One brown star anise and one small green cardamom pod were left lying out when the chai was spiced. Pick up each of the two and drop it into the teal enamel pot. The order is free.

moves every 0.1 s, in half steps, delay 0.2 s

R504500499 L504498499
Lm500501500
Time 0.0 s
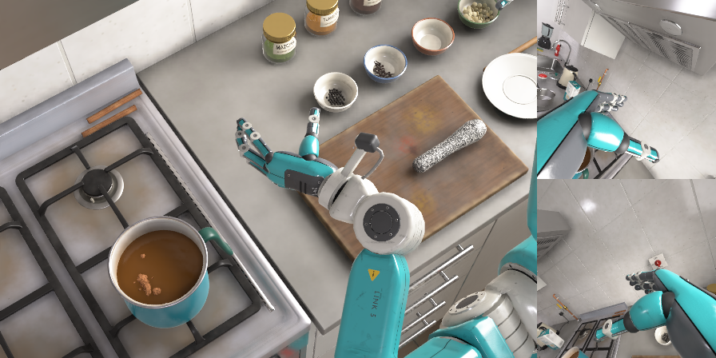C561 R567702437407507465465497594063t510492581i514569582m503570583r492570580l481569568e608750411 L498675366480510597598500520063t510508581i514431582m503430583r492430580l481431568e520698290

Li499500500m500513499r500507501l500501501
L503500497t500500499i497500499m500529490r500528496l501516505
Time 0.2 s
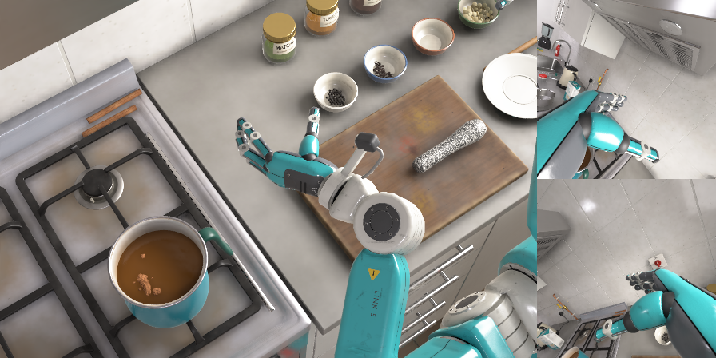C561 R567703437407507465465497594063t510492581i514569582m503570583r492570580l481569568e608750411 L498674366480510597598500520063t510508581i514431582m503430583r492430580l481431568e520698290

Li496500498m501536475r501542478l504536497
Lt500500498i497500498m501528471r502534465l505541479
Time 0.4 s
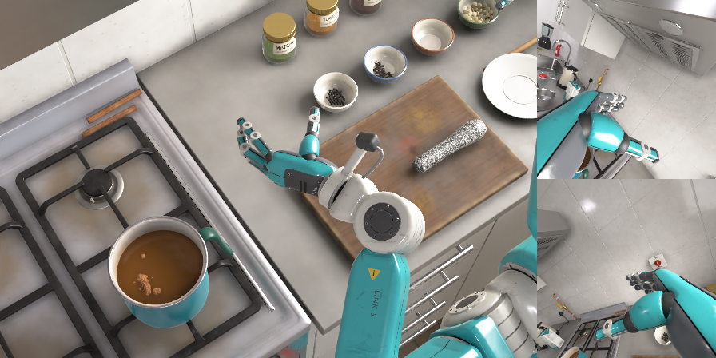C561 R567703438407507465465497594063t510492581i514569582m503570583r492570580l481569568e608750411 L498674366480510597598500520063t510508581i513431582m503438582r492434581l481432568e520698290

Lm501513479r501516471l503527470
Ll501508475
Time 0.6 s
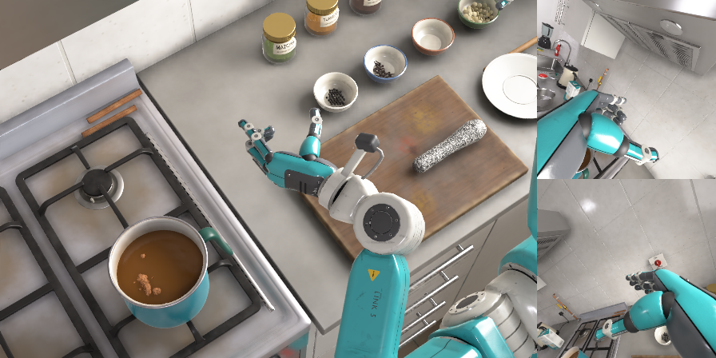C561 R567703438407507465465497594063t510492581i514569582m503570583r492570580l481569568e608750411 L498675365480510597598500520049t510507581i511432582m503464567r492466569l484458570e520698290

Lm500501496l500500490
Lm500500497r500500498
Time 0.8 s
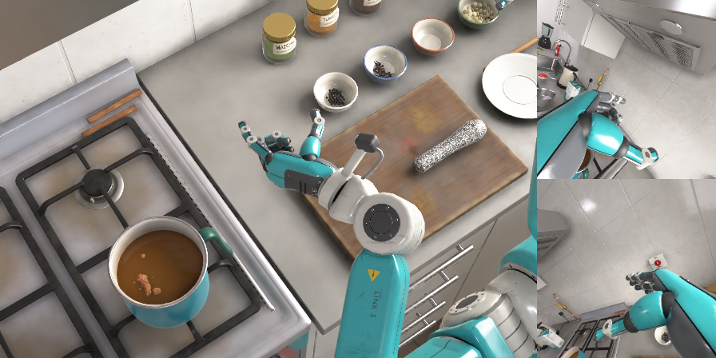C561 R567703438407507465465497594063t510492581i514569582m503570583r492570580l481569568e608750411 L498675365480510597598500520046t510507580i510432581m504471553r493473548l486476547e520698290

L501500498l501500499
L497506495501498496500
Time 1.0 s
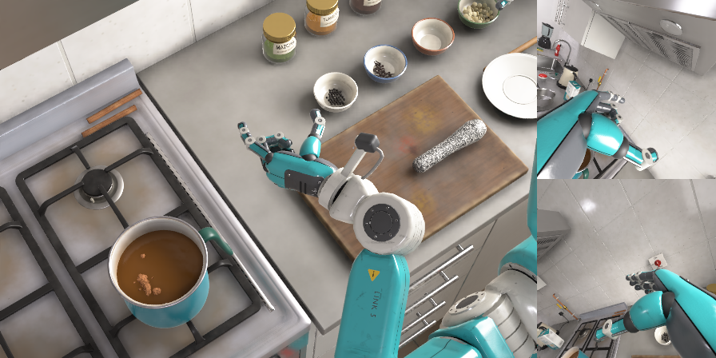C561 R567703438407507465465497594063t510492581i514569582m503570583r492570580l481569568e608750411 L498675365480510597598500520046t510507579i510431580m504472551r493474547l486475542e520698290

L485518492503496489500r500500499
L474532488504494482500r500500499l500500499e485526500
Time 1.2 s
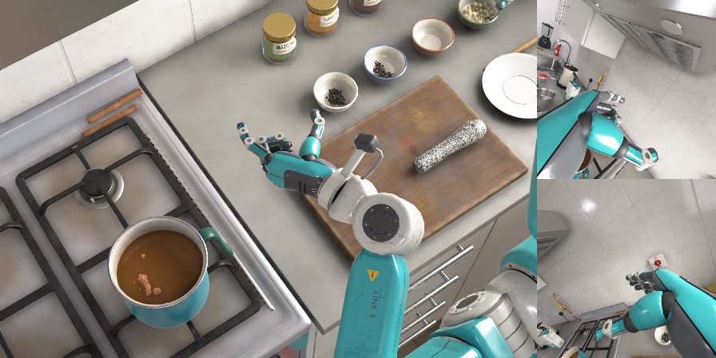C561 R567703438407507465465497594063t510492581i514569582m503570583r492570580l481569568e608750411 L498675365480510597598500520046t510507579i510431580m504471550r493473546l486475541e520699290

R501498498 L466546488504494478500r500500499e484534500
L463560491505494472500r500500499e478544504
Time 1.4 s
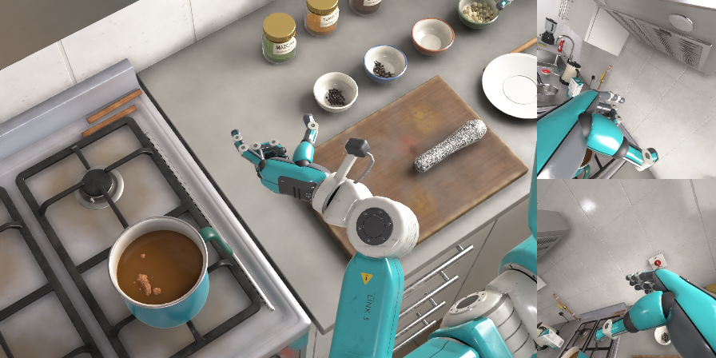C561 R567703438407507465465497594063t510492581i514569582m503570583r492570580l481569568e608750411 L495677365479510597597494522046t510507579i510431580m504471550r493473545l486475541e519700290

L465576501505496464500r500500499l500500499e472554512
L476590517502500460500e467560523
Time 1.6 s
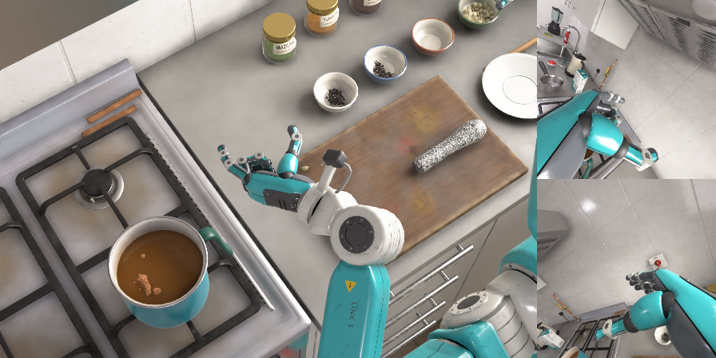C561 R567702437407507465465497594063t510492581i514569582m503570583r492570580l481569568e608750411 L491683364477510597596485524046t510507579i510431580m504471550r493474545l486475540e517704290

L489602536499508457500e464564536
Re500500500 L510612560494516454500e464568553
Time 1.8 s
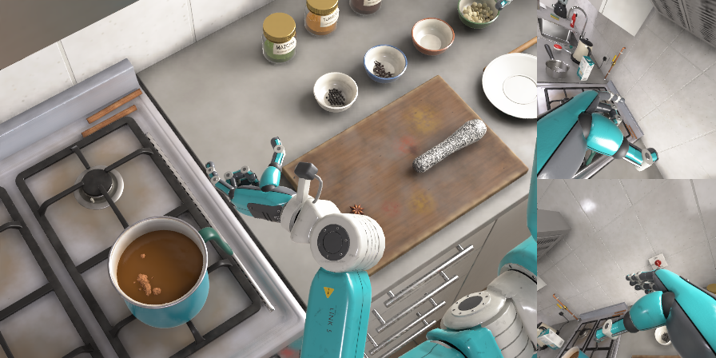C561 R567702437407507465465497594063t510492581i514569582m503570583r492570580l481569568e608750411 L487692364478512597593471525046t510507579i510431580m504471550r493474544l486475540e514710291

L535622584487526452500e464568574
L567620604482536455500e469564591
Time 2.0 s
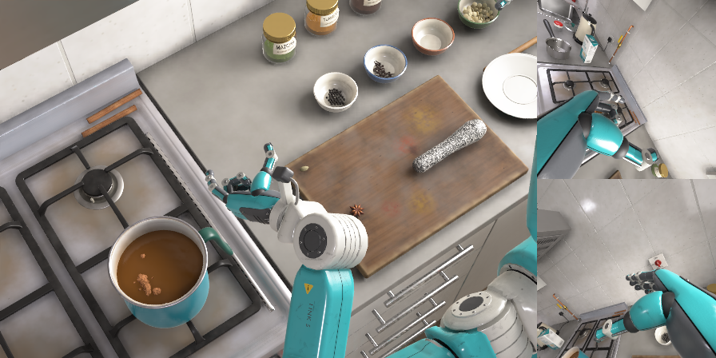C561 R567702437407507465465497594063t510492581i514569582m503570583r492570580l481569568e608750411 L486703369484516597588457521046t510507579i510431580m504471550r493474544l486475539e510717295

L598616612475544459500e477556606
L628606608470550467500e489546615
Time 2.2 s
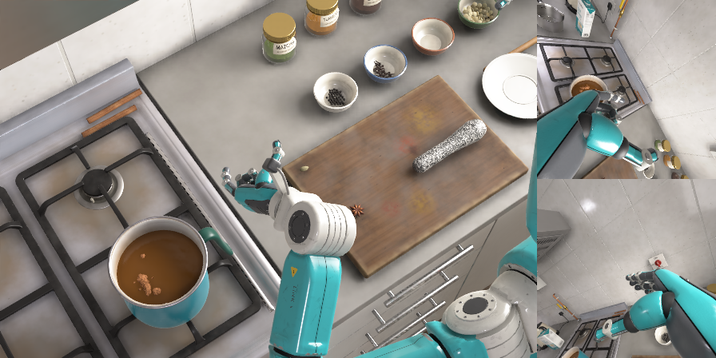C561 R567702437407507465465497594063t510492581i514569582m503570583r492570580l481569568e608750411 L491716379498523597581443515046t510507579i510431580m504471550r493474544l486475539e507724302

L650594596467554478500e500532618
L663584576466556488500e514518621
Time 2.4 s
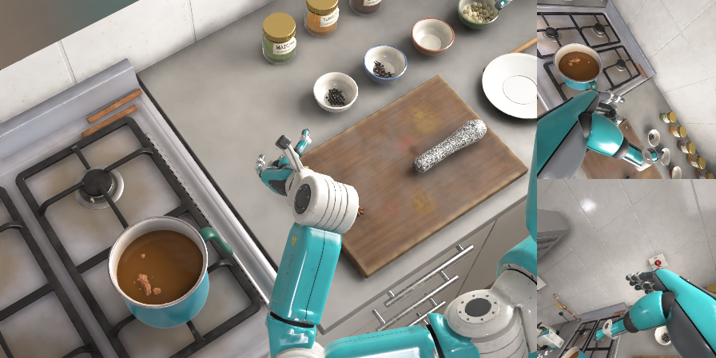C561 R567702438407507465465497594063t510492581i514569582m503570583r492570580l481569568e608750411 L503729392518531593574433508046t510507579i510431580m504471550r493474544l486475539e504730312

L667576553465556499500e523508616
L659570530464554514500e531496610
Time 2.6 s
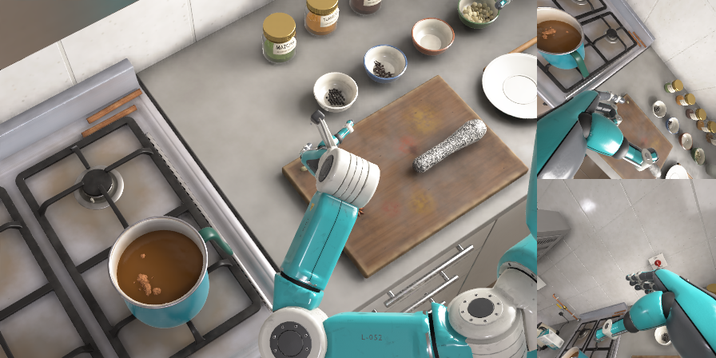C561 R567703438407507465465497594063t510492581i514569582m503570583r492570580l481569568e608749411 L519739402539540583570428502046t510507579i510431580m504471550r493474544l486475539e504734325

L618566508468548535500e534488590
L541558489480536563500
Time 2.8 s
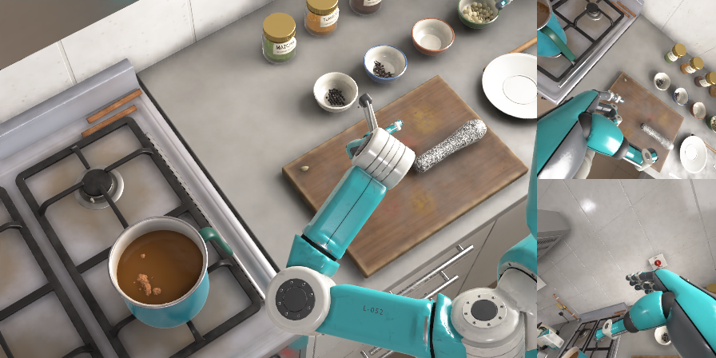C561 R567702438407507465465497594063t510492581i514569582m503570583r492570580l481569568e608750411 L538747406553550568570429497046t510507579i510431580m504471550r493474544l486475539e506735337

L466540480492520579500
L429518475501506574500e493498488
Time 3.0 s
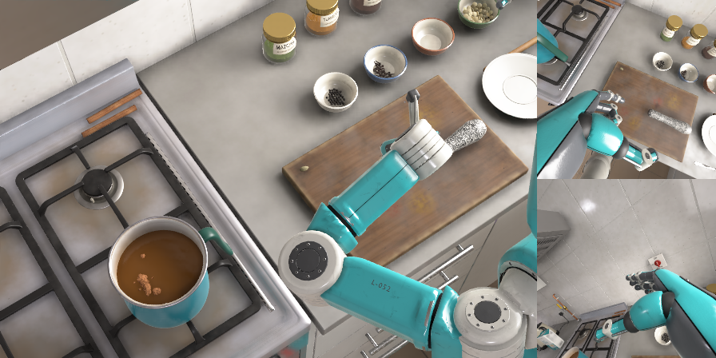C561 R568702438407507465465497594063t510492581i514569582m503570583r492570580l481569568e608750411 L548755406554566553581441491046t510507579i510431580m504471550r493474544l486475539e510733347

L427504476504500561500e490504480
L442496478502496547500e491504482
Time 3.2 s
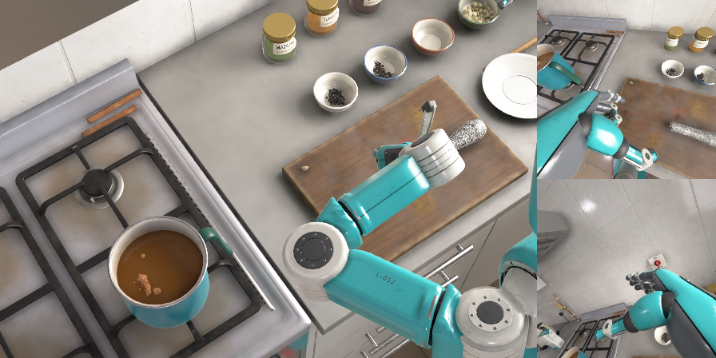C561 R568702438407507465465497594063t510492581i514569582m503570583r492570580l481569568e608750411 L542759404535580549594467487046t510507579i510431580m504471550r493474544l486475539e511732349

L460494484501496533500e494502487
L478496489501498518500
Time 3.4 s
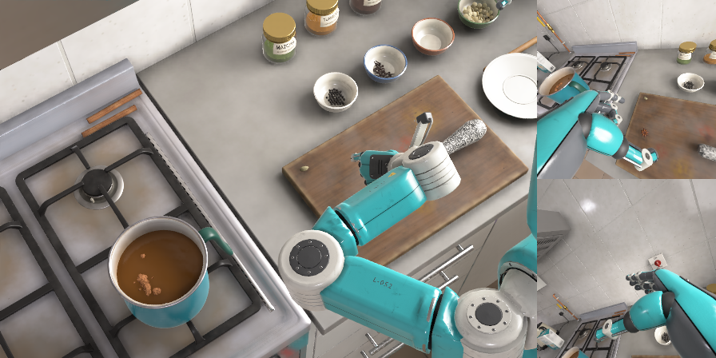C561 R567702437407507465465497594063t510492581i514569582m503570583r492570580l481569568e608750411 L534759402517584551598487487046t510507579i510431580m504471550r493474544l486475539e509733346

L490498494500500508500
hold
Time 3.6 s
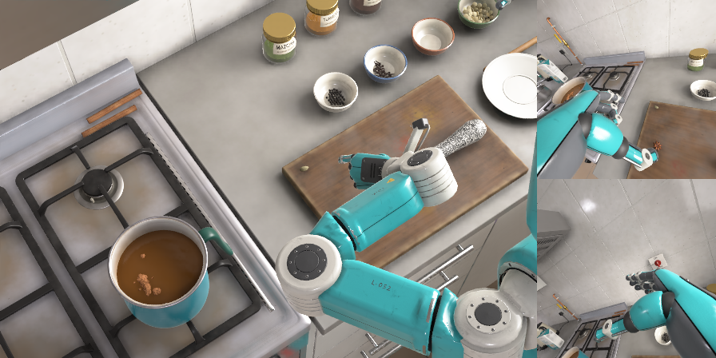C561 R567702438407507465465497594063t510492581i514569582m503570583r492570580l481569568e608750411 L530758401508586551599498488046t510507579i510431580m504471550r493474544l486475539e509733345

hold
hold
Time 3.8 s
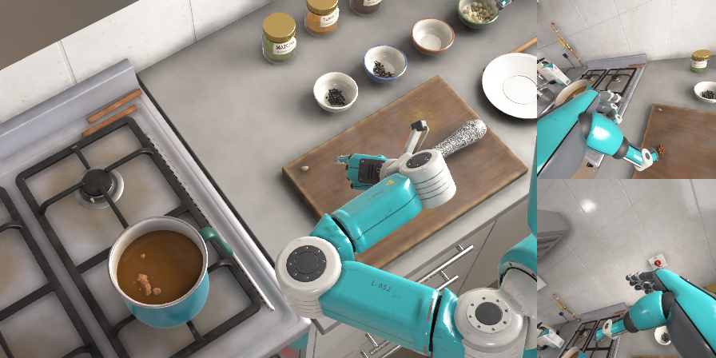C561 R568702438407507465465497594063t510492581i514569582m503570583r492570580l481569568e608750411 L529758401506586551599500488046t510507579i510431580m504471550r493474544l486475539e508733344

hold
L503498495
hold
L503498495
hold
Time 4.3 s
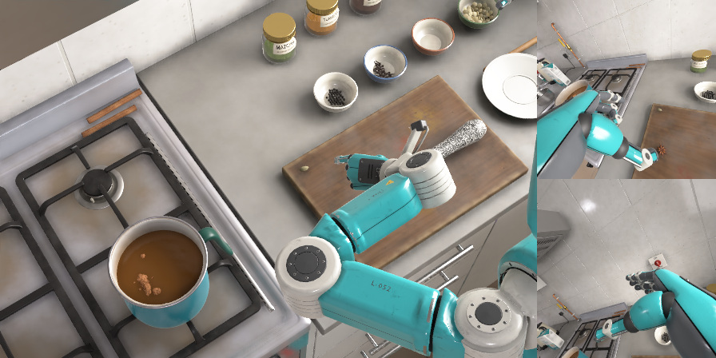C561 R567702438407507465465497594063t510492581i514569582m503570583r492570580l481569568e608750411 L529758400506586551599500488046t510507579i510431580m504471550r493474544l486475539e508733344

hold
hold
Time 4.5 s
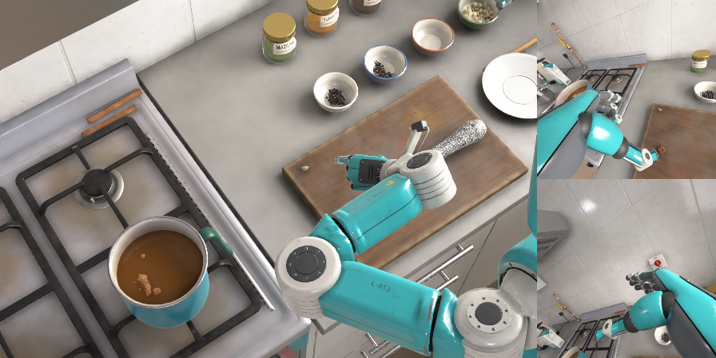C561 R567702438407507465465497594063t510492581i514569582m503570583r492570580l481569568e608750411 L529758400506586551599500488046t510507579i510431580m504471550r493474544l486475539e508733344

R501504498 L501504498e505516503
R501514498e509516504 L501514498e506542500
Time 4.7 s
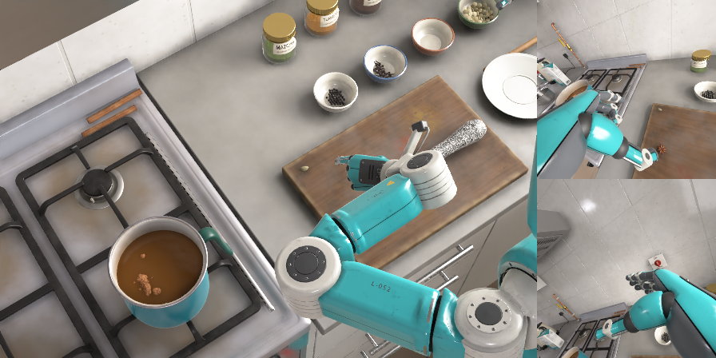C561 R567702438407507465465497594063t510492581i514569582m503570583r492570580l481569568e608750411 L529758400506586551599500488046t510507579i510431580m504471550r493474544l486475539e508733344

R501528498e516530504 L501526498e509566502
R501540498e516540504 L501540498e511578501
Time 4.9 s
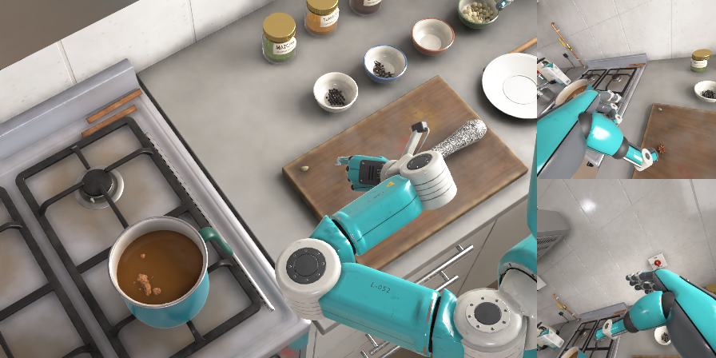C561 R567703438407507465465497594063t510492581i514569582m503570583r492570580l481569568e608750411 L529759400506586551599500488046t510507579i510431580m504471550r493474544l486475539e509734344

R501550498e515548502 L501550498e512584499
R501554498e514552498 L501556498e514586498
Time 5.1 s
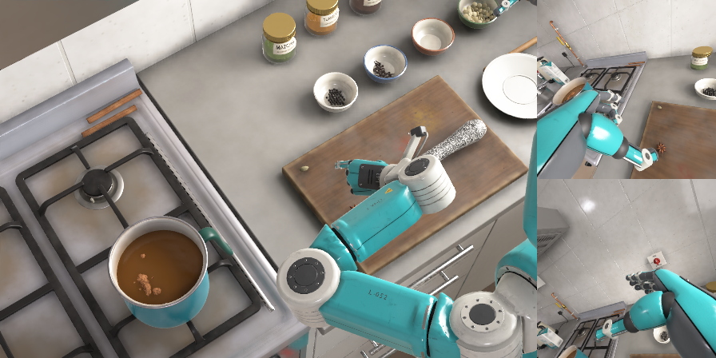C561 R567707438407507465465497594063t510492581i514569582m503570583r492570580l481569568e610753411 L529763400507586551599500488046t510507579i510431580m504471550r493474544l486475539e509741344

R501548498e511548501 L501548498e513576501
R501542496e507544504 L501542498e509566504
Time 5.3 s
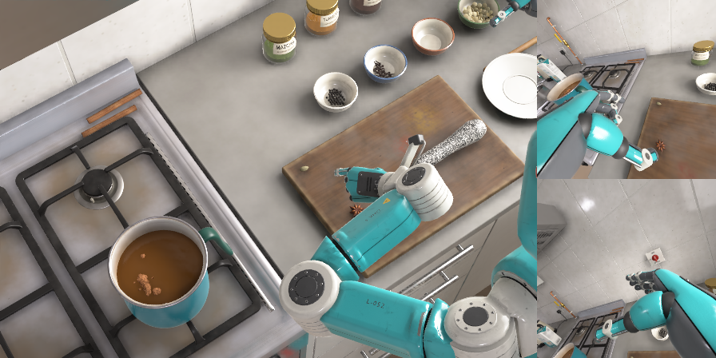C561 R567713438407507465465497594063t510492581i514569582m503570583r492570580l481569568e612759411 L529768400507586551599500488046t510507579i510431580m504471550r493474544l486475539e511750343

R501542498e507544504 L501544498e509564504
R501544498e507544504 L499544498e509562502
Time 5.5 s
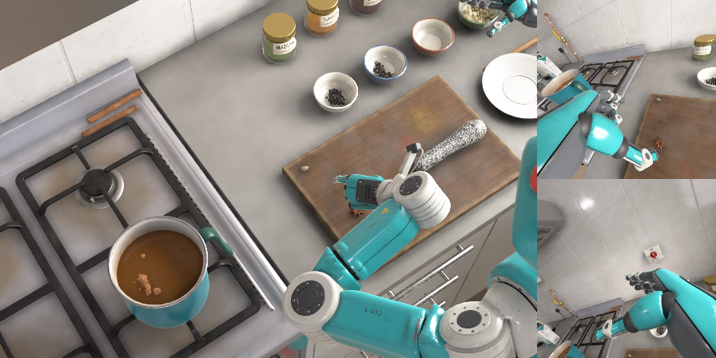C561 R567718438407507465465497594063t510492581i514569582m503570583r492570580l481569568e613764411 L529774400506586551599500488046t510507579i510431580m504471550r493474544l486475539e512758343

R501544496e507544502 L499544498e505554503
R501540496e507542504 L501540498e499542504
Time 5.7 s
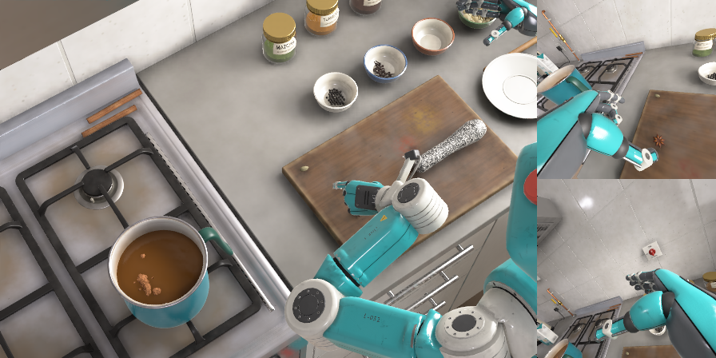C561 R567723438407507465465497594063t510492581i514569582m503570583r492570580l481569568e614769412 L529779400506586551599500488046t510507579i510431580m504471550r493474544l486475539e513765343

R501540498e507540504 L501540498e495536505
R501540498e507540504 L501540498e495536505
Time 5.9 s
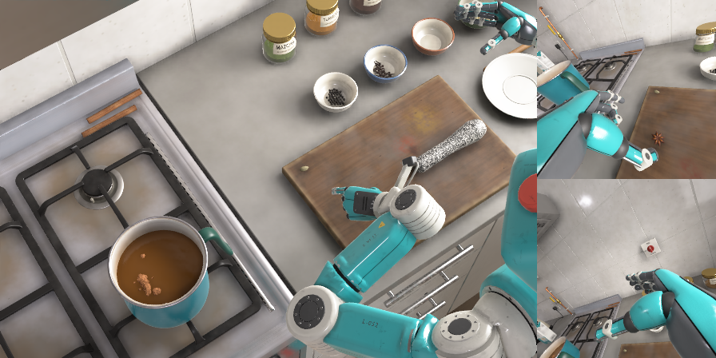C561 R567728438407507465465497594063t510492581i514569582m503570583r492570580l481569568e615774412 L529783400506586551599500488046t510507579i510431580m504471550r493474544l486475539e513771343

R501540496e510540506 L501540498e495534505
R501534496e510536508 L501536496e493532506
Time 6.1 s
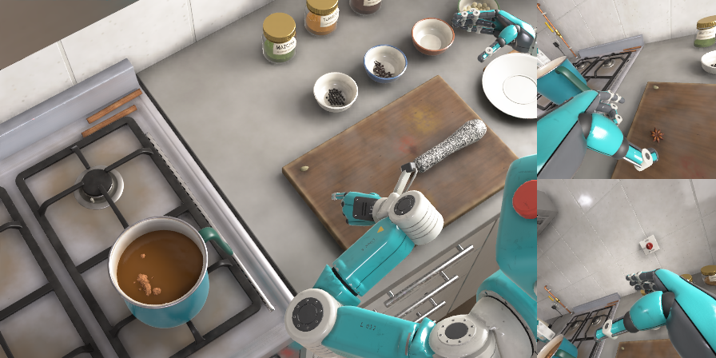C561 R568732438407507465465497594063t510492581i514569582m503570583r492570580l481569568e616778412 L529788400506586551599500488046t510507579i510431580m504471550r493474544l486475539e513775344

R501526496e509528510 L501526496e494528508
R501514498e508514508 Le496516507
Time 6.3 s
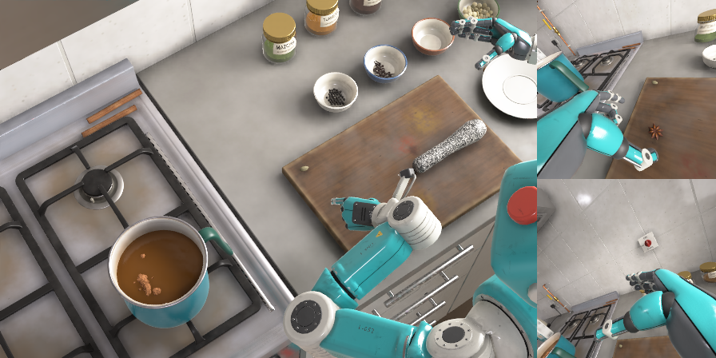C561 R567736438407507465465497594063t510492581i514569582m503570583r492570580l481569568e618782413 L529792400506586551599500488046t510507579i510431580m504471550r493474544l486475539e512779344

R501502498e507504504 L499502498
hold
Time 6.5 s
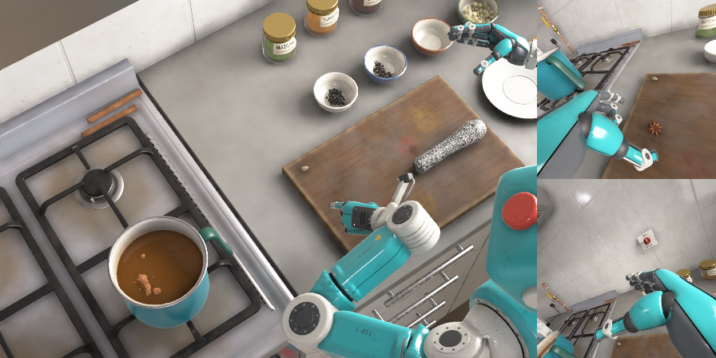C561 R567739438407507465465497594063t510492581i514569582m503570583r492570580l481569568e619786414 L529795400506586551599500488046t510507579i510431580m504471550r493474544l486475539e512782345

R501500496
L501500498
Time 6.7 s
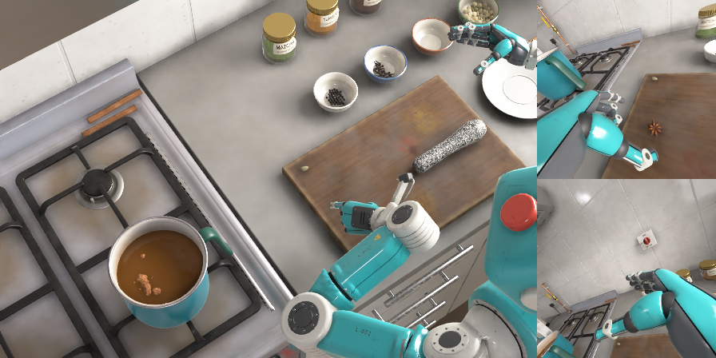C561 R568739438407507465465497594063t510492581i514569582m503570583r492570580l481569568e620786415 L529794400506586551599500488046t510507579i510431580m504471550r493474544l486475539e511783345

hold
L502502499t500498499i500504497
L502508501t500490495i500511493
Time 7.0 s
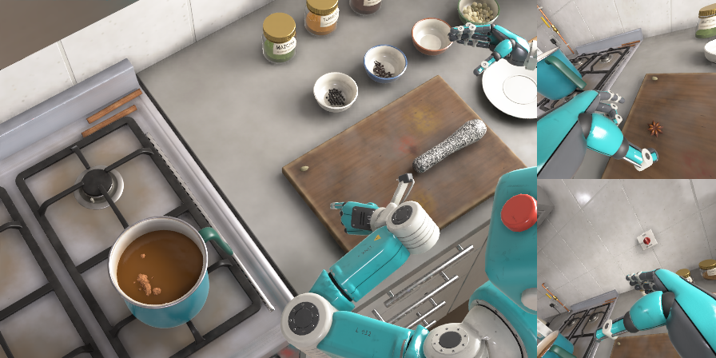C561 R568739438407507465465497594063t510492581i514569582m503570583r492570580l481569568e620786415 L529795400506586551599500488046t510507579i510431580m504471550r493474544l486475539e511783345

L503514505t500488493i500511493
L502518508t500490494i500509495
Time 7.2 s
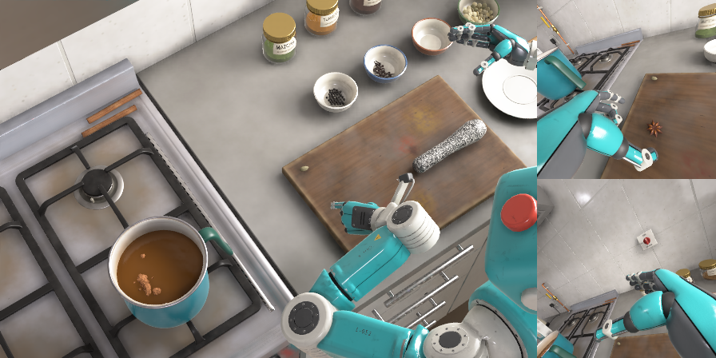C561 R568739438407507465465497594063t510492581i514569582m503570583r492570580l481569568e620786415 L529795401506586551599500488044t510506579i510434579m504471550r493474544l486475539e511783345

L502522508501498502500i500503498
L503522510t500497499i500502500
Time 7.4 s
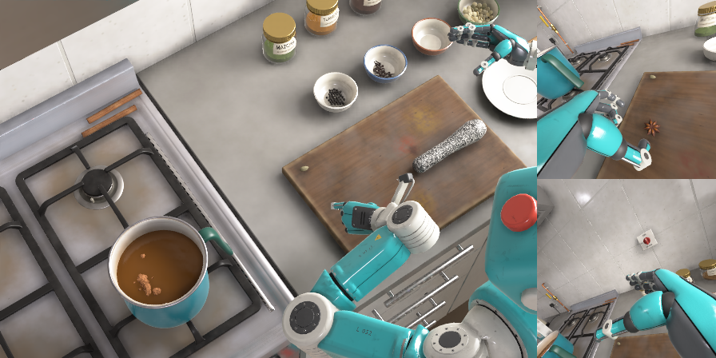C561 R568739438407507465465497594063t510492581i514569582m503570583r492570580l481569568e620786415 L530797401506586551599500488030t510497574i510442574m504471550r493474544l486475539e512784345

L505522509t500495499i500503499m500500499
L505522509t500499500i500501500
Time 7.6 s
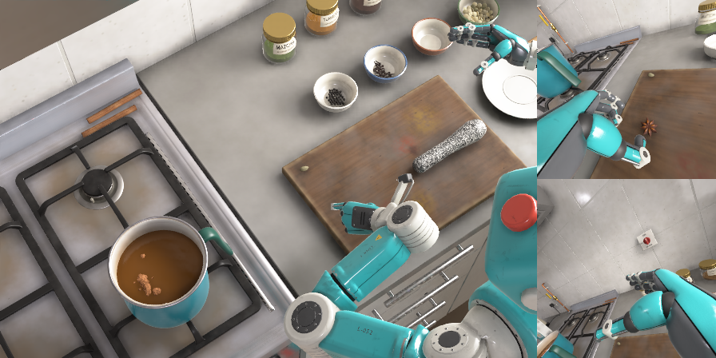C561 R568739438407507465465497594063t510492581i514569582m503570583r492570580l481569568e620786415 L530799403505586551599500489027t510494572i510444573m504471550r493474544l486475539e512785346

L505520509
L502518508t500501500
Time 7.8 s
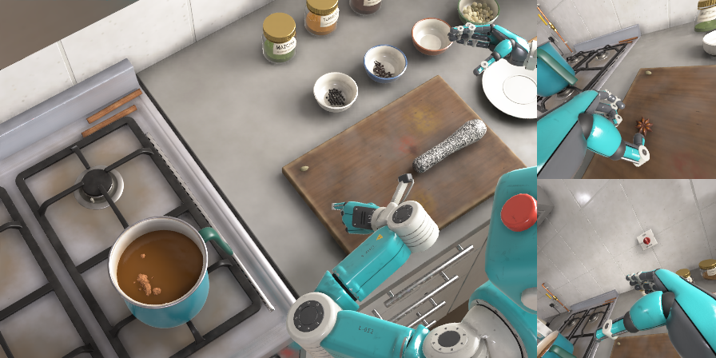C561 R568739438407507465465497594063t510492581i514569582m503570583r492570580l481569568e620786415 L530802404505586551599500489023t510492572i510446572m504471549r493474544l486475539e513786346

L502518506
L501522504
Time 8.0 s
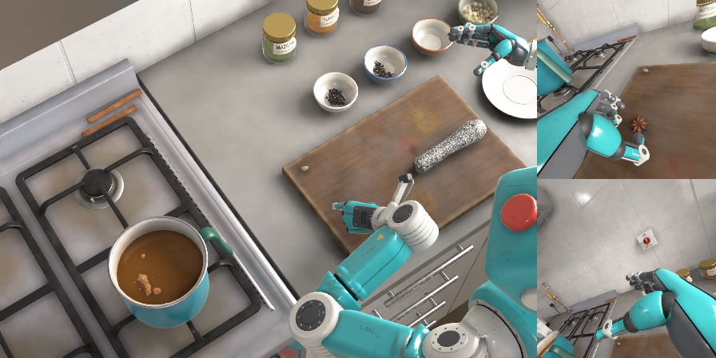C561 R568739438407507465465497594063t510492581i514569582m503570583r492570580l481569568e620786415 L531804405505586551599501489024t510493572i510446573m504471549r493474544l486475539e514787346

L501524502
L501514498
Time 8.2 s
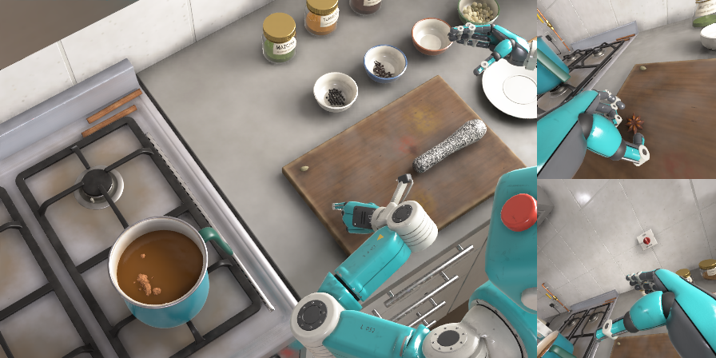C561 R568739438407507465465497594063t510492581i514569582m503570583r492570580l481569568e620786415 L531806406505586551599500489024t510493572i510446573m504471549r493474544l486475539e515787347

L501504498
hold
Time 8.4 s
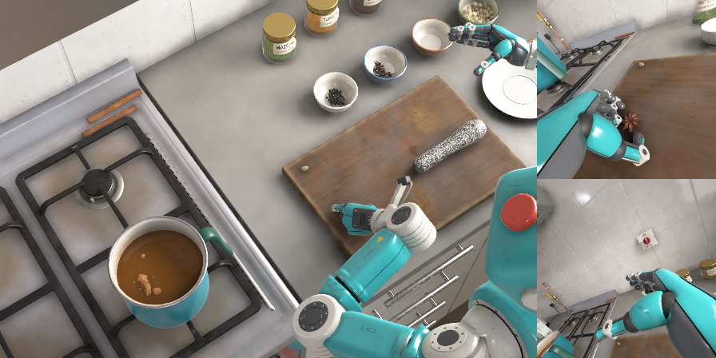C561 R568739438407507465465497594063t510492581i514569582m503570583r492570580l481569568e620786415 L531808406505586551599501489024t510492572i510446573m504471549r493474544l486475539e515789346

Lt499501500
L499502498t499500500i500501500
Lt499496500i500505500
Lt500496500
hold
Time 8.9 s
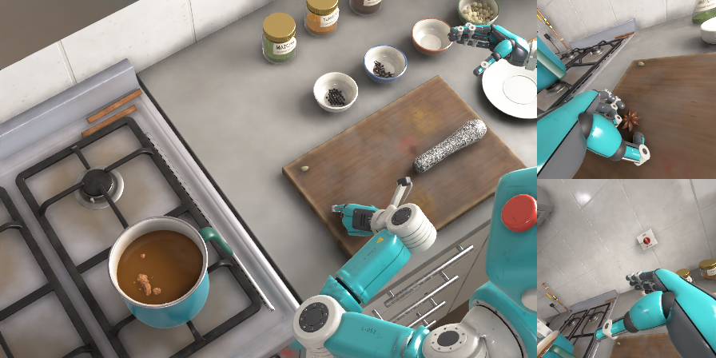C561 R568739438407507465465497594063t510492581i514569582m503570583r492570580l481569568e620786415 L531808406505586551599501489024t511492572i510446572m504471549r493474544l486475539e515789346

Li501505500
L501500496t499498500
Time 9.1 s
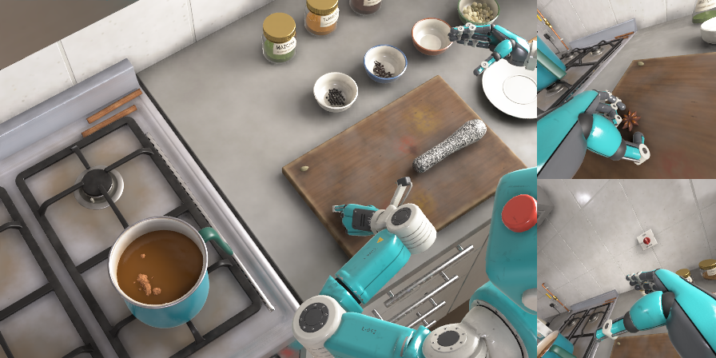C561 R568739438407507465465497594063t510492581i514569582m503570583r492570580l481569568e620786415 L531809406505586551599500489021t511491572i510449572m504471549r493474544l486475539e515789346

L501500496t499503501i501504501
Li500504501
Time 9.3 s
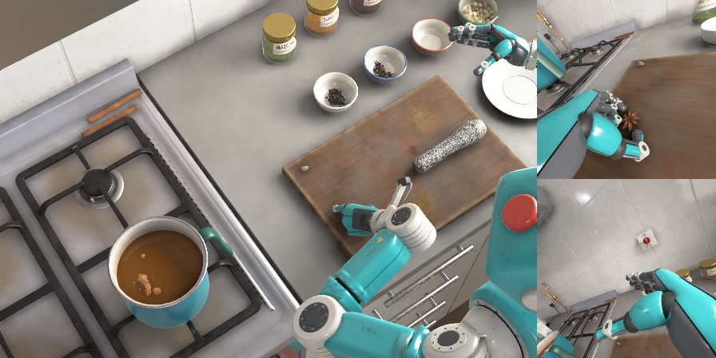C561 R568739438407507465465497594063t510492581i514569582m503570583r492570580l481569568e620786415 L531809406505586551599500489019t511489572i511450572m504471548r493474544l486475539e515789346

Lt499504500i500504500
Li500505500
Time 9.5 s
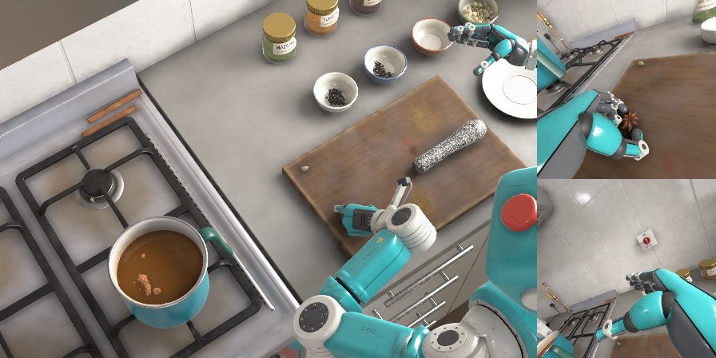C561 R568739438407507465465497594063t510492581i514569582m503570583r492570580l481569568e620786415 L531809406505586551599500489016t511489572i511453573m504471548r493474544l486475539e515789346

Li500505500
Li501505500
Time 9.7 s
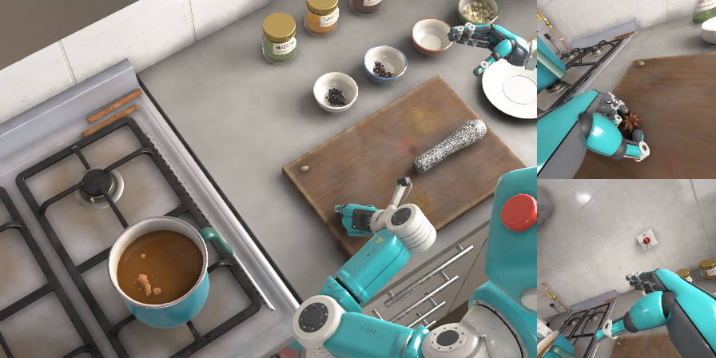C561 R567739438407507465465497594063t510492581i514569582m503570583r492570580l481569568e620786415 L531809406505586551599500489017t511490572i511456573m504471548r493474544l486475539e515789346

Lt499502500i501505500
Lt499499500i500502499
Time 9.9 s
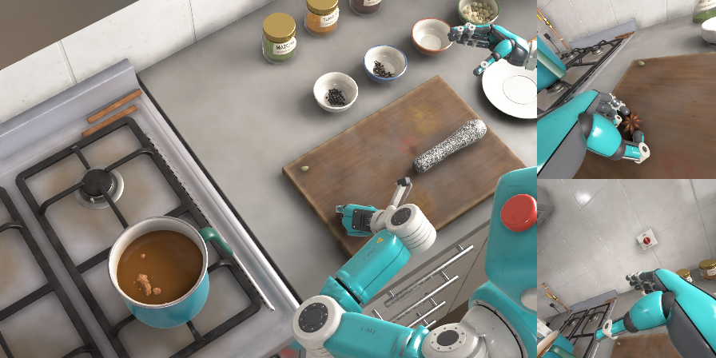C561 R568739438407507465465497594063t510492581i514569582m503570583r492570580l481569568e620786415 L531809406505586551599500489017t511491572i511458573m504471548r493474544l486475539e515789346

Lt499495500i500503498m500500499r500500498l500499499
L501496498t499494500m500500498l501500498
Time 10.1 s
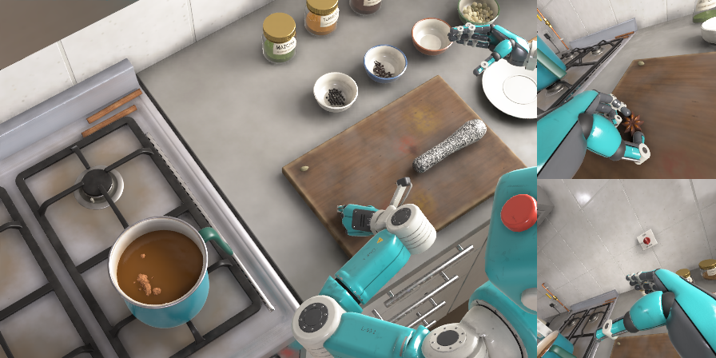C561 R568739438407507465465497594063t510492581i514569582m503570583r492570580l481569568e620786415 L531809406505586551599500489016t511492572i512460573m504472548r493474544l486475539e515789346

L499490498t499494500i501505498l501500498
L499480498i501508498m500500498r500500498l501500498
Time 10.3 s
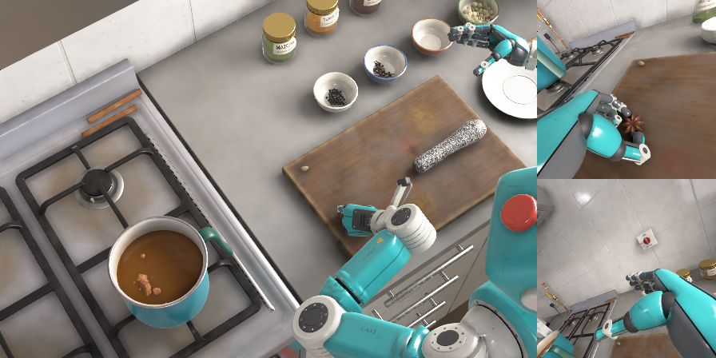C561 R568739438407507465465497594063t510492581i514569582m503570583r492570580l481569568e620786415 L531809406505586551599500489016t512491572i512460573m504471548r493474544l486475539e515789346

L499472498t500498499i501507498m500500498e494484508
L501464498r500500498e493480512
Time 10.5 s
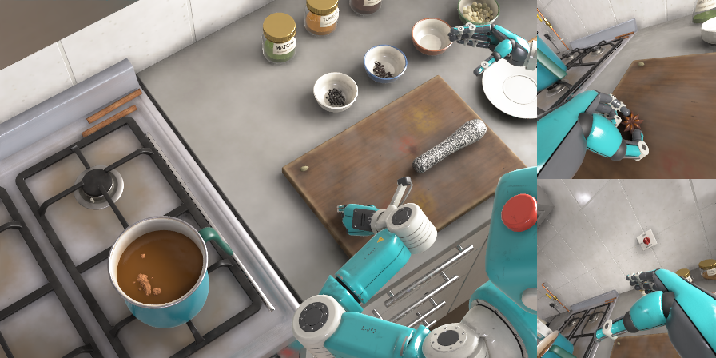C561 R568739438407507465465497594063t510492581i514569582m503570583r492570580l481569568e620786415 L531808406505586551599500489014t511489573i511459573m504471547r493474542l486474538e515789346

L501456498r500499499l500499499
L501464496
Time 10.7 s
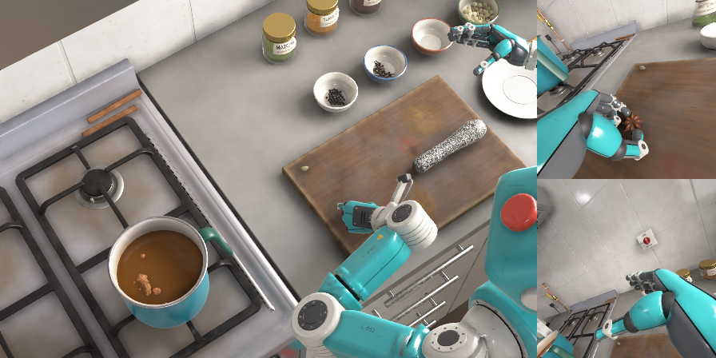C561 R568739438407507465465497594063t510492581i514569582m503570583r492570580l481569568e620786414 L531805406505586551599500489014t511489573i511459574m504471546r493474541l486474537e515787347

hold
hold
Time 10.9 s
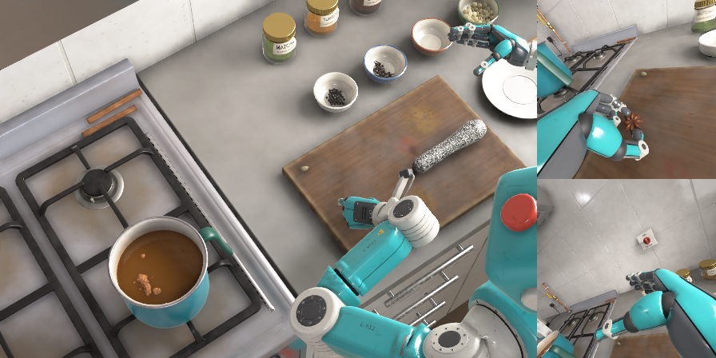C561 R568739438407507465465497594063t510492581i514569582m503570583r492570580l481569568e620786415 L531801406505586551599500489014t511489573i511459574m504471545r493474540l486474536e514785348

hold
hold
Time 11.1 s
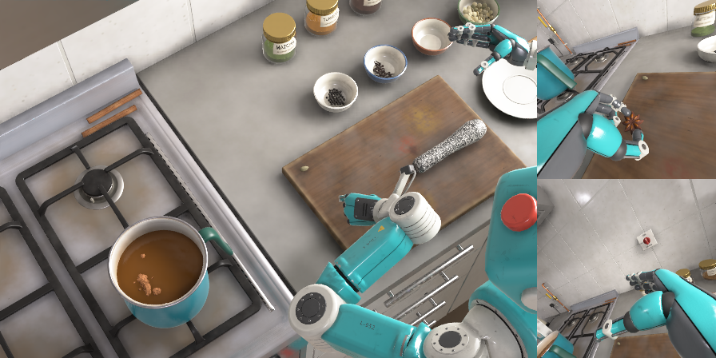C561 R568739438407507465465497594063t510492581i514569582m503570583r492570580l481569568e620786415 L531799406505586551599501489014t511489573i511459574m504471545r493473540l486473536e514784349

hold
L499498498
hold
L499500498
L499500498
hold
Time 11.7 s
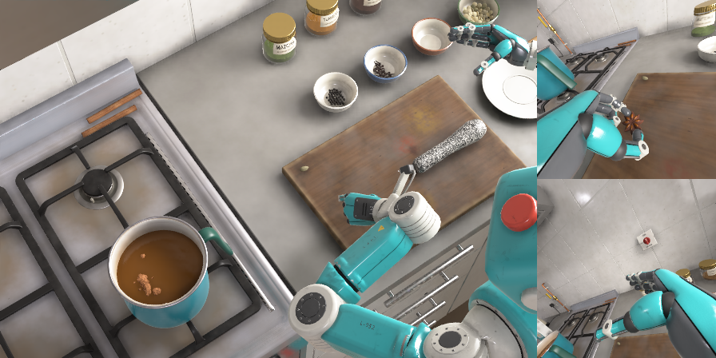C561 R568739438407507465465497594063t510492581i514569582m503570583r492570580l481569568e620786415 L531799406505586551599500489014t511489573i511459574m504471545r493473540l486473536e514784349

hold
L494474493
L484448488502496499500
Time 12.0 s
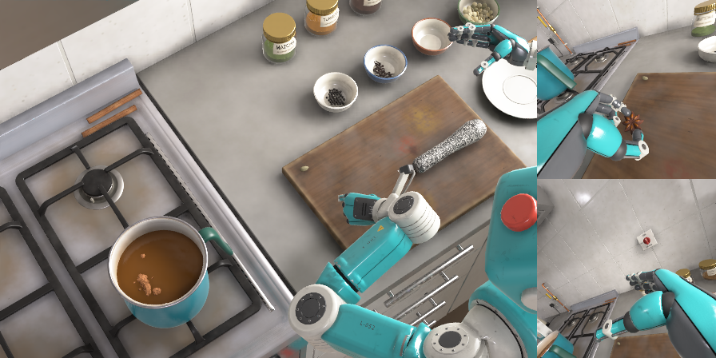C561 R568739438407507465465497594063t510492581i514569582m503570583r492570580l481569568e620786415 L530799406505586551599500489014t511489573i511459574m504471545r493473540l486473536e514784349

L461432477502494499500e474460488
L439428467500492500500e460446467
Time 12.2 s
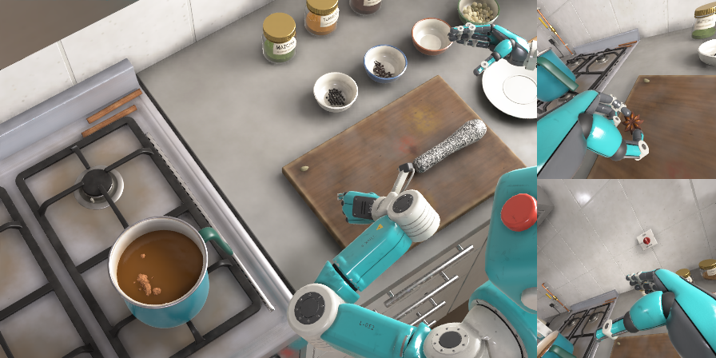C561 R568739438407507465465497594063t510492581i514569582m503570583r492570580l481569568e620786415 L529795406505586551599500489014t511489573i511459574m504471545r493473540l486473536e514784349

L423434459500492500500e454436444
L413444453502492499500e457438423
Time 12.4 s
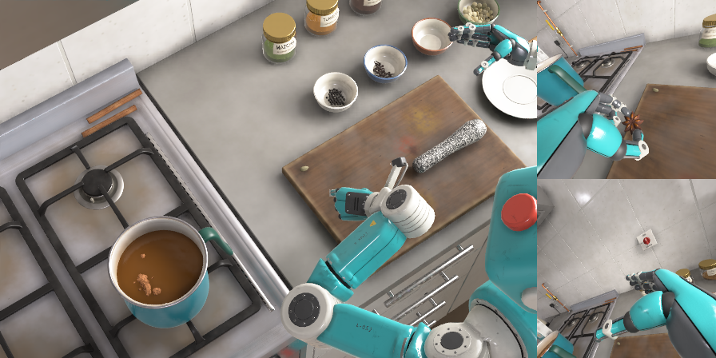C561 R568739438407507465465497594063t510492581i514569582m503570583r492570580l481569568e620786415 L525788403504585552600500492014t511489573i511459574m504471545r493473540l486473536e511780348

L408454450502492499500e469454415
L406460449502492501500e482470418
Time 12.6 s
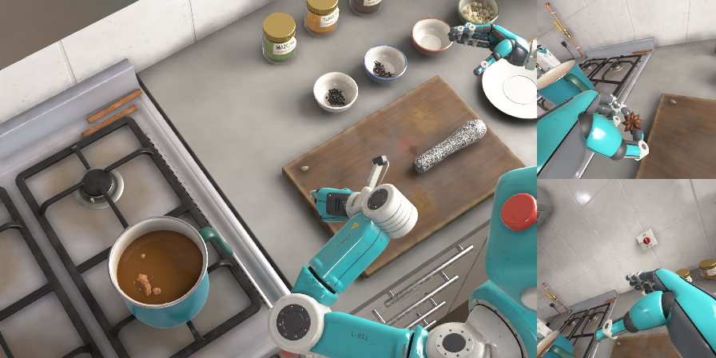C561 R568739438407507465465497594063t510492581i514569582m503570583r492570580l481569568e620786414 L516781399503585552600500495014t511489573i511459574m504471545r493473540l486473536e506773342

L404468449502492501500e491478422
L404474449500492500500
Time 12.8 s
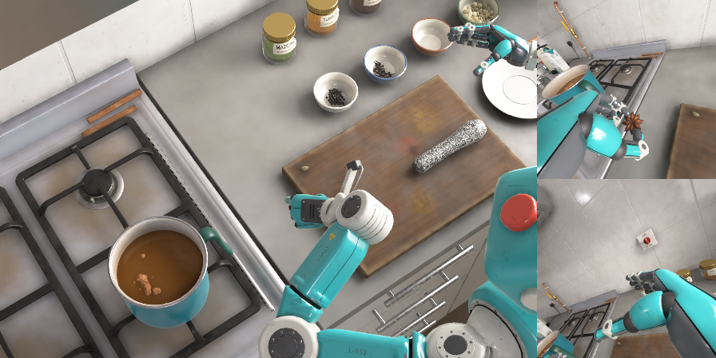C561 R567739438407507465465497594063t510492581i514569582m503570583r492570580l481569568e620786414 L506777394501585553600500498014t511489573i511459574m504471545r493473540l486473536e503768333

L404478449500492500500
L403482447502492501500
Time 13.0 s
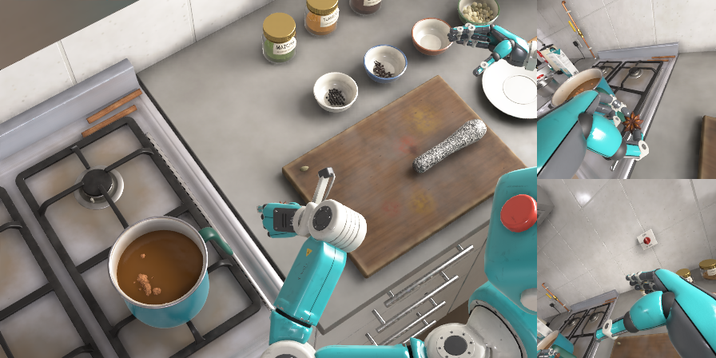C561 R567739437407507465465497594063t510492581i514569582m503570583r492570580l481569568e620786414 L495773389500585553600500501014t511489573i511459574m504471545r493473540l486473536e502765324

L401486448502492501500
L401490448501492502500
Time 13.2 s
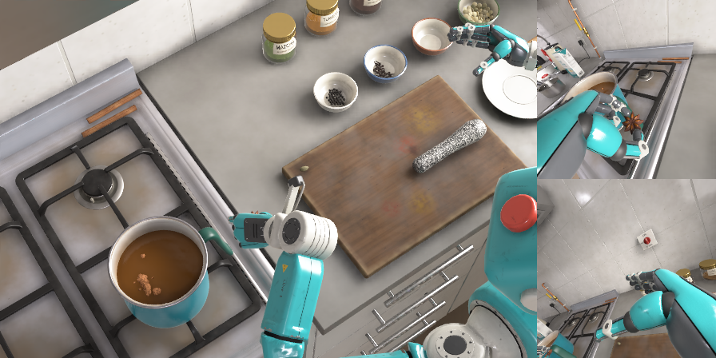C561 R567739437407507465465497594063t510492581i514569582m503570583r492570580l481569568e620786414 L484771383498584554600500503014t511489573i511459574m504471545r493473540l486473536e502763317

L401494448500492500500
L406498451502492499500
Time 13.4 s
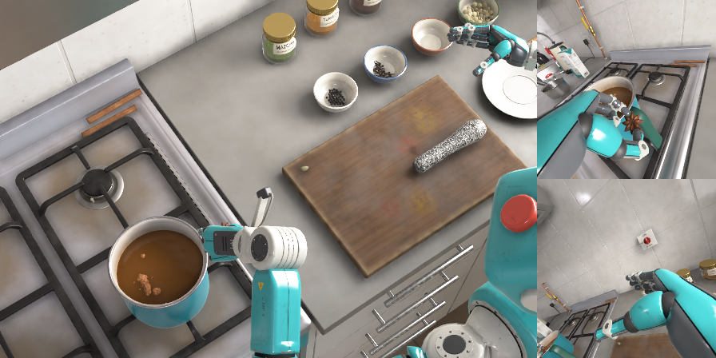C561 R567739437407507465465497594063t510492581i514569582m503570583r492570580l481569568e620786414 L473770378497584554600500506014t511489573i511459574m504471545r493473540l486473536e503762312

L425500458502494501500t499497499i501508496
L446502469501494502500t500496499i502508496r500500499
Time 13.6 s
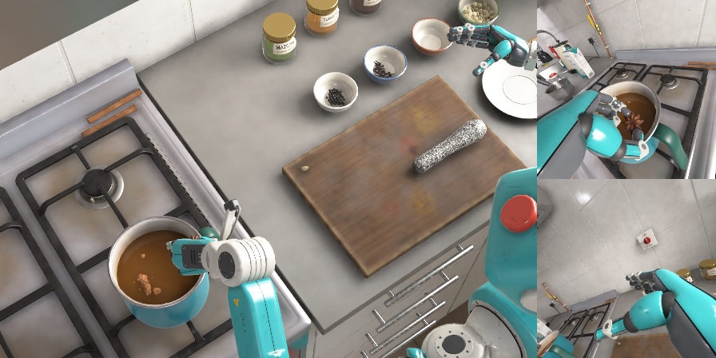C561 R567739437407507465465497594063t510492581i514569582m503570583r492570580l481569568e620786414 L463770372495584554600500509014t511489573i511459574m504471545r493473540l486473536e503761310

L473502484m500499499
L495500495t499498499i501507497
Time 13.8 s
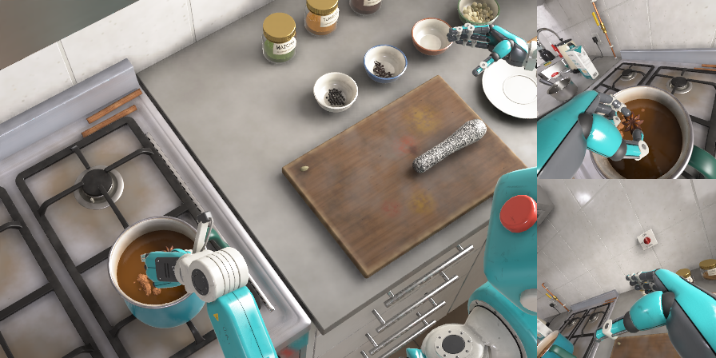C561 R567739437407507465465497594063t510492581i514569582m503570583r492570580l481569568e620786414 L455770368494583555599500511014t511489573i511459574m504472545r493473540l486473536e503761309

hold
Lm500500501
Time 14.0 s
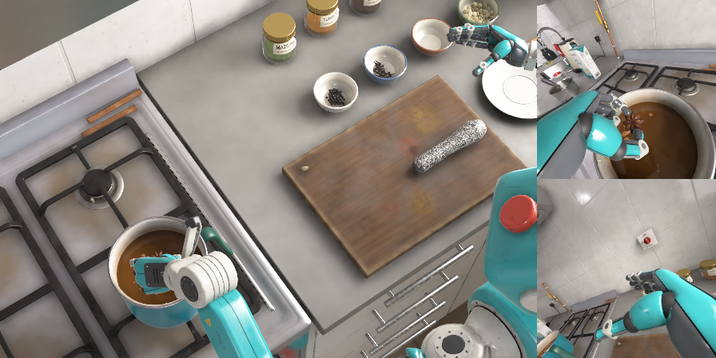C561 R567739437407507465465497594063t510492581i514569582m503570583r492570580l481569568e620786414 L452770367493583555599500512014t511489573i512459574m504471544r493473539l486473536e503761310

Lt500498499
hold
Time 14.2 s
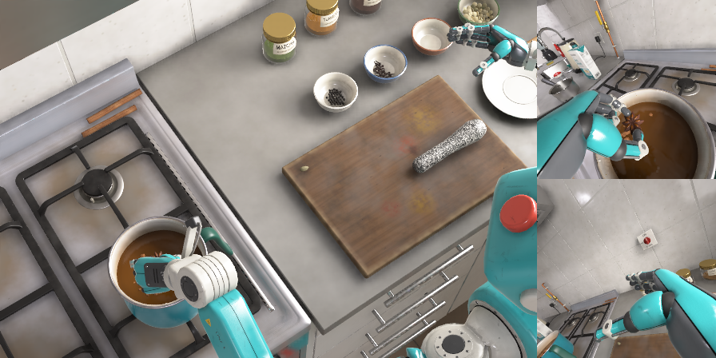C561 R567739437407507465465497594063t510492581i514569582m503570583r492570580l481569568e620786414 L452770367493583555599500512014t511489573i511459574m504471544r493473539l486473536e503761310

hold
L506496500
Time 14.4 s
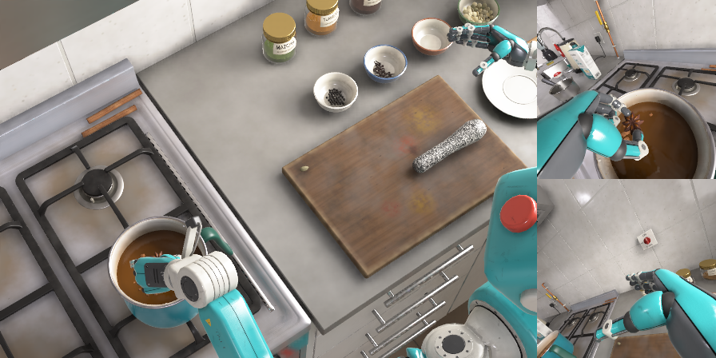C561 R567739437407507465465497594063t510492581i514569582m503570583r492570580l481569568e620786414 L452770367493584555599500512014t511489573i511459574m504471545r493473539l486473536e503761310

L507496502
hold
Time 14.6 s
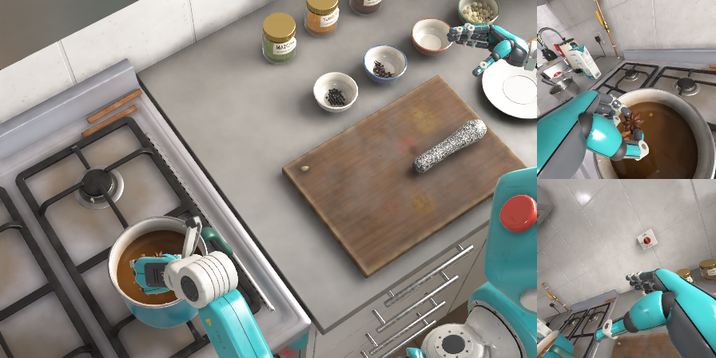C561 R567739437407507465465497594063t510492581i514569582m503570583r492570580l481569568e620786414 L452770367493584555599500512014t511489573i511459574m504471545r493473539l486473536e503761310

hold
hold
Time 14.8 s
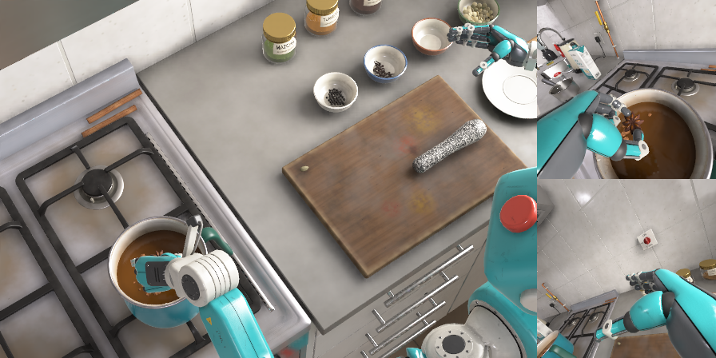C561 R567739437407507465465497594063t510492581i514569582m503570583r492570580l481569568e620786414 L453770368493584555599500512014t511489573i511459574m504471545r493473539l486473536e503761310

Lt500499499i501504498
Lt500499500i500501500
Lt500502500i500498500
Lt499504500i499496500
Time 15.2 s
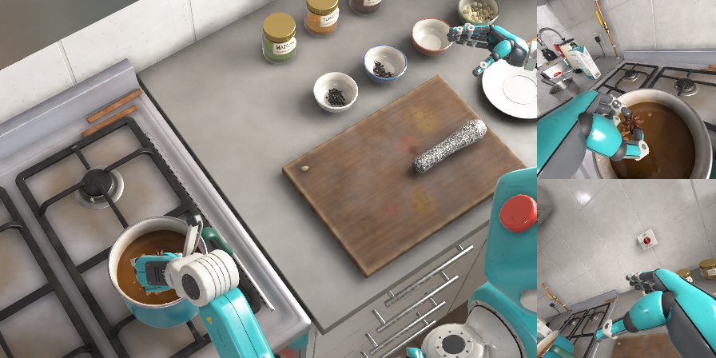C561 R567739437407507465465497594063t510492581i514569582m503570583r492570580l481569568e620786414 L453770368493584555599500512014t511489573i511459574m504471545r493473539l486473536e503761310

Lt499508499i499488498m500500501r500500501l500500501
Li499488498m500500502r500501502l500501502
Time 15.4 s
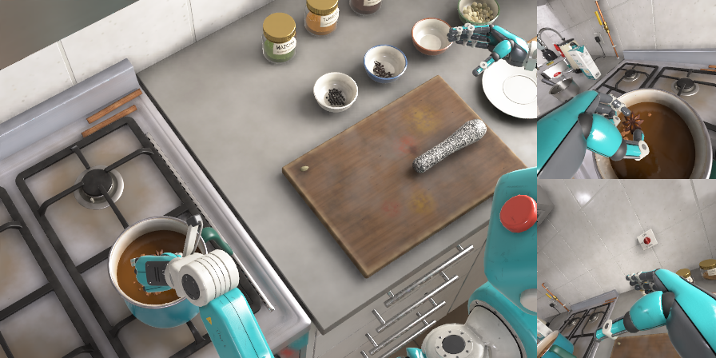C561 R567739437407507465465497594063t510492581i514569582m503570583r492570580l481569568e620786414 L453770368493584555599500512016t511490573i511458575m504471545r493473539l486473536e503761310

Lt499500499i499492498m500500503l500501503
Lt500495500i500498500r500501502
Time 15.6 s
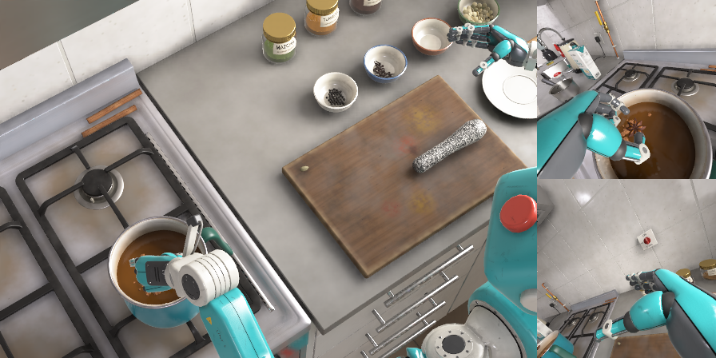C561 R567739437407507465465497594063t510492581i514569582m503570583r492570580l481569568e620786414 L453770368493584555599500512021t511493573i511454574m504471545r494473540l486473536e503761310

Lm500500502
Lt500497500r500500501
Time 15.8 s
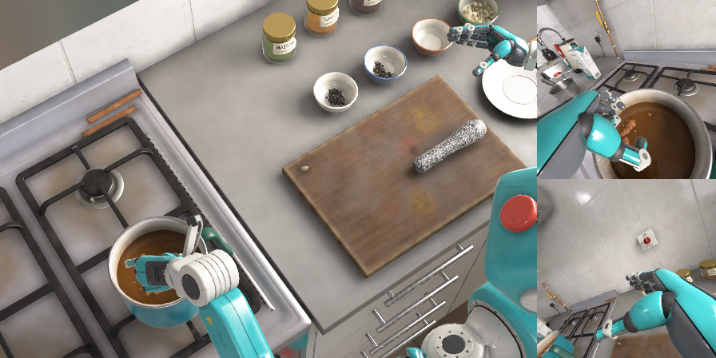C561 R567739437407507465465497594063t510492581i514569582m503570583r492570580l481569568e620786414 L453770368493584555599500512028t510497572i510446573m504471547r494474541l486474537e503761310

Li500501500
hold
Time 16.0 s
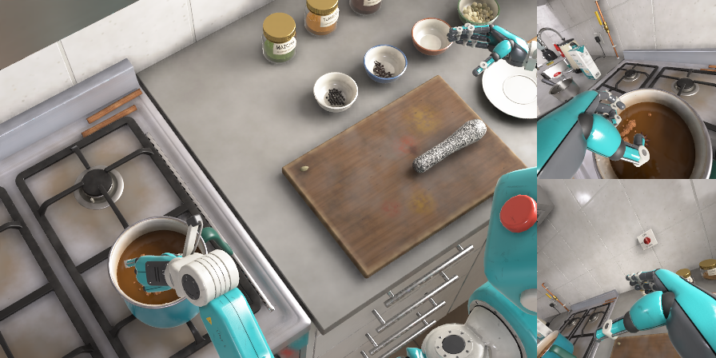C561 R567739437407507465465497594063t510492581i514569582m503570583r492570580l481569568e620786414 L453770368493584555599500512024t510492572i510446573m504471548r494474542l486474539e503761310

Lr500500501
L506498500500502500500t500497500i500505500r500499501
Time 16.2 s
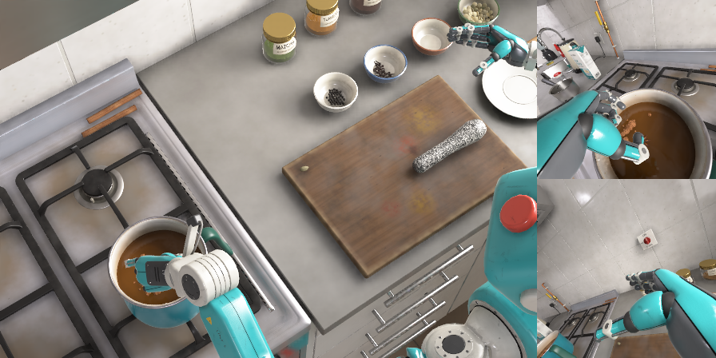C561 R567739437407507465465497594063t510492581i514569582m503570583r492570580l481569568e620786414 L453770368493584555599500512023t510491572i510447573m504471549r494474542l486474539e503761310

L516496512500508500500
L528494528500516500500t501497500i501505500
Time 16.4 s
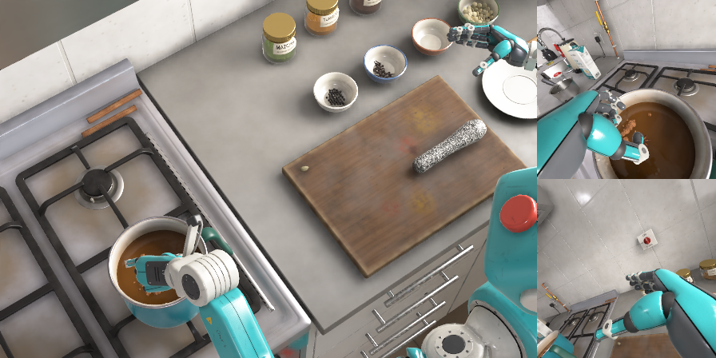C561 R567739437407507465465497594063t510492581i514569582m503570583r492570580l481569568e620786414 L453770368493584555599500512022t510491572i510447573m504471549r494474543l486474539e503761310

L543494546500526500500t501497500i501503500
L555496560500534500500t500496500i500502500
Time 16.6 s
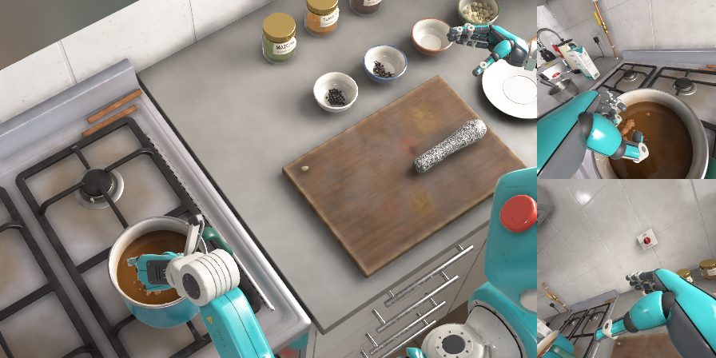C561 R567739437407507465465497594063t510492581i514569582m503570583r492570580l481569568e620786414 L454770369495584555600500510019t510489572i510451573m504471549r494473543l486474539e503761310

L561498566500538500500t500493498i501507497
L561500566500538500500t500498500i500501500
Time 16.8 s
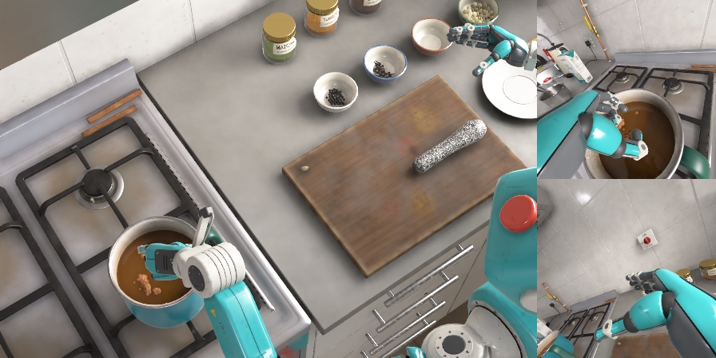C561 R567739437407507465465497594063t510492581i514569582m503570583r492570580l481569568e620786414 L458769374500584555600500501016t511488572i511453573m504471549r494473543l486474539e503762312

L559504567500538500500t500493498i501507497
L559508567500538500500t500501501i499497501
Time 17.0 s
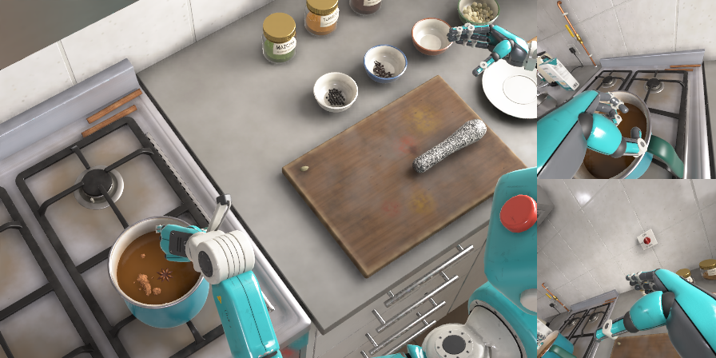C561 R567739437407507465465497594063t510492581i514569582m503570583r492570580l481569568e620786414 L464769381507584554599500487012t511485572i511455573m504471549r494473543l486474539e502763315

L557512567500536500500
L557516567502536499500
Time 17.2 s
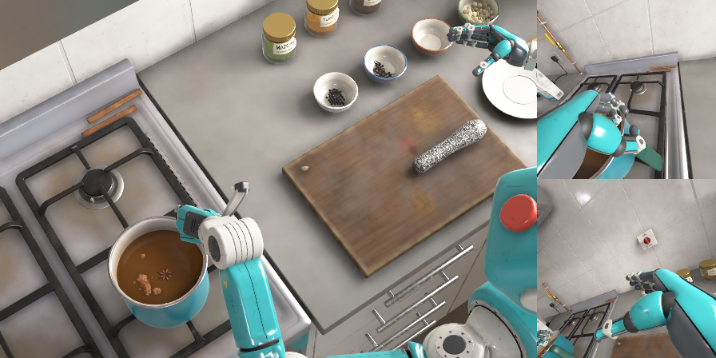C561 R567739437407507465465497594063t510492581i514569582m503570583r492570580l481569568e620786414 L470770388515584553596500473009t511483572i511457572m504471549r494473543l486474539e502764319

L557522567502538499500
L556526564500538500500e506508552
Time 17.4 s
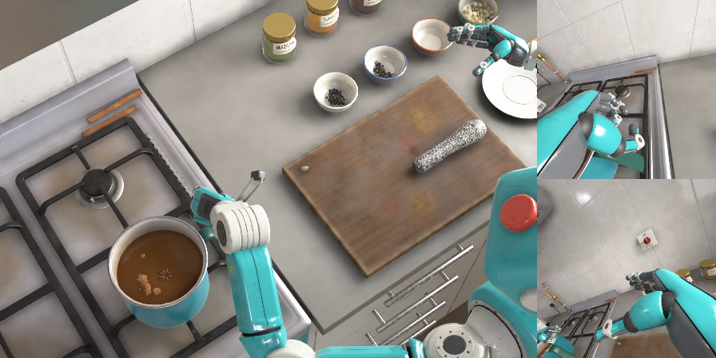C561 R567739437407507465465497594063t510492581i514569582m503570583r492570580l481569568e620786414 L476771395522584550592500460010t511483572i511455572m504471549r494473543l486474539e502765324

L556532562500538500500
L553538558500538500500
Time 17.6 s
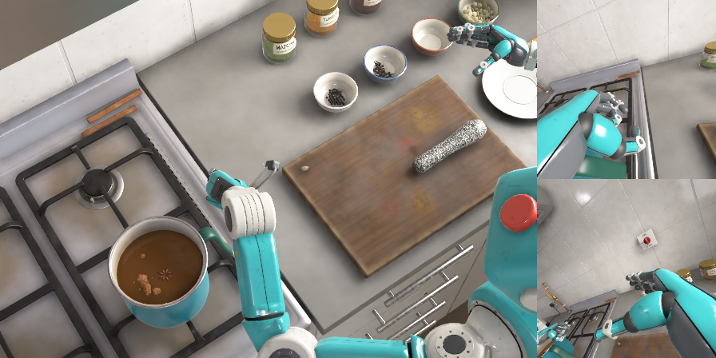C561 R567739438407507465465497594063t510492581i514569582m503570583r492570580l481569568e620786414 L482773403529584547585500448012t511484572i511454573m504471549r494473543l486474539e502767329

L552546556500538500500
L549552551500536500500
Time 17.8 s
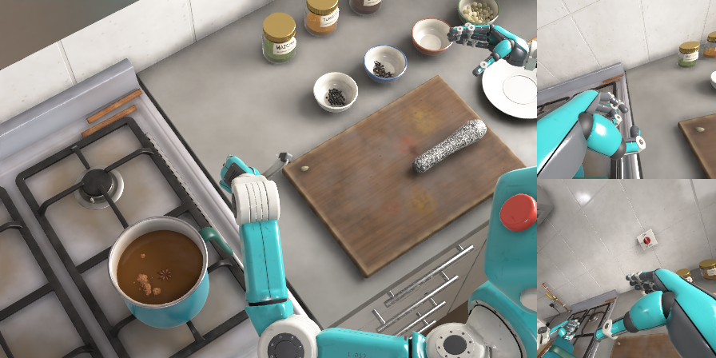C561 R567739438407507465465497594063t510492581i514569582m503570583r492570580l481569568e620786414 L488777409535584542577500437012t511484572i511454573m504471549r494473543l486474539e503767334

L545560544502536499500
L543566536502536499500
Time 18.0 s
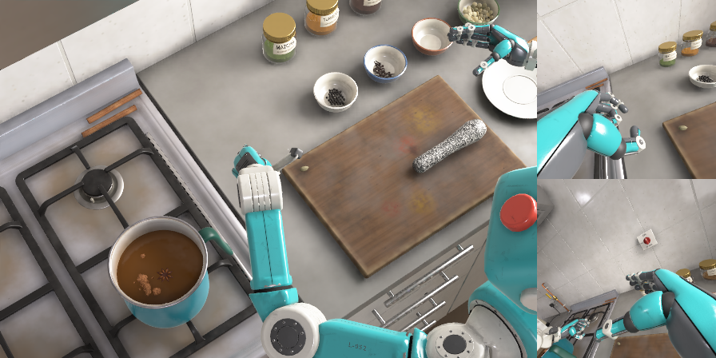C561 R567739438407507465465497594063t510492581i514569582m503570583r492570580l481569568e620786414 L494782416540584537567500426012t511484572i511454573m504471549r494473543l486474539e504770339

L533560524500530500500
L524544512500522500500
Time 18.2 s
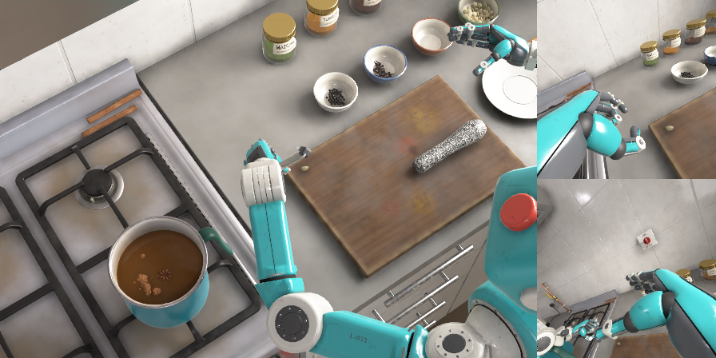C561 R567739438407507465465497594063t510492581i514569582m503570583r492570580l481569568e620786414 L498788421545584531557500418012t511484572i511454573m504471549r494473543l486474539e507772344

L513524503500512500500
L506508498
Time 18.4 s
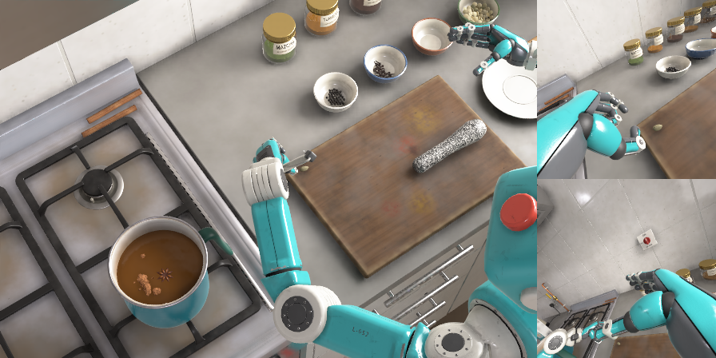C561 R567739438407507465465497594063t510492581i514569582m503570583r492570580l481569568e620786414 L502795424549583526547500412012t511484572i511454573m504471549r494473543l486474539e509775348

hold
hold
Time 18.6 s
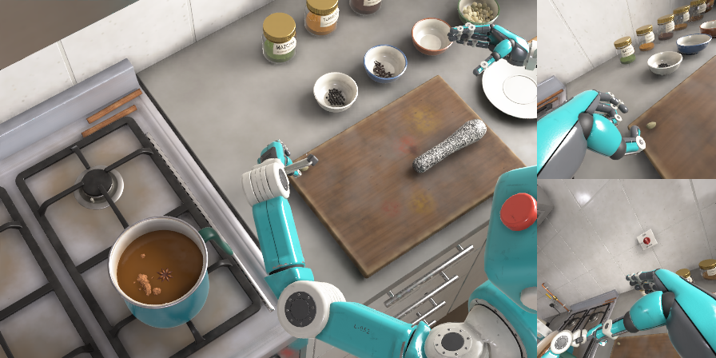C561 R567739438407507465465497594063t510492581i514569582m503570583r492570580l481569568e620786414 L504798425550583523542500409012t511484572i511454573m504471549r494473543l486474539e510776349

hold
hold
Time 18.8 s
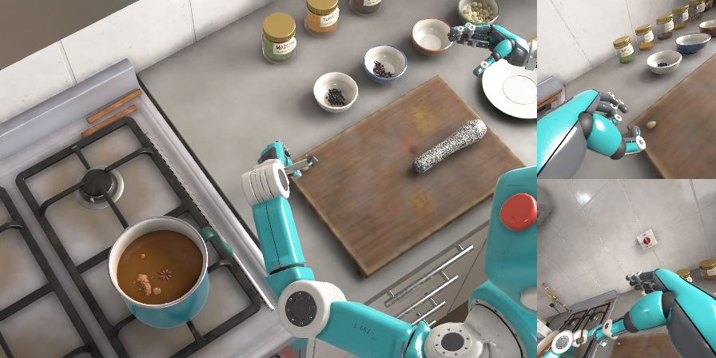C561 R567739438407507465465497594063t510492581i514569582m503570583r492570580l481569568e620786414 L504799425550583523542500409012t511484572i511454573m504471549r494473543l486474539e510776349

L501498496
L500498494
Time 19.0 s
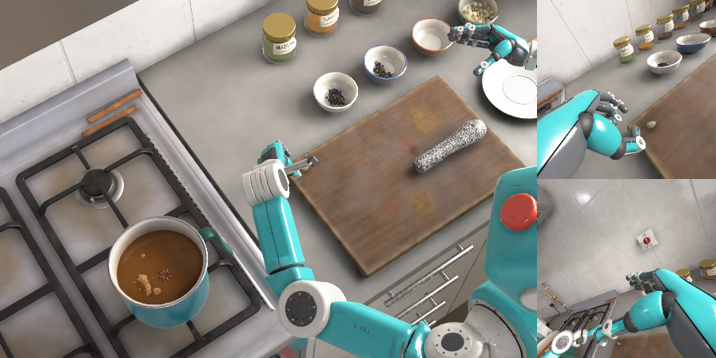C561 R567739438407507465465497594063t510492581i514569582m503570583r492570580l481569568e620786414 L504799425550583523542500409012t511484572i511454573m504471549r494473543l486474539e510776349

hold
hold
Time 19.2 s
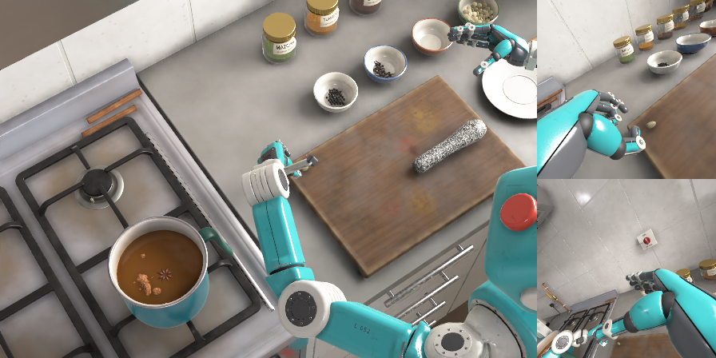C561 R567739438407507465465497594063t510492581i514569582m503570583r492570580l481569568e620786414 L504799425550583523542500409012t511484572i511454573m504471549r494473543l486474539e510776349

hold
L513512501
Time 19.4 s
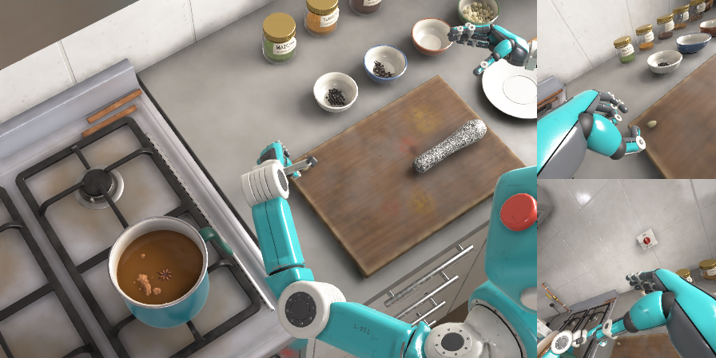C561 R567739438407507465465497594063t510492581i514569582m503570583r492570580l481569568e620786414 L503799424550583523542500409012t511484572i511454573m504471549r494473543l486474539e510776349

L524526506
L527530509
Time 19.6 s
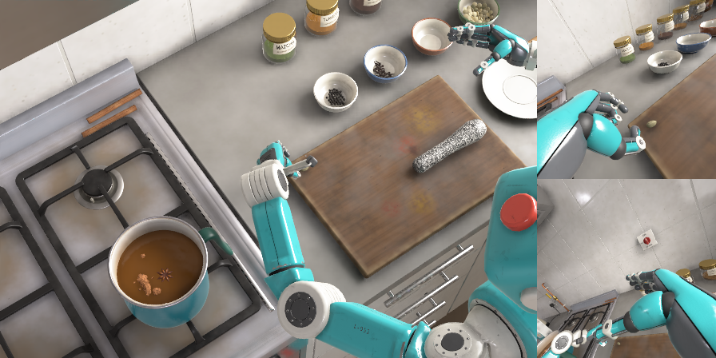C561 R567739438407507465465497594063t510492581i514569582m503570583r492570580l481569568e620786414 L503799424550583523542500409012t511484572i511454573m504471549r494473543l486474539e510776349

L525530508
L518530504
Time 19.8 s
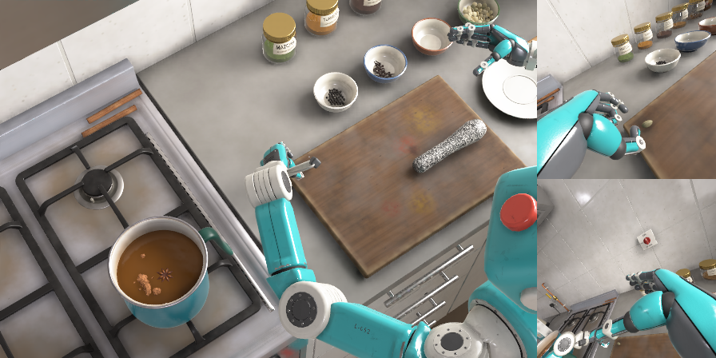C561 R567739438407507465465497594063t510492581i514569582m503570583r492570580l481569568e620786414 L505801425550583523542500409012t511484572i511454573m504471549r494473543l486474539e511778349

L510526499
L503516497
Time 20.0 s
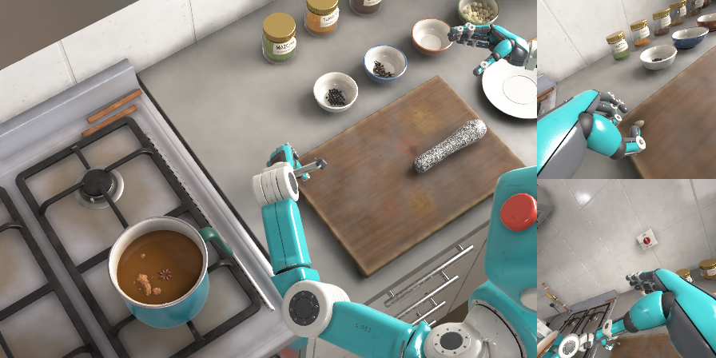C561 R567739438407507465465497594063t510492581i514569582m503570583r492570580l481569568e620786414 L508805427550584523542500409012t511484572i511454573m504471549r494473543l486474539e512779350

hold
hold
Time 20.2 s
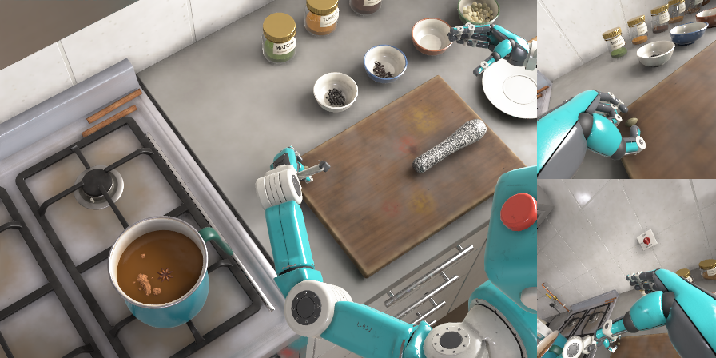C561 R568739438407507465465497594063t510492581i514569582m503570583r492570580l481569568e620786414 L509808427550583523542500409012t511484572i511454573m504471549r494473543l486474539e513781351

hold
Lt500494500i500504500
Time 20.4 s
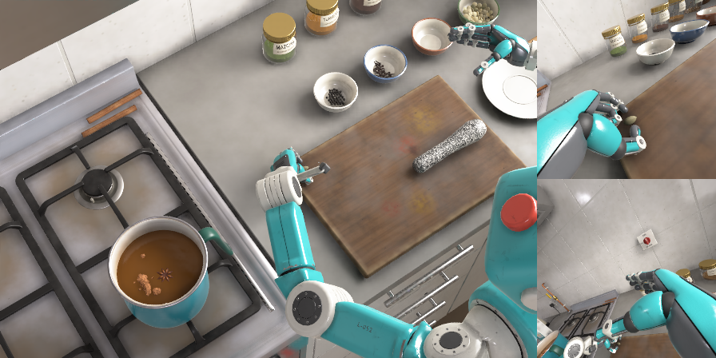C561 R568739438407507465465497594063t510492581i514569582m503570583r492570580l481569568e620786414 L509808427550583523542500409012t511484572i511454573m504471549r494473543l486474539e513781351

hold
Li500504500
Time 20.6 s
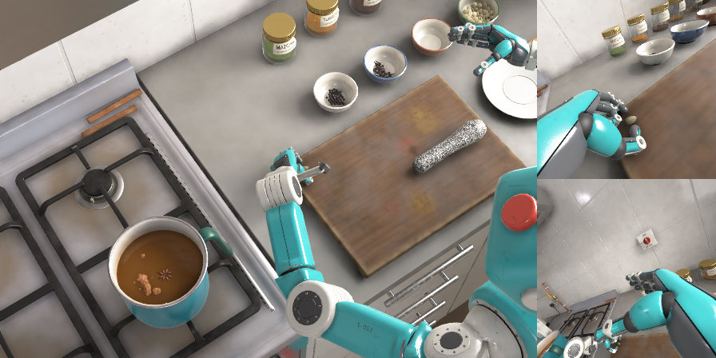C561 R568739438407507465465497594063t510492581i514569582m503570583r492570580l481569568e620786414 L509808427550583523542500409012t511484572i511454572m504471549r494473543l486474539e513781351

L503500497i501504500
Li500504500
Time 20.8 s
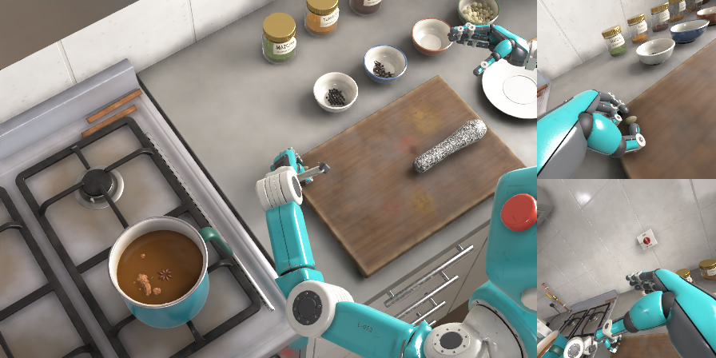C561 R567739438407507465465497594063t510492581i514569582m503570583r492570580l481569568e620786414 L509809427550583523542500409007t512481572i511456573m504471549r494473543l486474539e513781351

Lt499502500i500504500
Lt499504500i500504500
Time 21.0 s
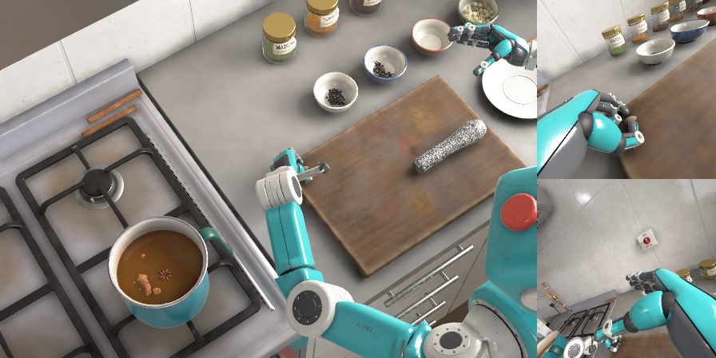C561 R567739438407507465465497594063t510492581i514569582m503570583r492570580l481569568e620786414 L509809427550583523542500409004t512479572i511458572m504471549r494473543l486474539e513781351

Li500504500
Li500504501
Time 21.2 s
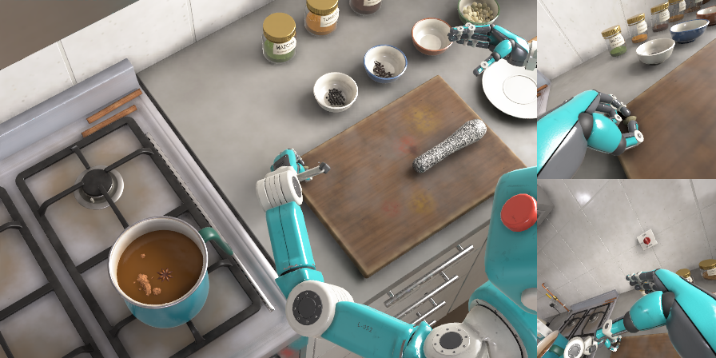C561 R567739438407507465465497594063t510492581i514569582m503570583r492570580l481569568e620786414 L509809427550583523542500409003t512478572i512460573m504471549r494473543l486474539e513781351

Li501504501
Lt500500501i500503500
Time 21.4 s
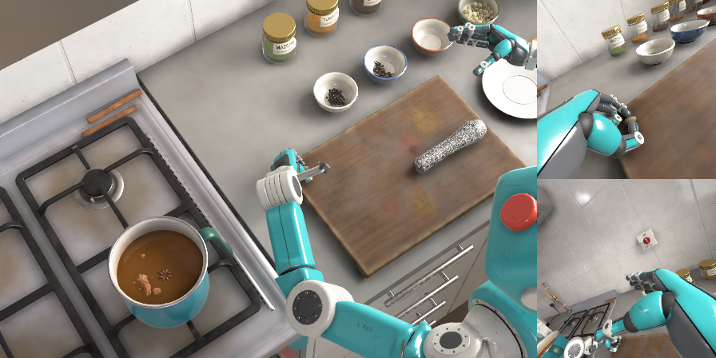C561 R567739438407507465465497594063t510492581i514569582m503570583r492570580l481569568e620786414 L509809427550583523542500409004t511480571i512462573m504471549r494473543l486474539e513781351

Lt500494499i500503498
Lt501491498i501504497m500500498r500500498l500500498
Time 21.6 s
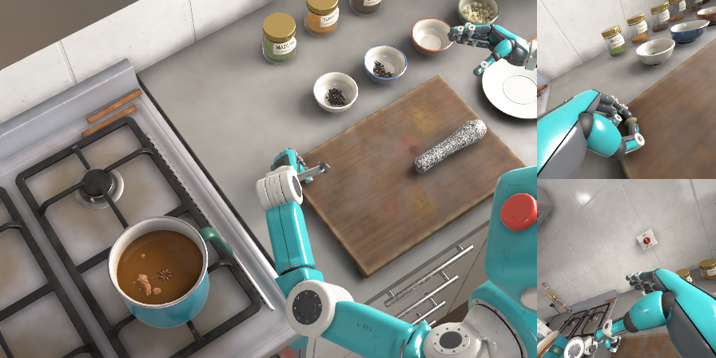C561 R568739438407507465465497594063t510492581i514569582m503570583r492570580l481569568e620786414 L509809427550583523542500409004t511482571i512465573m504471549r494473543l486474539e513781351

hold
L501496498t500495499
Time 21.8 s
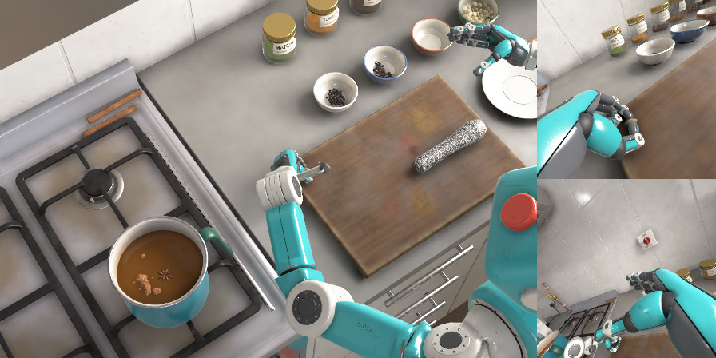C561 R568739438407507465465497594063t510492581i514569582m503570583r492570580l481569568e620786414 L509809427550583523542500409002t511481572i512466573m504471549r494473543l486474539e513781351

L501488498t500495498m500500498r500500498l501500498
L503478497
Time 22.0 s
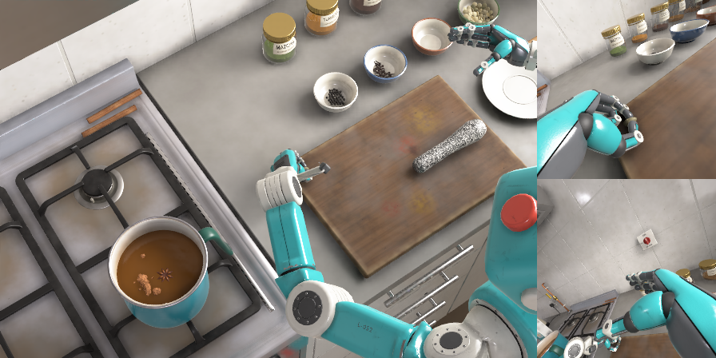C561 R568739438407507465465497594063t510492581i514569582m503570583r492570580l481569568e620786414 L509809427550583523542500409000t512479572i513466573m504471547r494473542l486474537e513781351

L503470495t500497499i499502499m500500498r500500498l500499499
L503464495r500499499
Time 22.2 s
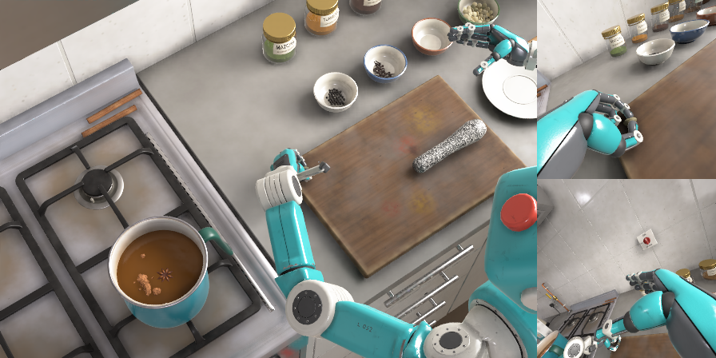C561 R567739438407507465465497594063t510492581i514569582m503570583r492570580l481569568e620786414 L509808427550583523542500409000t511478572i514466573m504471546r494473541l486474537e513781351

L501456496
L501462496t501497499
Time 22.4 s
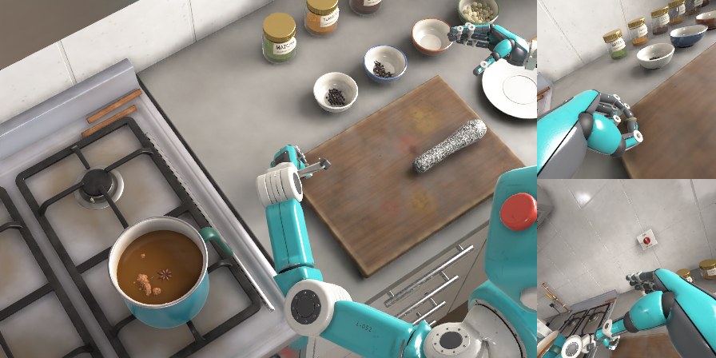C561 R567739438407507465465497594063t510492581i514569582m503570583r492570580l481569568e620786414 L509805427550583523542500409000t511478572i513466573m504471545r494473540l486474536e513780351

L503480497
L503494497
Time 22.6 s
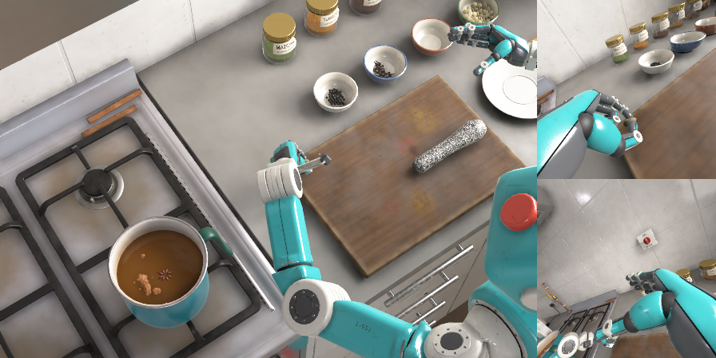C561 R567739438407507465465497594063t510492581i514569582m503570583r492570580l481569568e620786414 L509801427550584523542500409000t511478572i512465573m504471544r494473539l486473536e512778351

hold
hold
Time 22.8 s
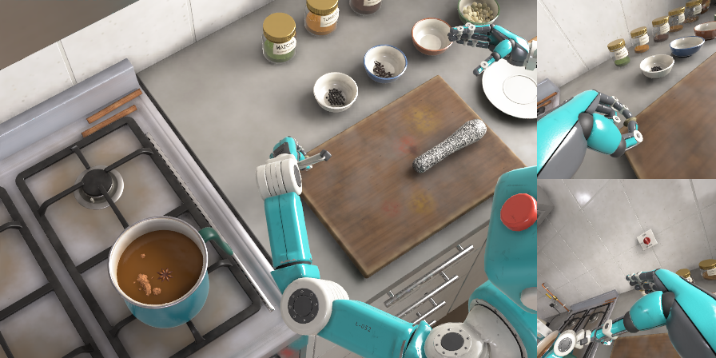C561 R567739438407507465465497594063t510492581i514569582m503570583r492570580l481569568e620786414 L509798427550583523542500409000t511478572i512465573m504471544r494472539l486473536e511777351

hold
L500478492500492500500
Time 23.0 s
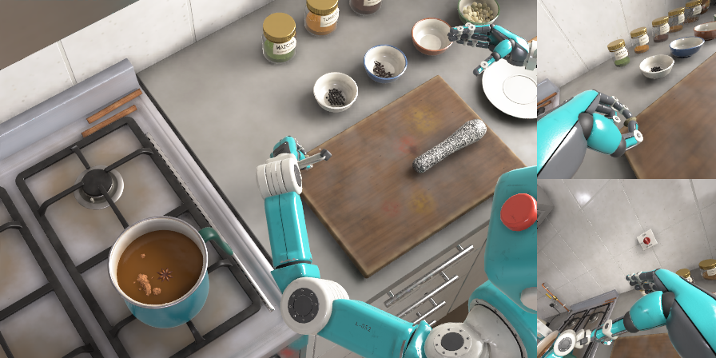C561 R567739438407507465465497594063t510492581i514569582m503570583r492570580l481569568e620786414 L509798427550583523542500409000t512478572i512465573m504471544r494472539l486473536e512777351

L494456487500482500500
L483440474501472502500
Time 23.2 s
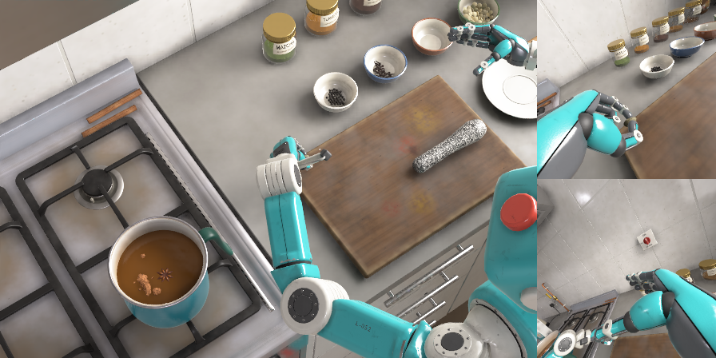C561 R567739438407507465465497594063t510492581i514569582m503570583r492570580l481569568e620786414 L509798427550583523542500409000t512478572i512465573m504471544r494472539l486473536e512777351

L471432462501466502500e475468467
L460436451500464500500
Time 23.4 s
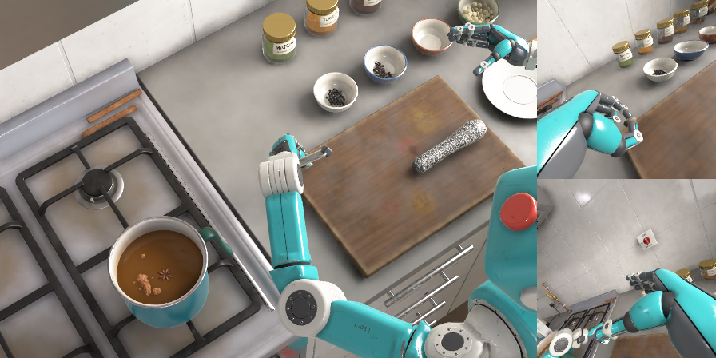C561 R567739438407507465465497594063t510492581i514569582m503570583r492570580l481569568e620786414 L508794426549583526548500412000t512478572i512465573m504471544r494472539l486473536e510776349

L452444443502464499500
L447454440500462500500
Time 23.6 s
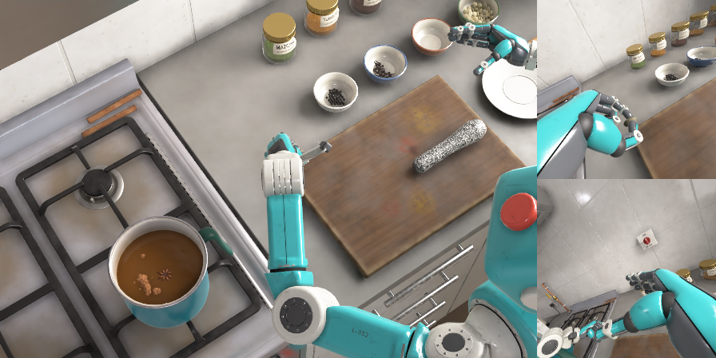C561 R568739438407507465465497594063t510492581i514569582m503570583r492570580l481569568e620786414 L505787423544584532558500419000t512478572i512465573m504471544r494472539l486473536e507773345

L444460438500462500500
L444466436500462500500
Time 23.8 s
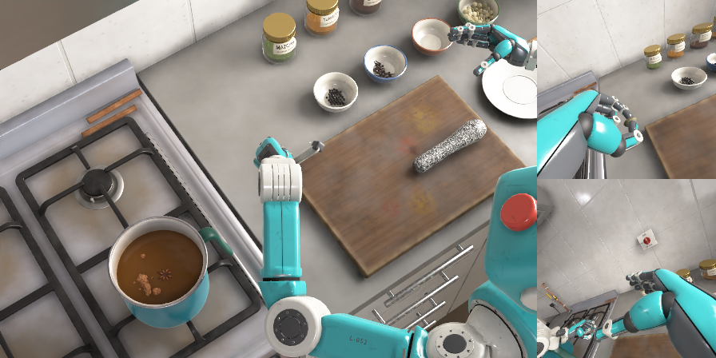C561 R567739438407507465465497594063t510492581i514569582m503570583r492570580l481569568e620786414 L500781417540584538569500427000t512478572i512465573m504471544r494472539l486473536e505770340

L443472434500464500500
L441478433500464500500
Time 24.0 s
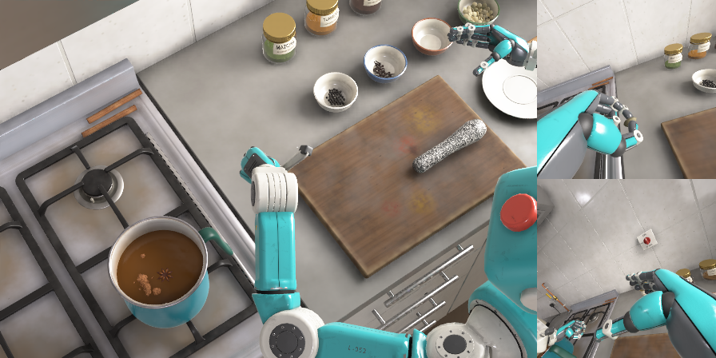C561 R567739438407507465465497594063t510492581i514569582m503570583r492570580l481569568e620786414 L493777411534584543578500438000t512478572i512465573m504471544r494472539l486473536e503768335

L441480433500462500500
L441484433500462500500
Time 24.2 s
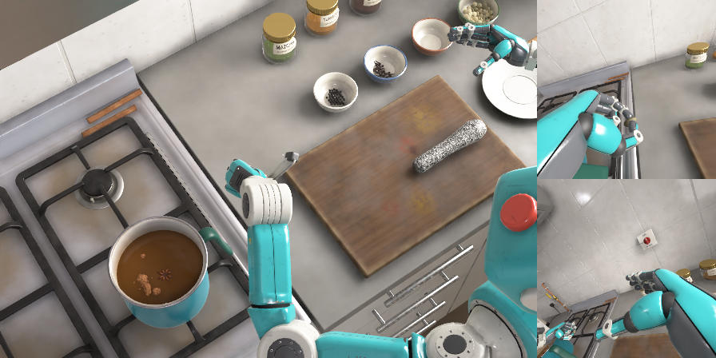C561 R567739438407507465465497594063t510492581i514569582m503570583r492570580l481569568e620786414 L487774404528584547586500449000t512478572i512465573m504471544r494472539l486473536e502767330

L441488435500464500500
L441490433500464500500
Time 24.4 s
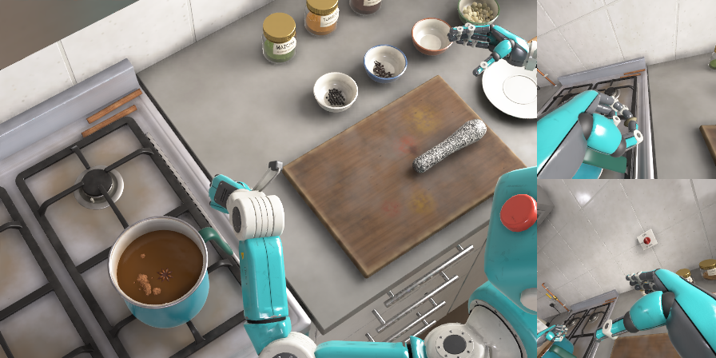C561 R567739437407507465465497594063t510492581i514569582m503570583r492570580l481569568e620786414 L480772398521583551592500461000t512478572i512465573m504471544r494472539l486473536e502765325

L441492433500462500500
L441496433500462500500
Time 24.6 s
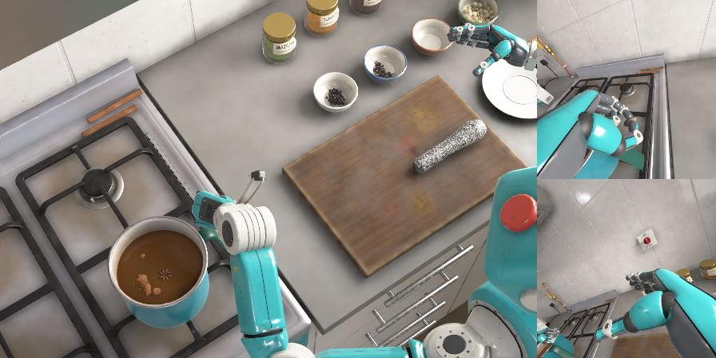C561 R567739437407507465465497594063t510492581i514569582m503570583r492570580l481569568e620786414 L473770391514583553597500474000t512478572i512465573m504471544r494472539l486473536e502764321

L442498437499464502500
L453500448499470502500
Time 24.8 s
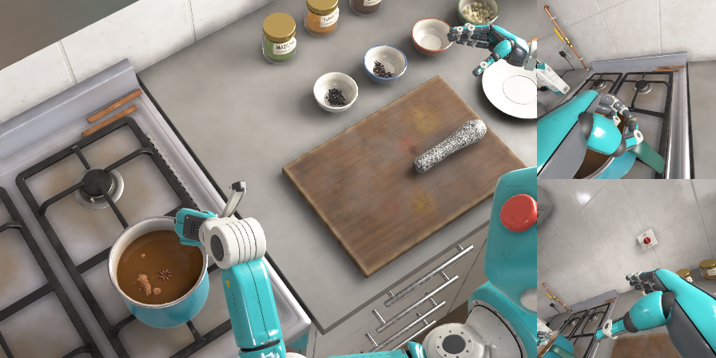C561 R567739437407507465465497594063t510492581i514569582m503570583r492570580l481569568e620786414 L466770384507583555599500488000t512478572i512465573m504471544r494472539l486473536e502763317

L469502461500478500500
L486502477500488500500
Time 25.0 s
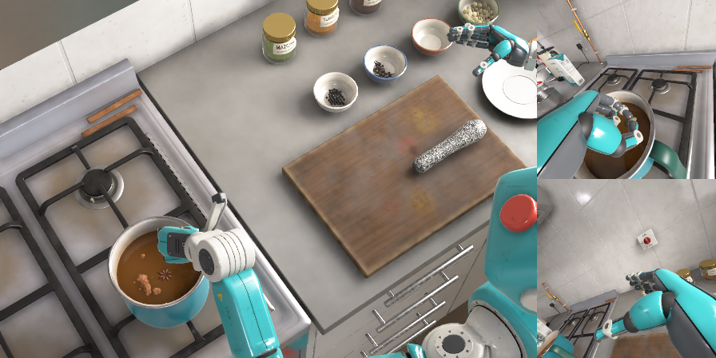C561 R567739437407507465465497594063t510492581i514569582m503570583r492570580l481569568e620786414 L459769377499583555600500501000t512478572i512465573m504471544r494472539l486473536e502763315

L498500492
hold
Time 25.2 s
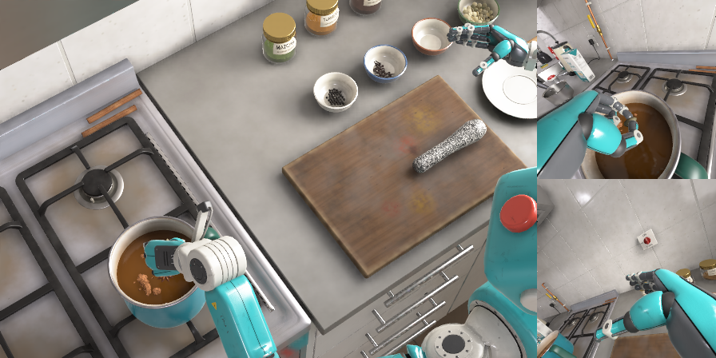C561 R567739437407507465465497594063t510492581i514569582m503570583r492570580l481569568e620786414 L455770373495583555600500510000t512478572i512465573m504471544r494472539l486473536e503762313

hold
hold
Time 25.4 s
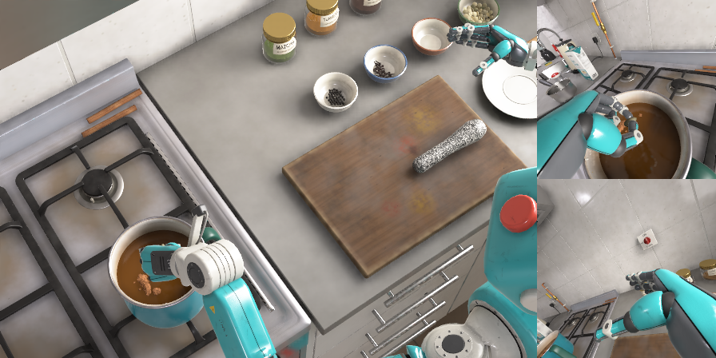C561 R567739437407507465465497594063t510492581i514569582m503570583r492570580l481569568e620786414 L454770372494584555599500512000t512478572i512465573m504471544r494472539l486473536e503762313

hold
L505498503
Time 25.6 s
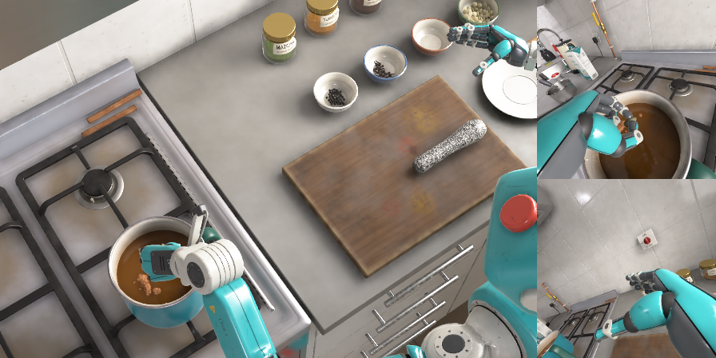C561 R567739437407507465465497594063t510492581i514569582m503570583r492570580l481569568e620786414 L454770372494584555599500512000t512478572i512465573m504471544r494472539l486473536e503762313

hold
hold
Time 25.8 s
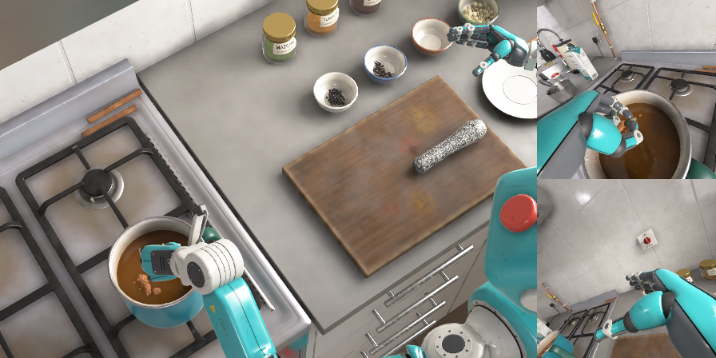C561 R567739437407507465465497594063t510492581i514569582m503570583r492570580l481569568e620786414 L454770372494584555599500511000t512478572i512465573m504471544r494472539l486473536e503762313

hold
L504496499t499498499
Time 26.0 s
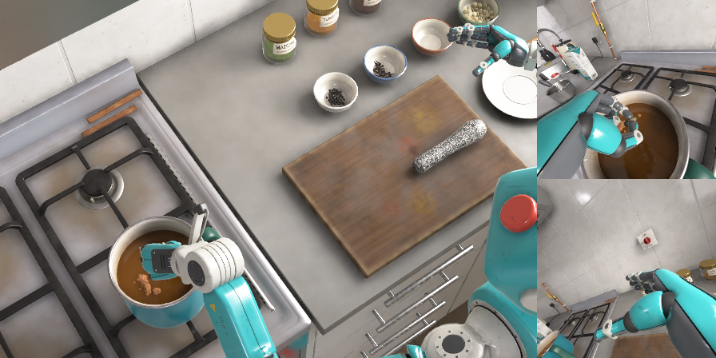C561 R567739437407507465465497594063t510492581i514569582m503570583r492570580l481569568e620786414 L454770372494584555599500511000t512478572i512465573m504471544r494472539l486473536e502762314

L504494499t500499500i500501500
L504492499t500501500i500499500
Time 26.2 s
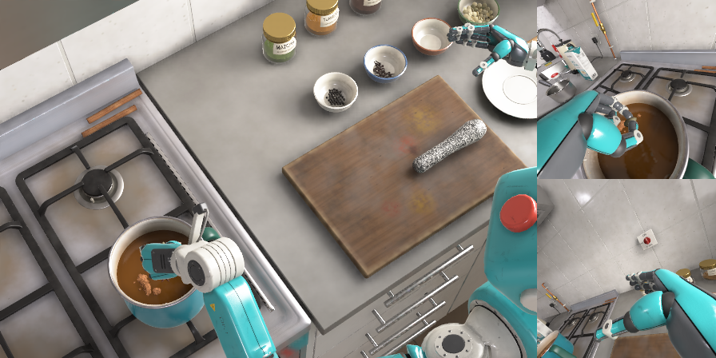C561 R567739437407507465465497594063t510492581i514569582m503570583r492570580l481569568e620786414 L454770372494584555599500511000t512478572i512465573m504471544r494472539l486473536e502762314

L505490497t501503500i500497500
L518480491t500506500i499494500
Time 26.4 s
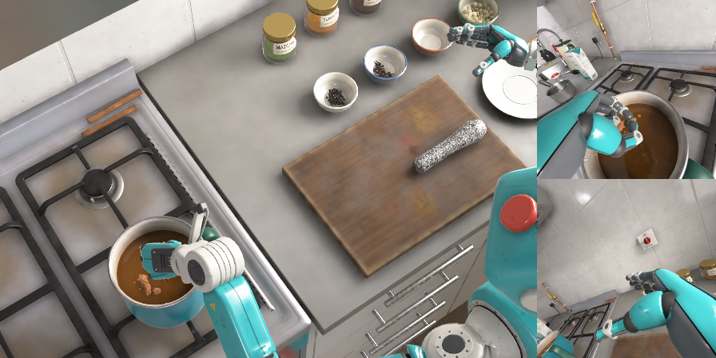C561 R567739437407507465465497594063t510492581i514569582m503570583r492570580l481569568e620786414 L454770372494584555599500511000t511478572i512465573m504471544r494472539l486473536e502762314

L533468485t499514501i498482500m500500501r500500501l500500501
L553458475t499517501i498478500m500500503l500500502
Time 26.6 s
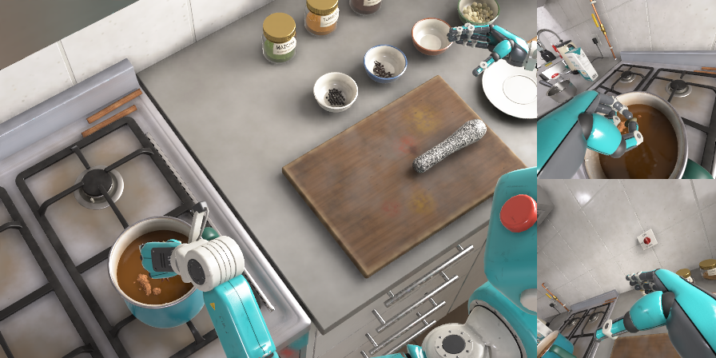C561 R567739437407507465465497594063t510492581i514569582m503570583r492570580l481569568e620786414 L455769372494584555599500511002t512479572i512464573m504471544r494472539l486473536e502762314

L570452467t498513500m500500504
L581458462t499507499r500501503l500501502
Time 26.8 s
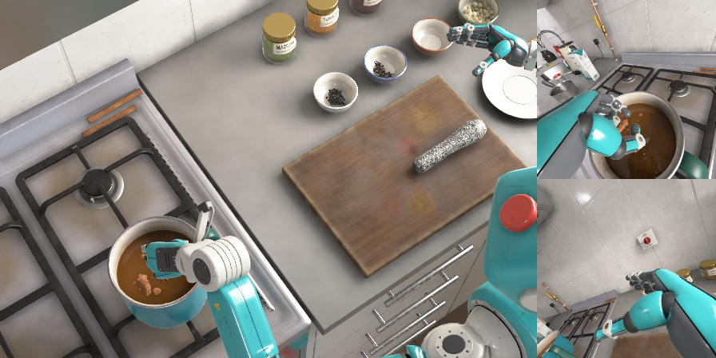C561 R567739437407507465465497594063t510492581i514569582m503570583r492570580l481569568e620786414 L457766371494584554599500511010t512485573i511458573m504471545r494472540l486473536e503761312

L583466461l500501502
L570476467
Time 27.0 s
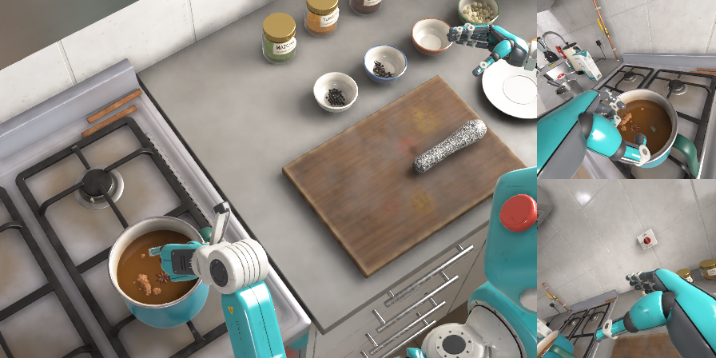C561 R567739437407507465465497594063t510492581i514569582m503570583r492570580l481569568e620786414 L464761368493584555599500512028t511496573i510443573m504471547r494472540l486473537e504759308

L552484476
L528492488
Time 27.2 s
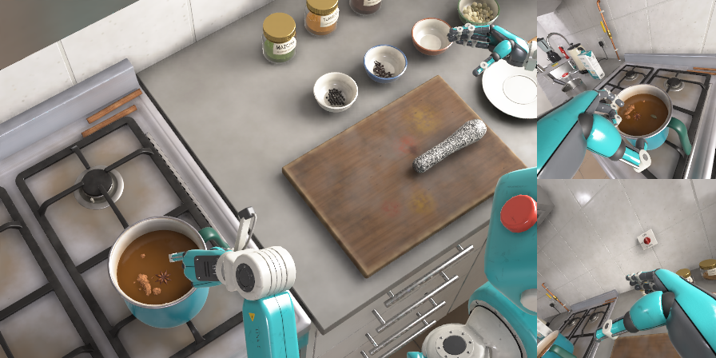C561 R567739437407507465465497594063t510492581i514569582m503570583r492570580l481569568e620786414 L473757364493584555599501512032t510498573i510441573m504471548r494473542l486474538e506757303

L511498495
hold
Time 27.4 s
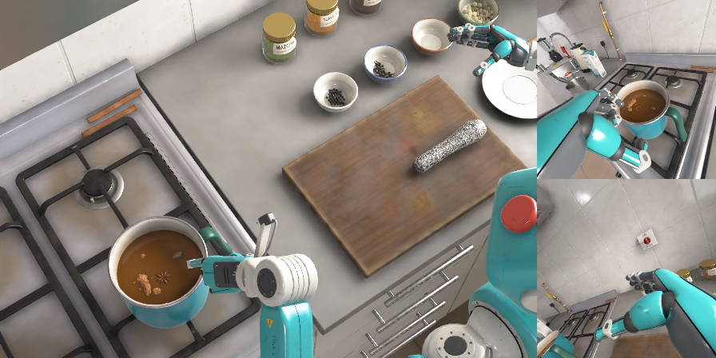C561 R567739437407507465465497594063t510492581i514569582m503570583r492570580l481569568e620786414 L478755361493584555599501512032t510498572i510441573m504471548r494473543l486474539e507756300

hold
hold
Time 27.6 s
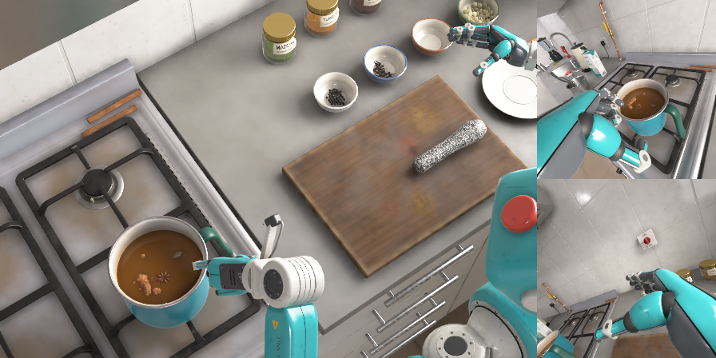C561 R567739437407507465465497594063t510492581i514569582m503570583r492570580l481569568e620786414 L479755361493584554599500511032t510498572i510441573m504471548r494473543l486474539e508755299

hold
hold
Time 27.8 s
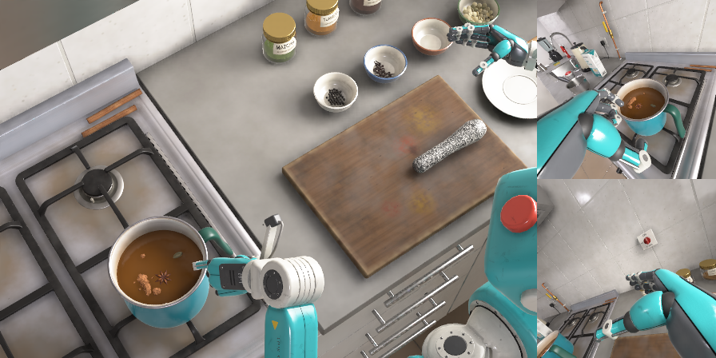C561 R567739437407507465465497594063t510492581i514569582m503570583r492570580l481569568e620786414 L479755361494584554599500511032t510498572i510441573m504471548r494473543l486474539e508755299

hold
hold
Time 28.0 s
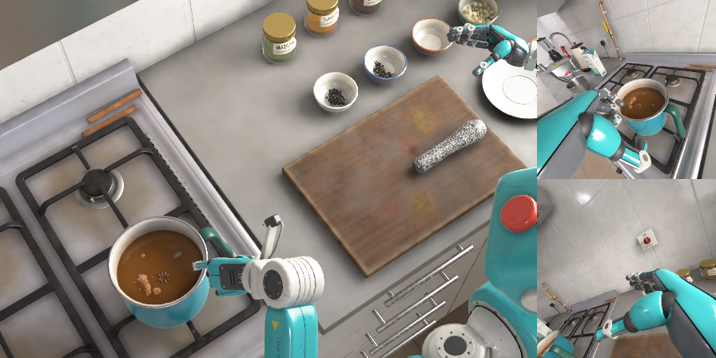C561 R567739437407507465465497594063t510492581i514569582m503570583r492570580l481569568e620786414 L479755360494584554599500511032t510498572i510441573m504471548r494473543l486474539e508755299

hold
hold
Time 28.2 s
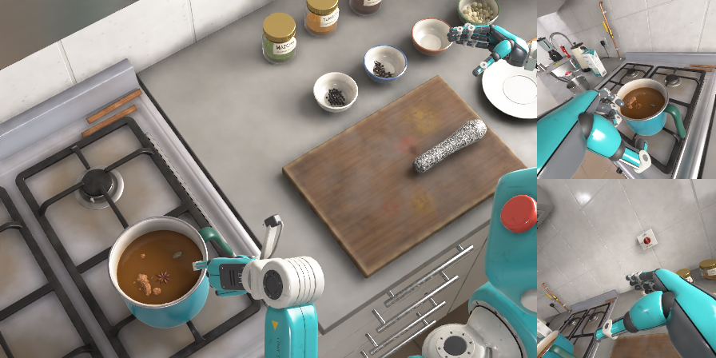C561 R567739437407507465465497594063t510492581i514569582m503570583r492570580l481569568e620786414 L479755360494584554599500511032t510498572i510441573m504471548r494473543l486474539e508755299

hold
hold
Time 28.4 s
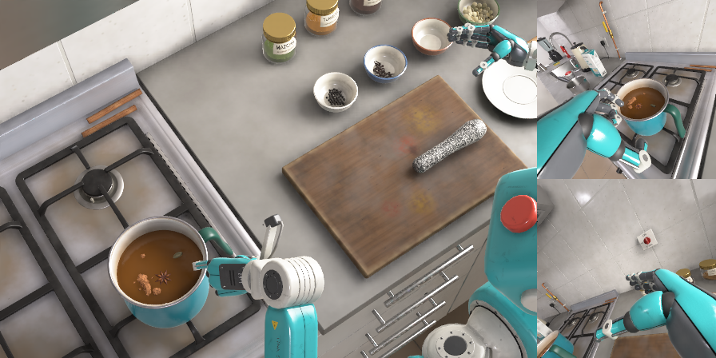C561 R567739437407507465465497594063t510492581i514569582m503570583r492570580l481569568e620786414 L479755360494584554599500511032t510498572i510441573m504471548r494473543l486474539e508755299

hold
hold
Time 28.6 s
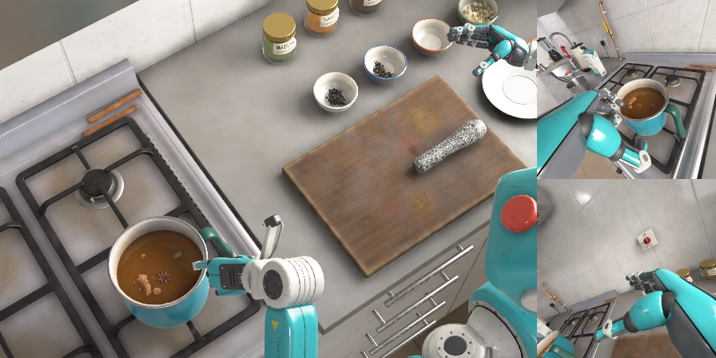C561 R567739437407507465465497594063t510492581i514569582m503570583r492570580l481569568e620786414 L479755360494584554599500511032t510498572i510441573m504471548r494473543l486474539e508755299

hold
hold
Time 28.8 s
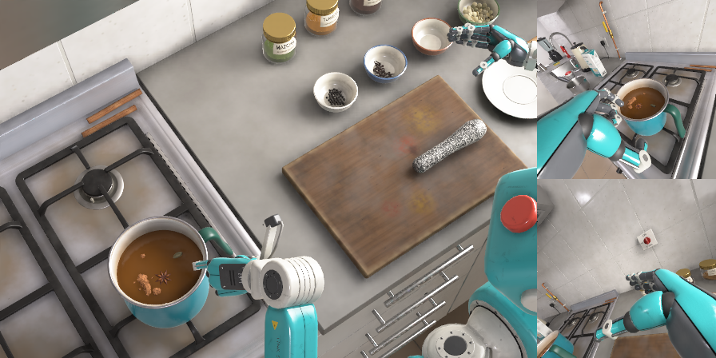C561 R567739437407507465465497594063t510492581i514569582m503570583r492570580l481569568e620786414 L479755360494584554599500511032t510498572i510441573m504471548r494473543l486474539e508755299

hold
hold
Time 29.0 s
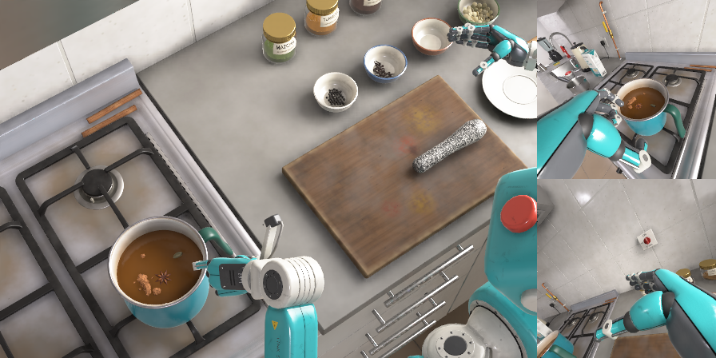C561 R567739437407507465465497594063t510492581i514569582m503570583r492570580l481569568e620786414 L479755360494584554599500511032t510498572i510441573m504471548r494473543l486474539e508755299

done
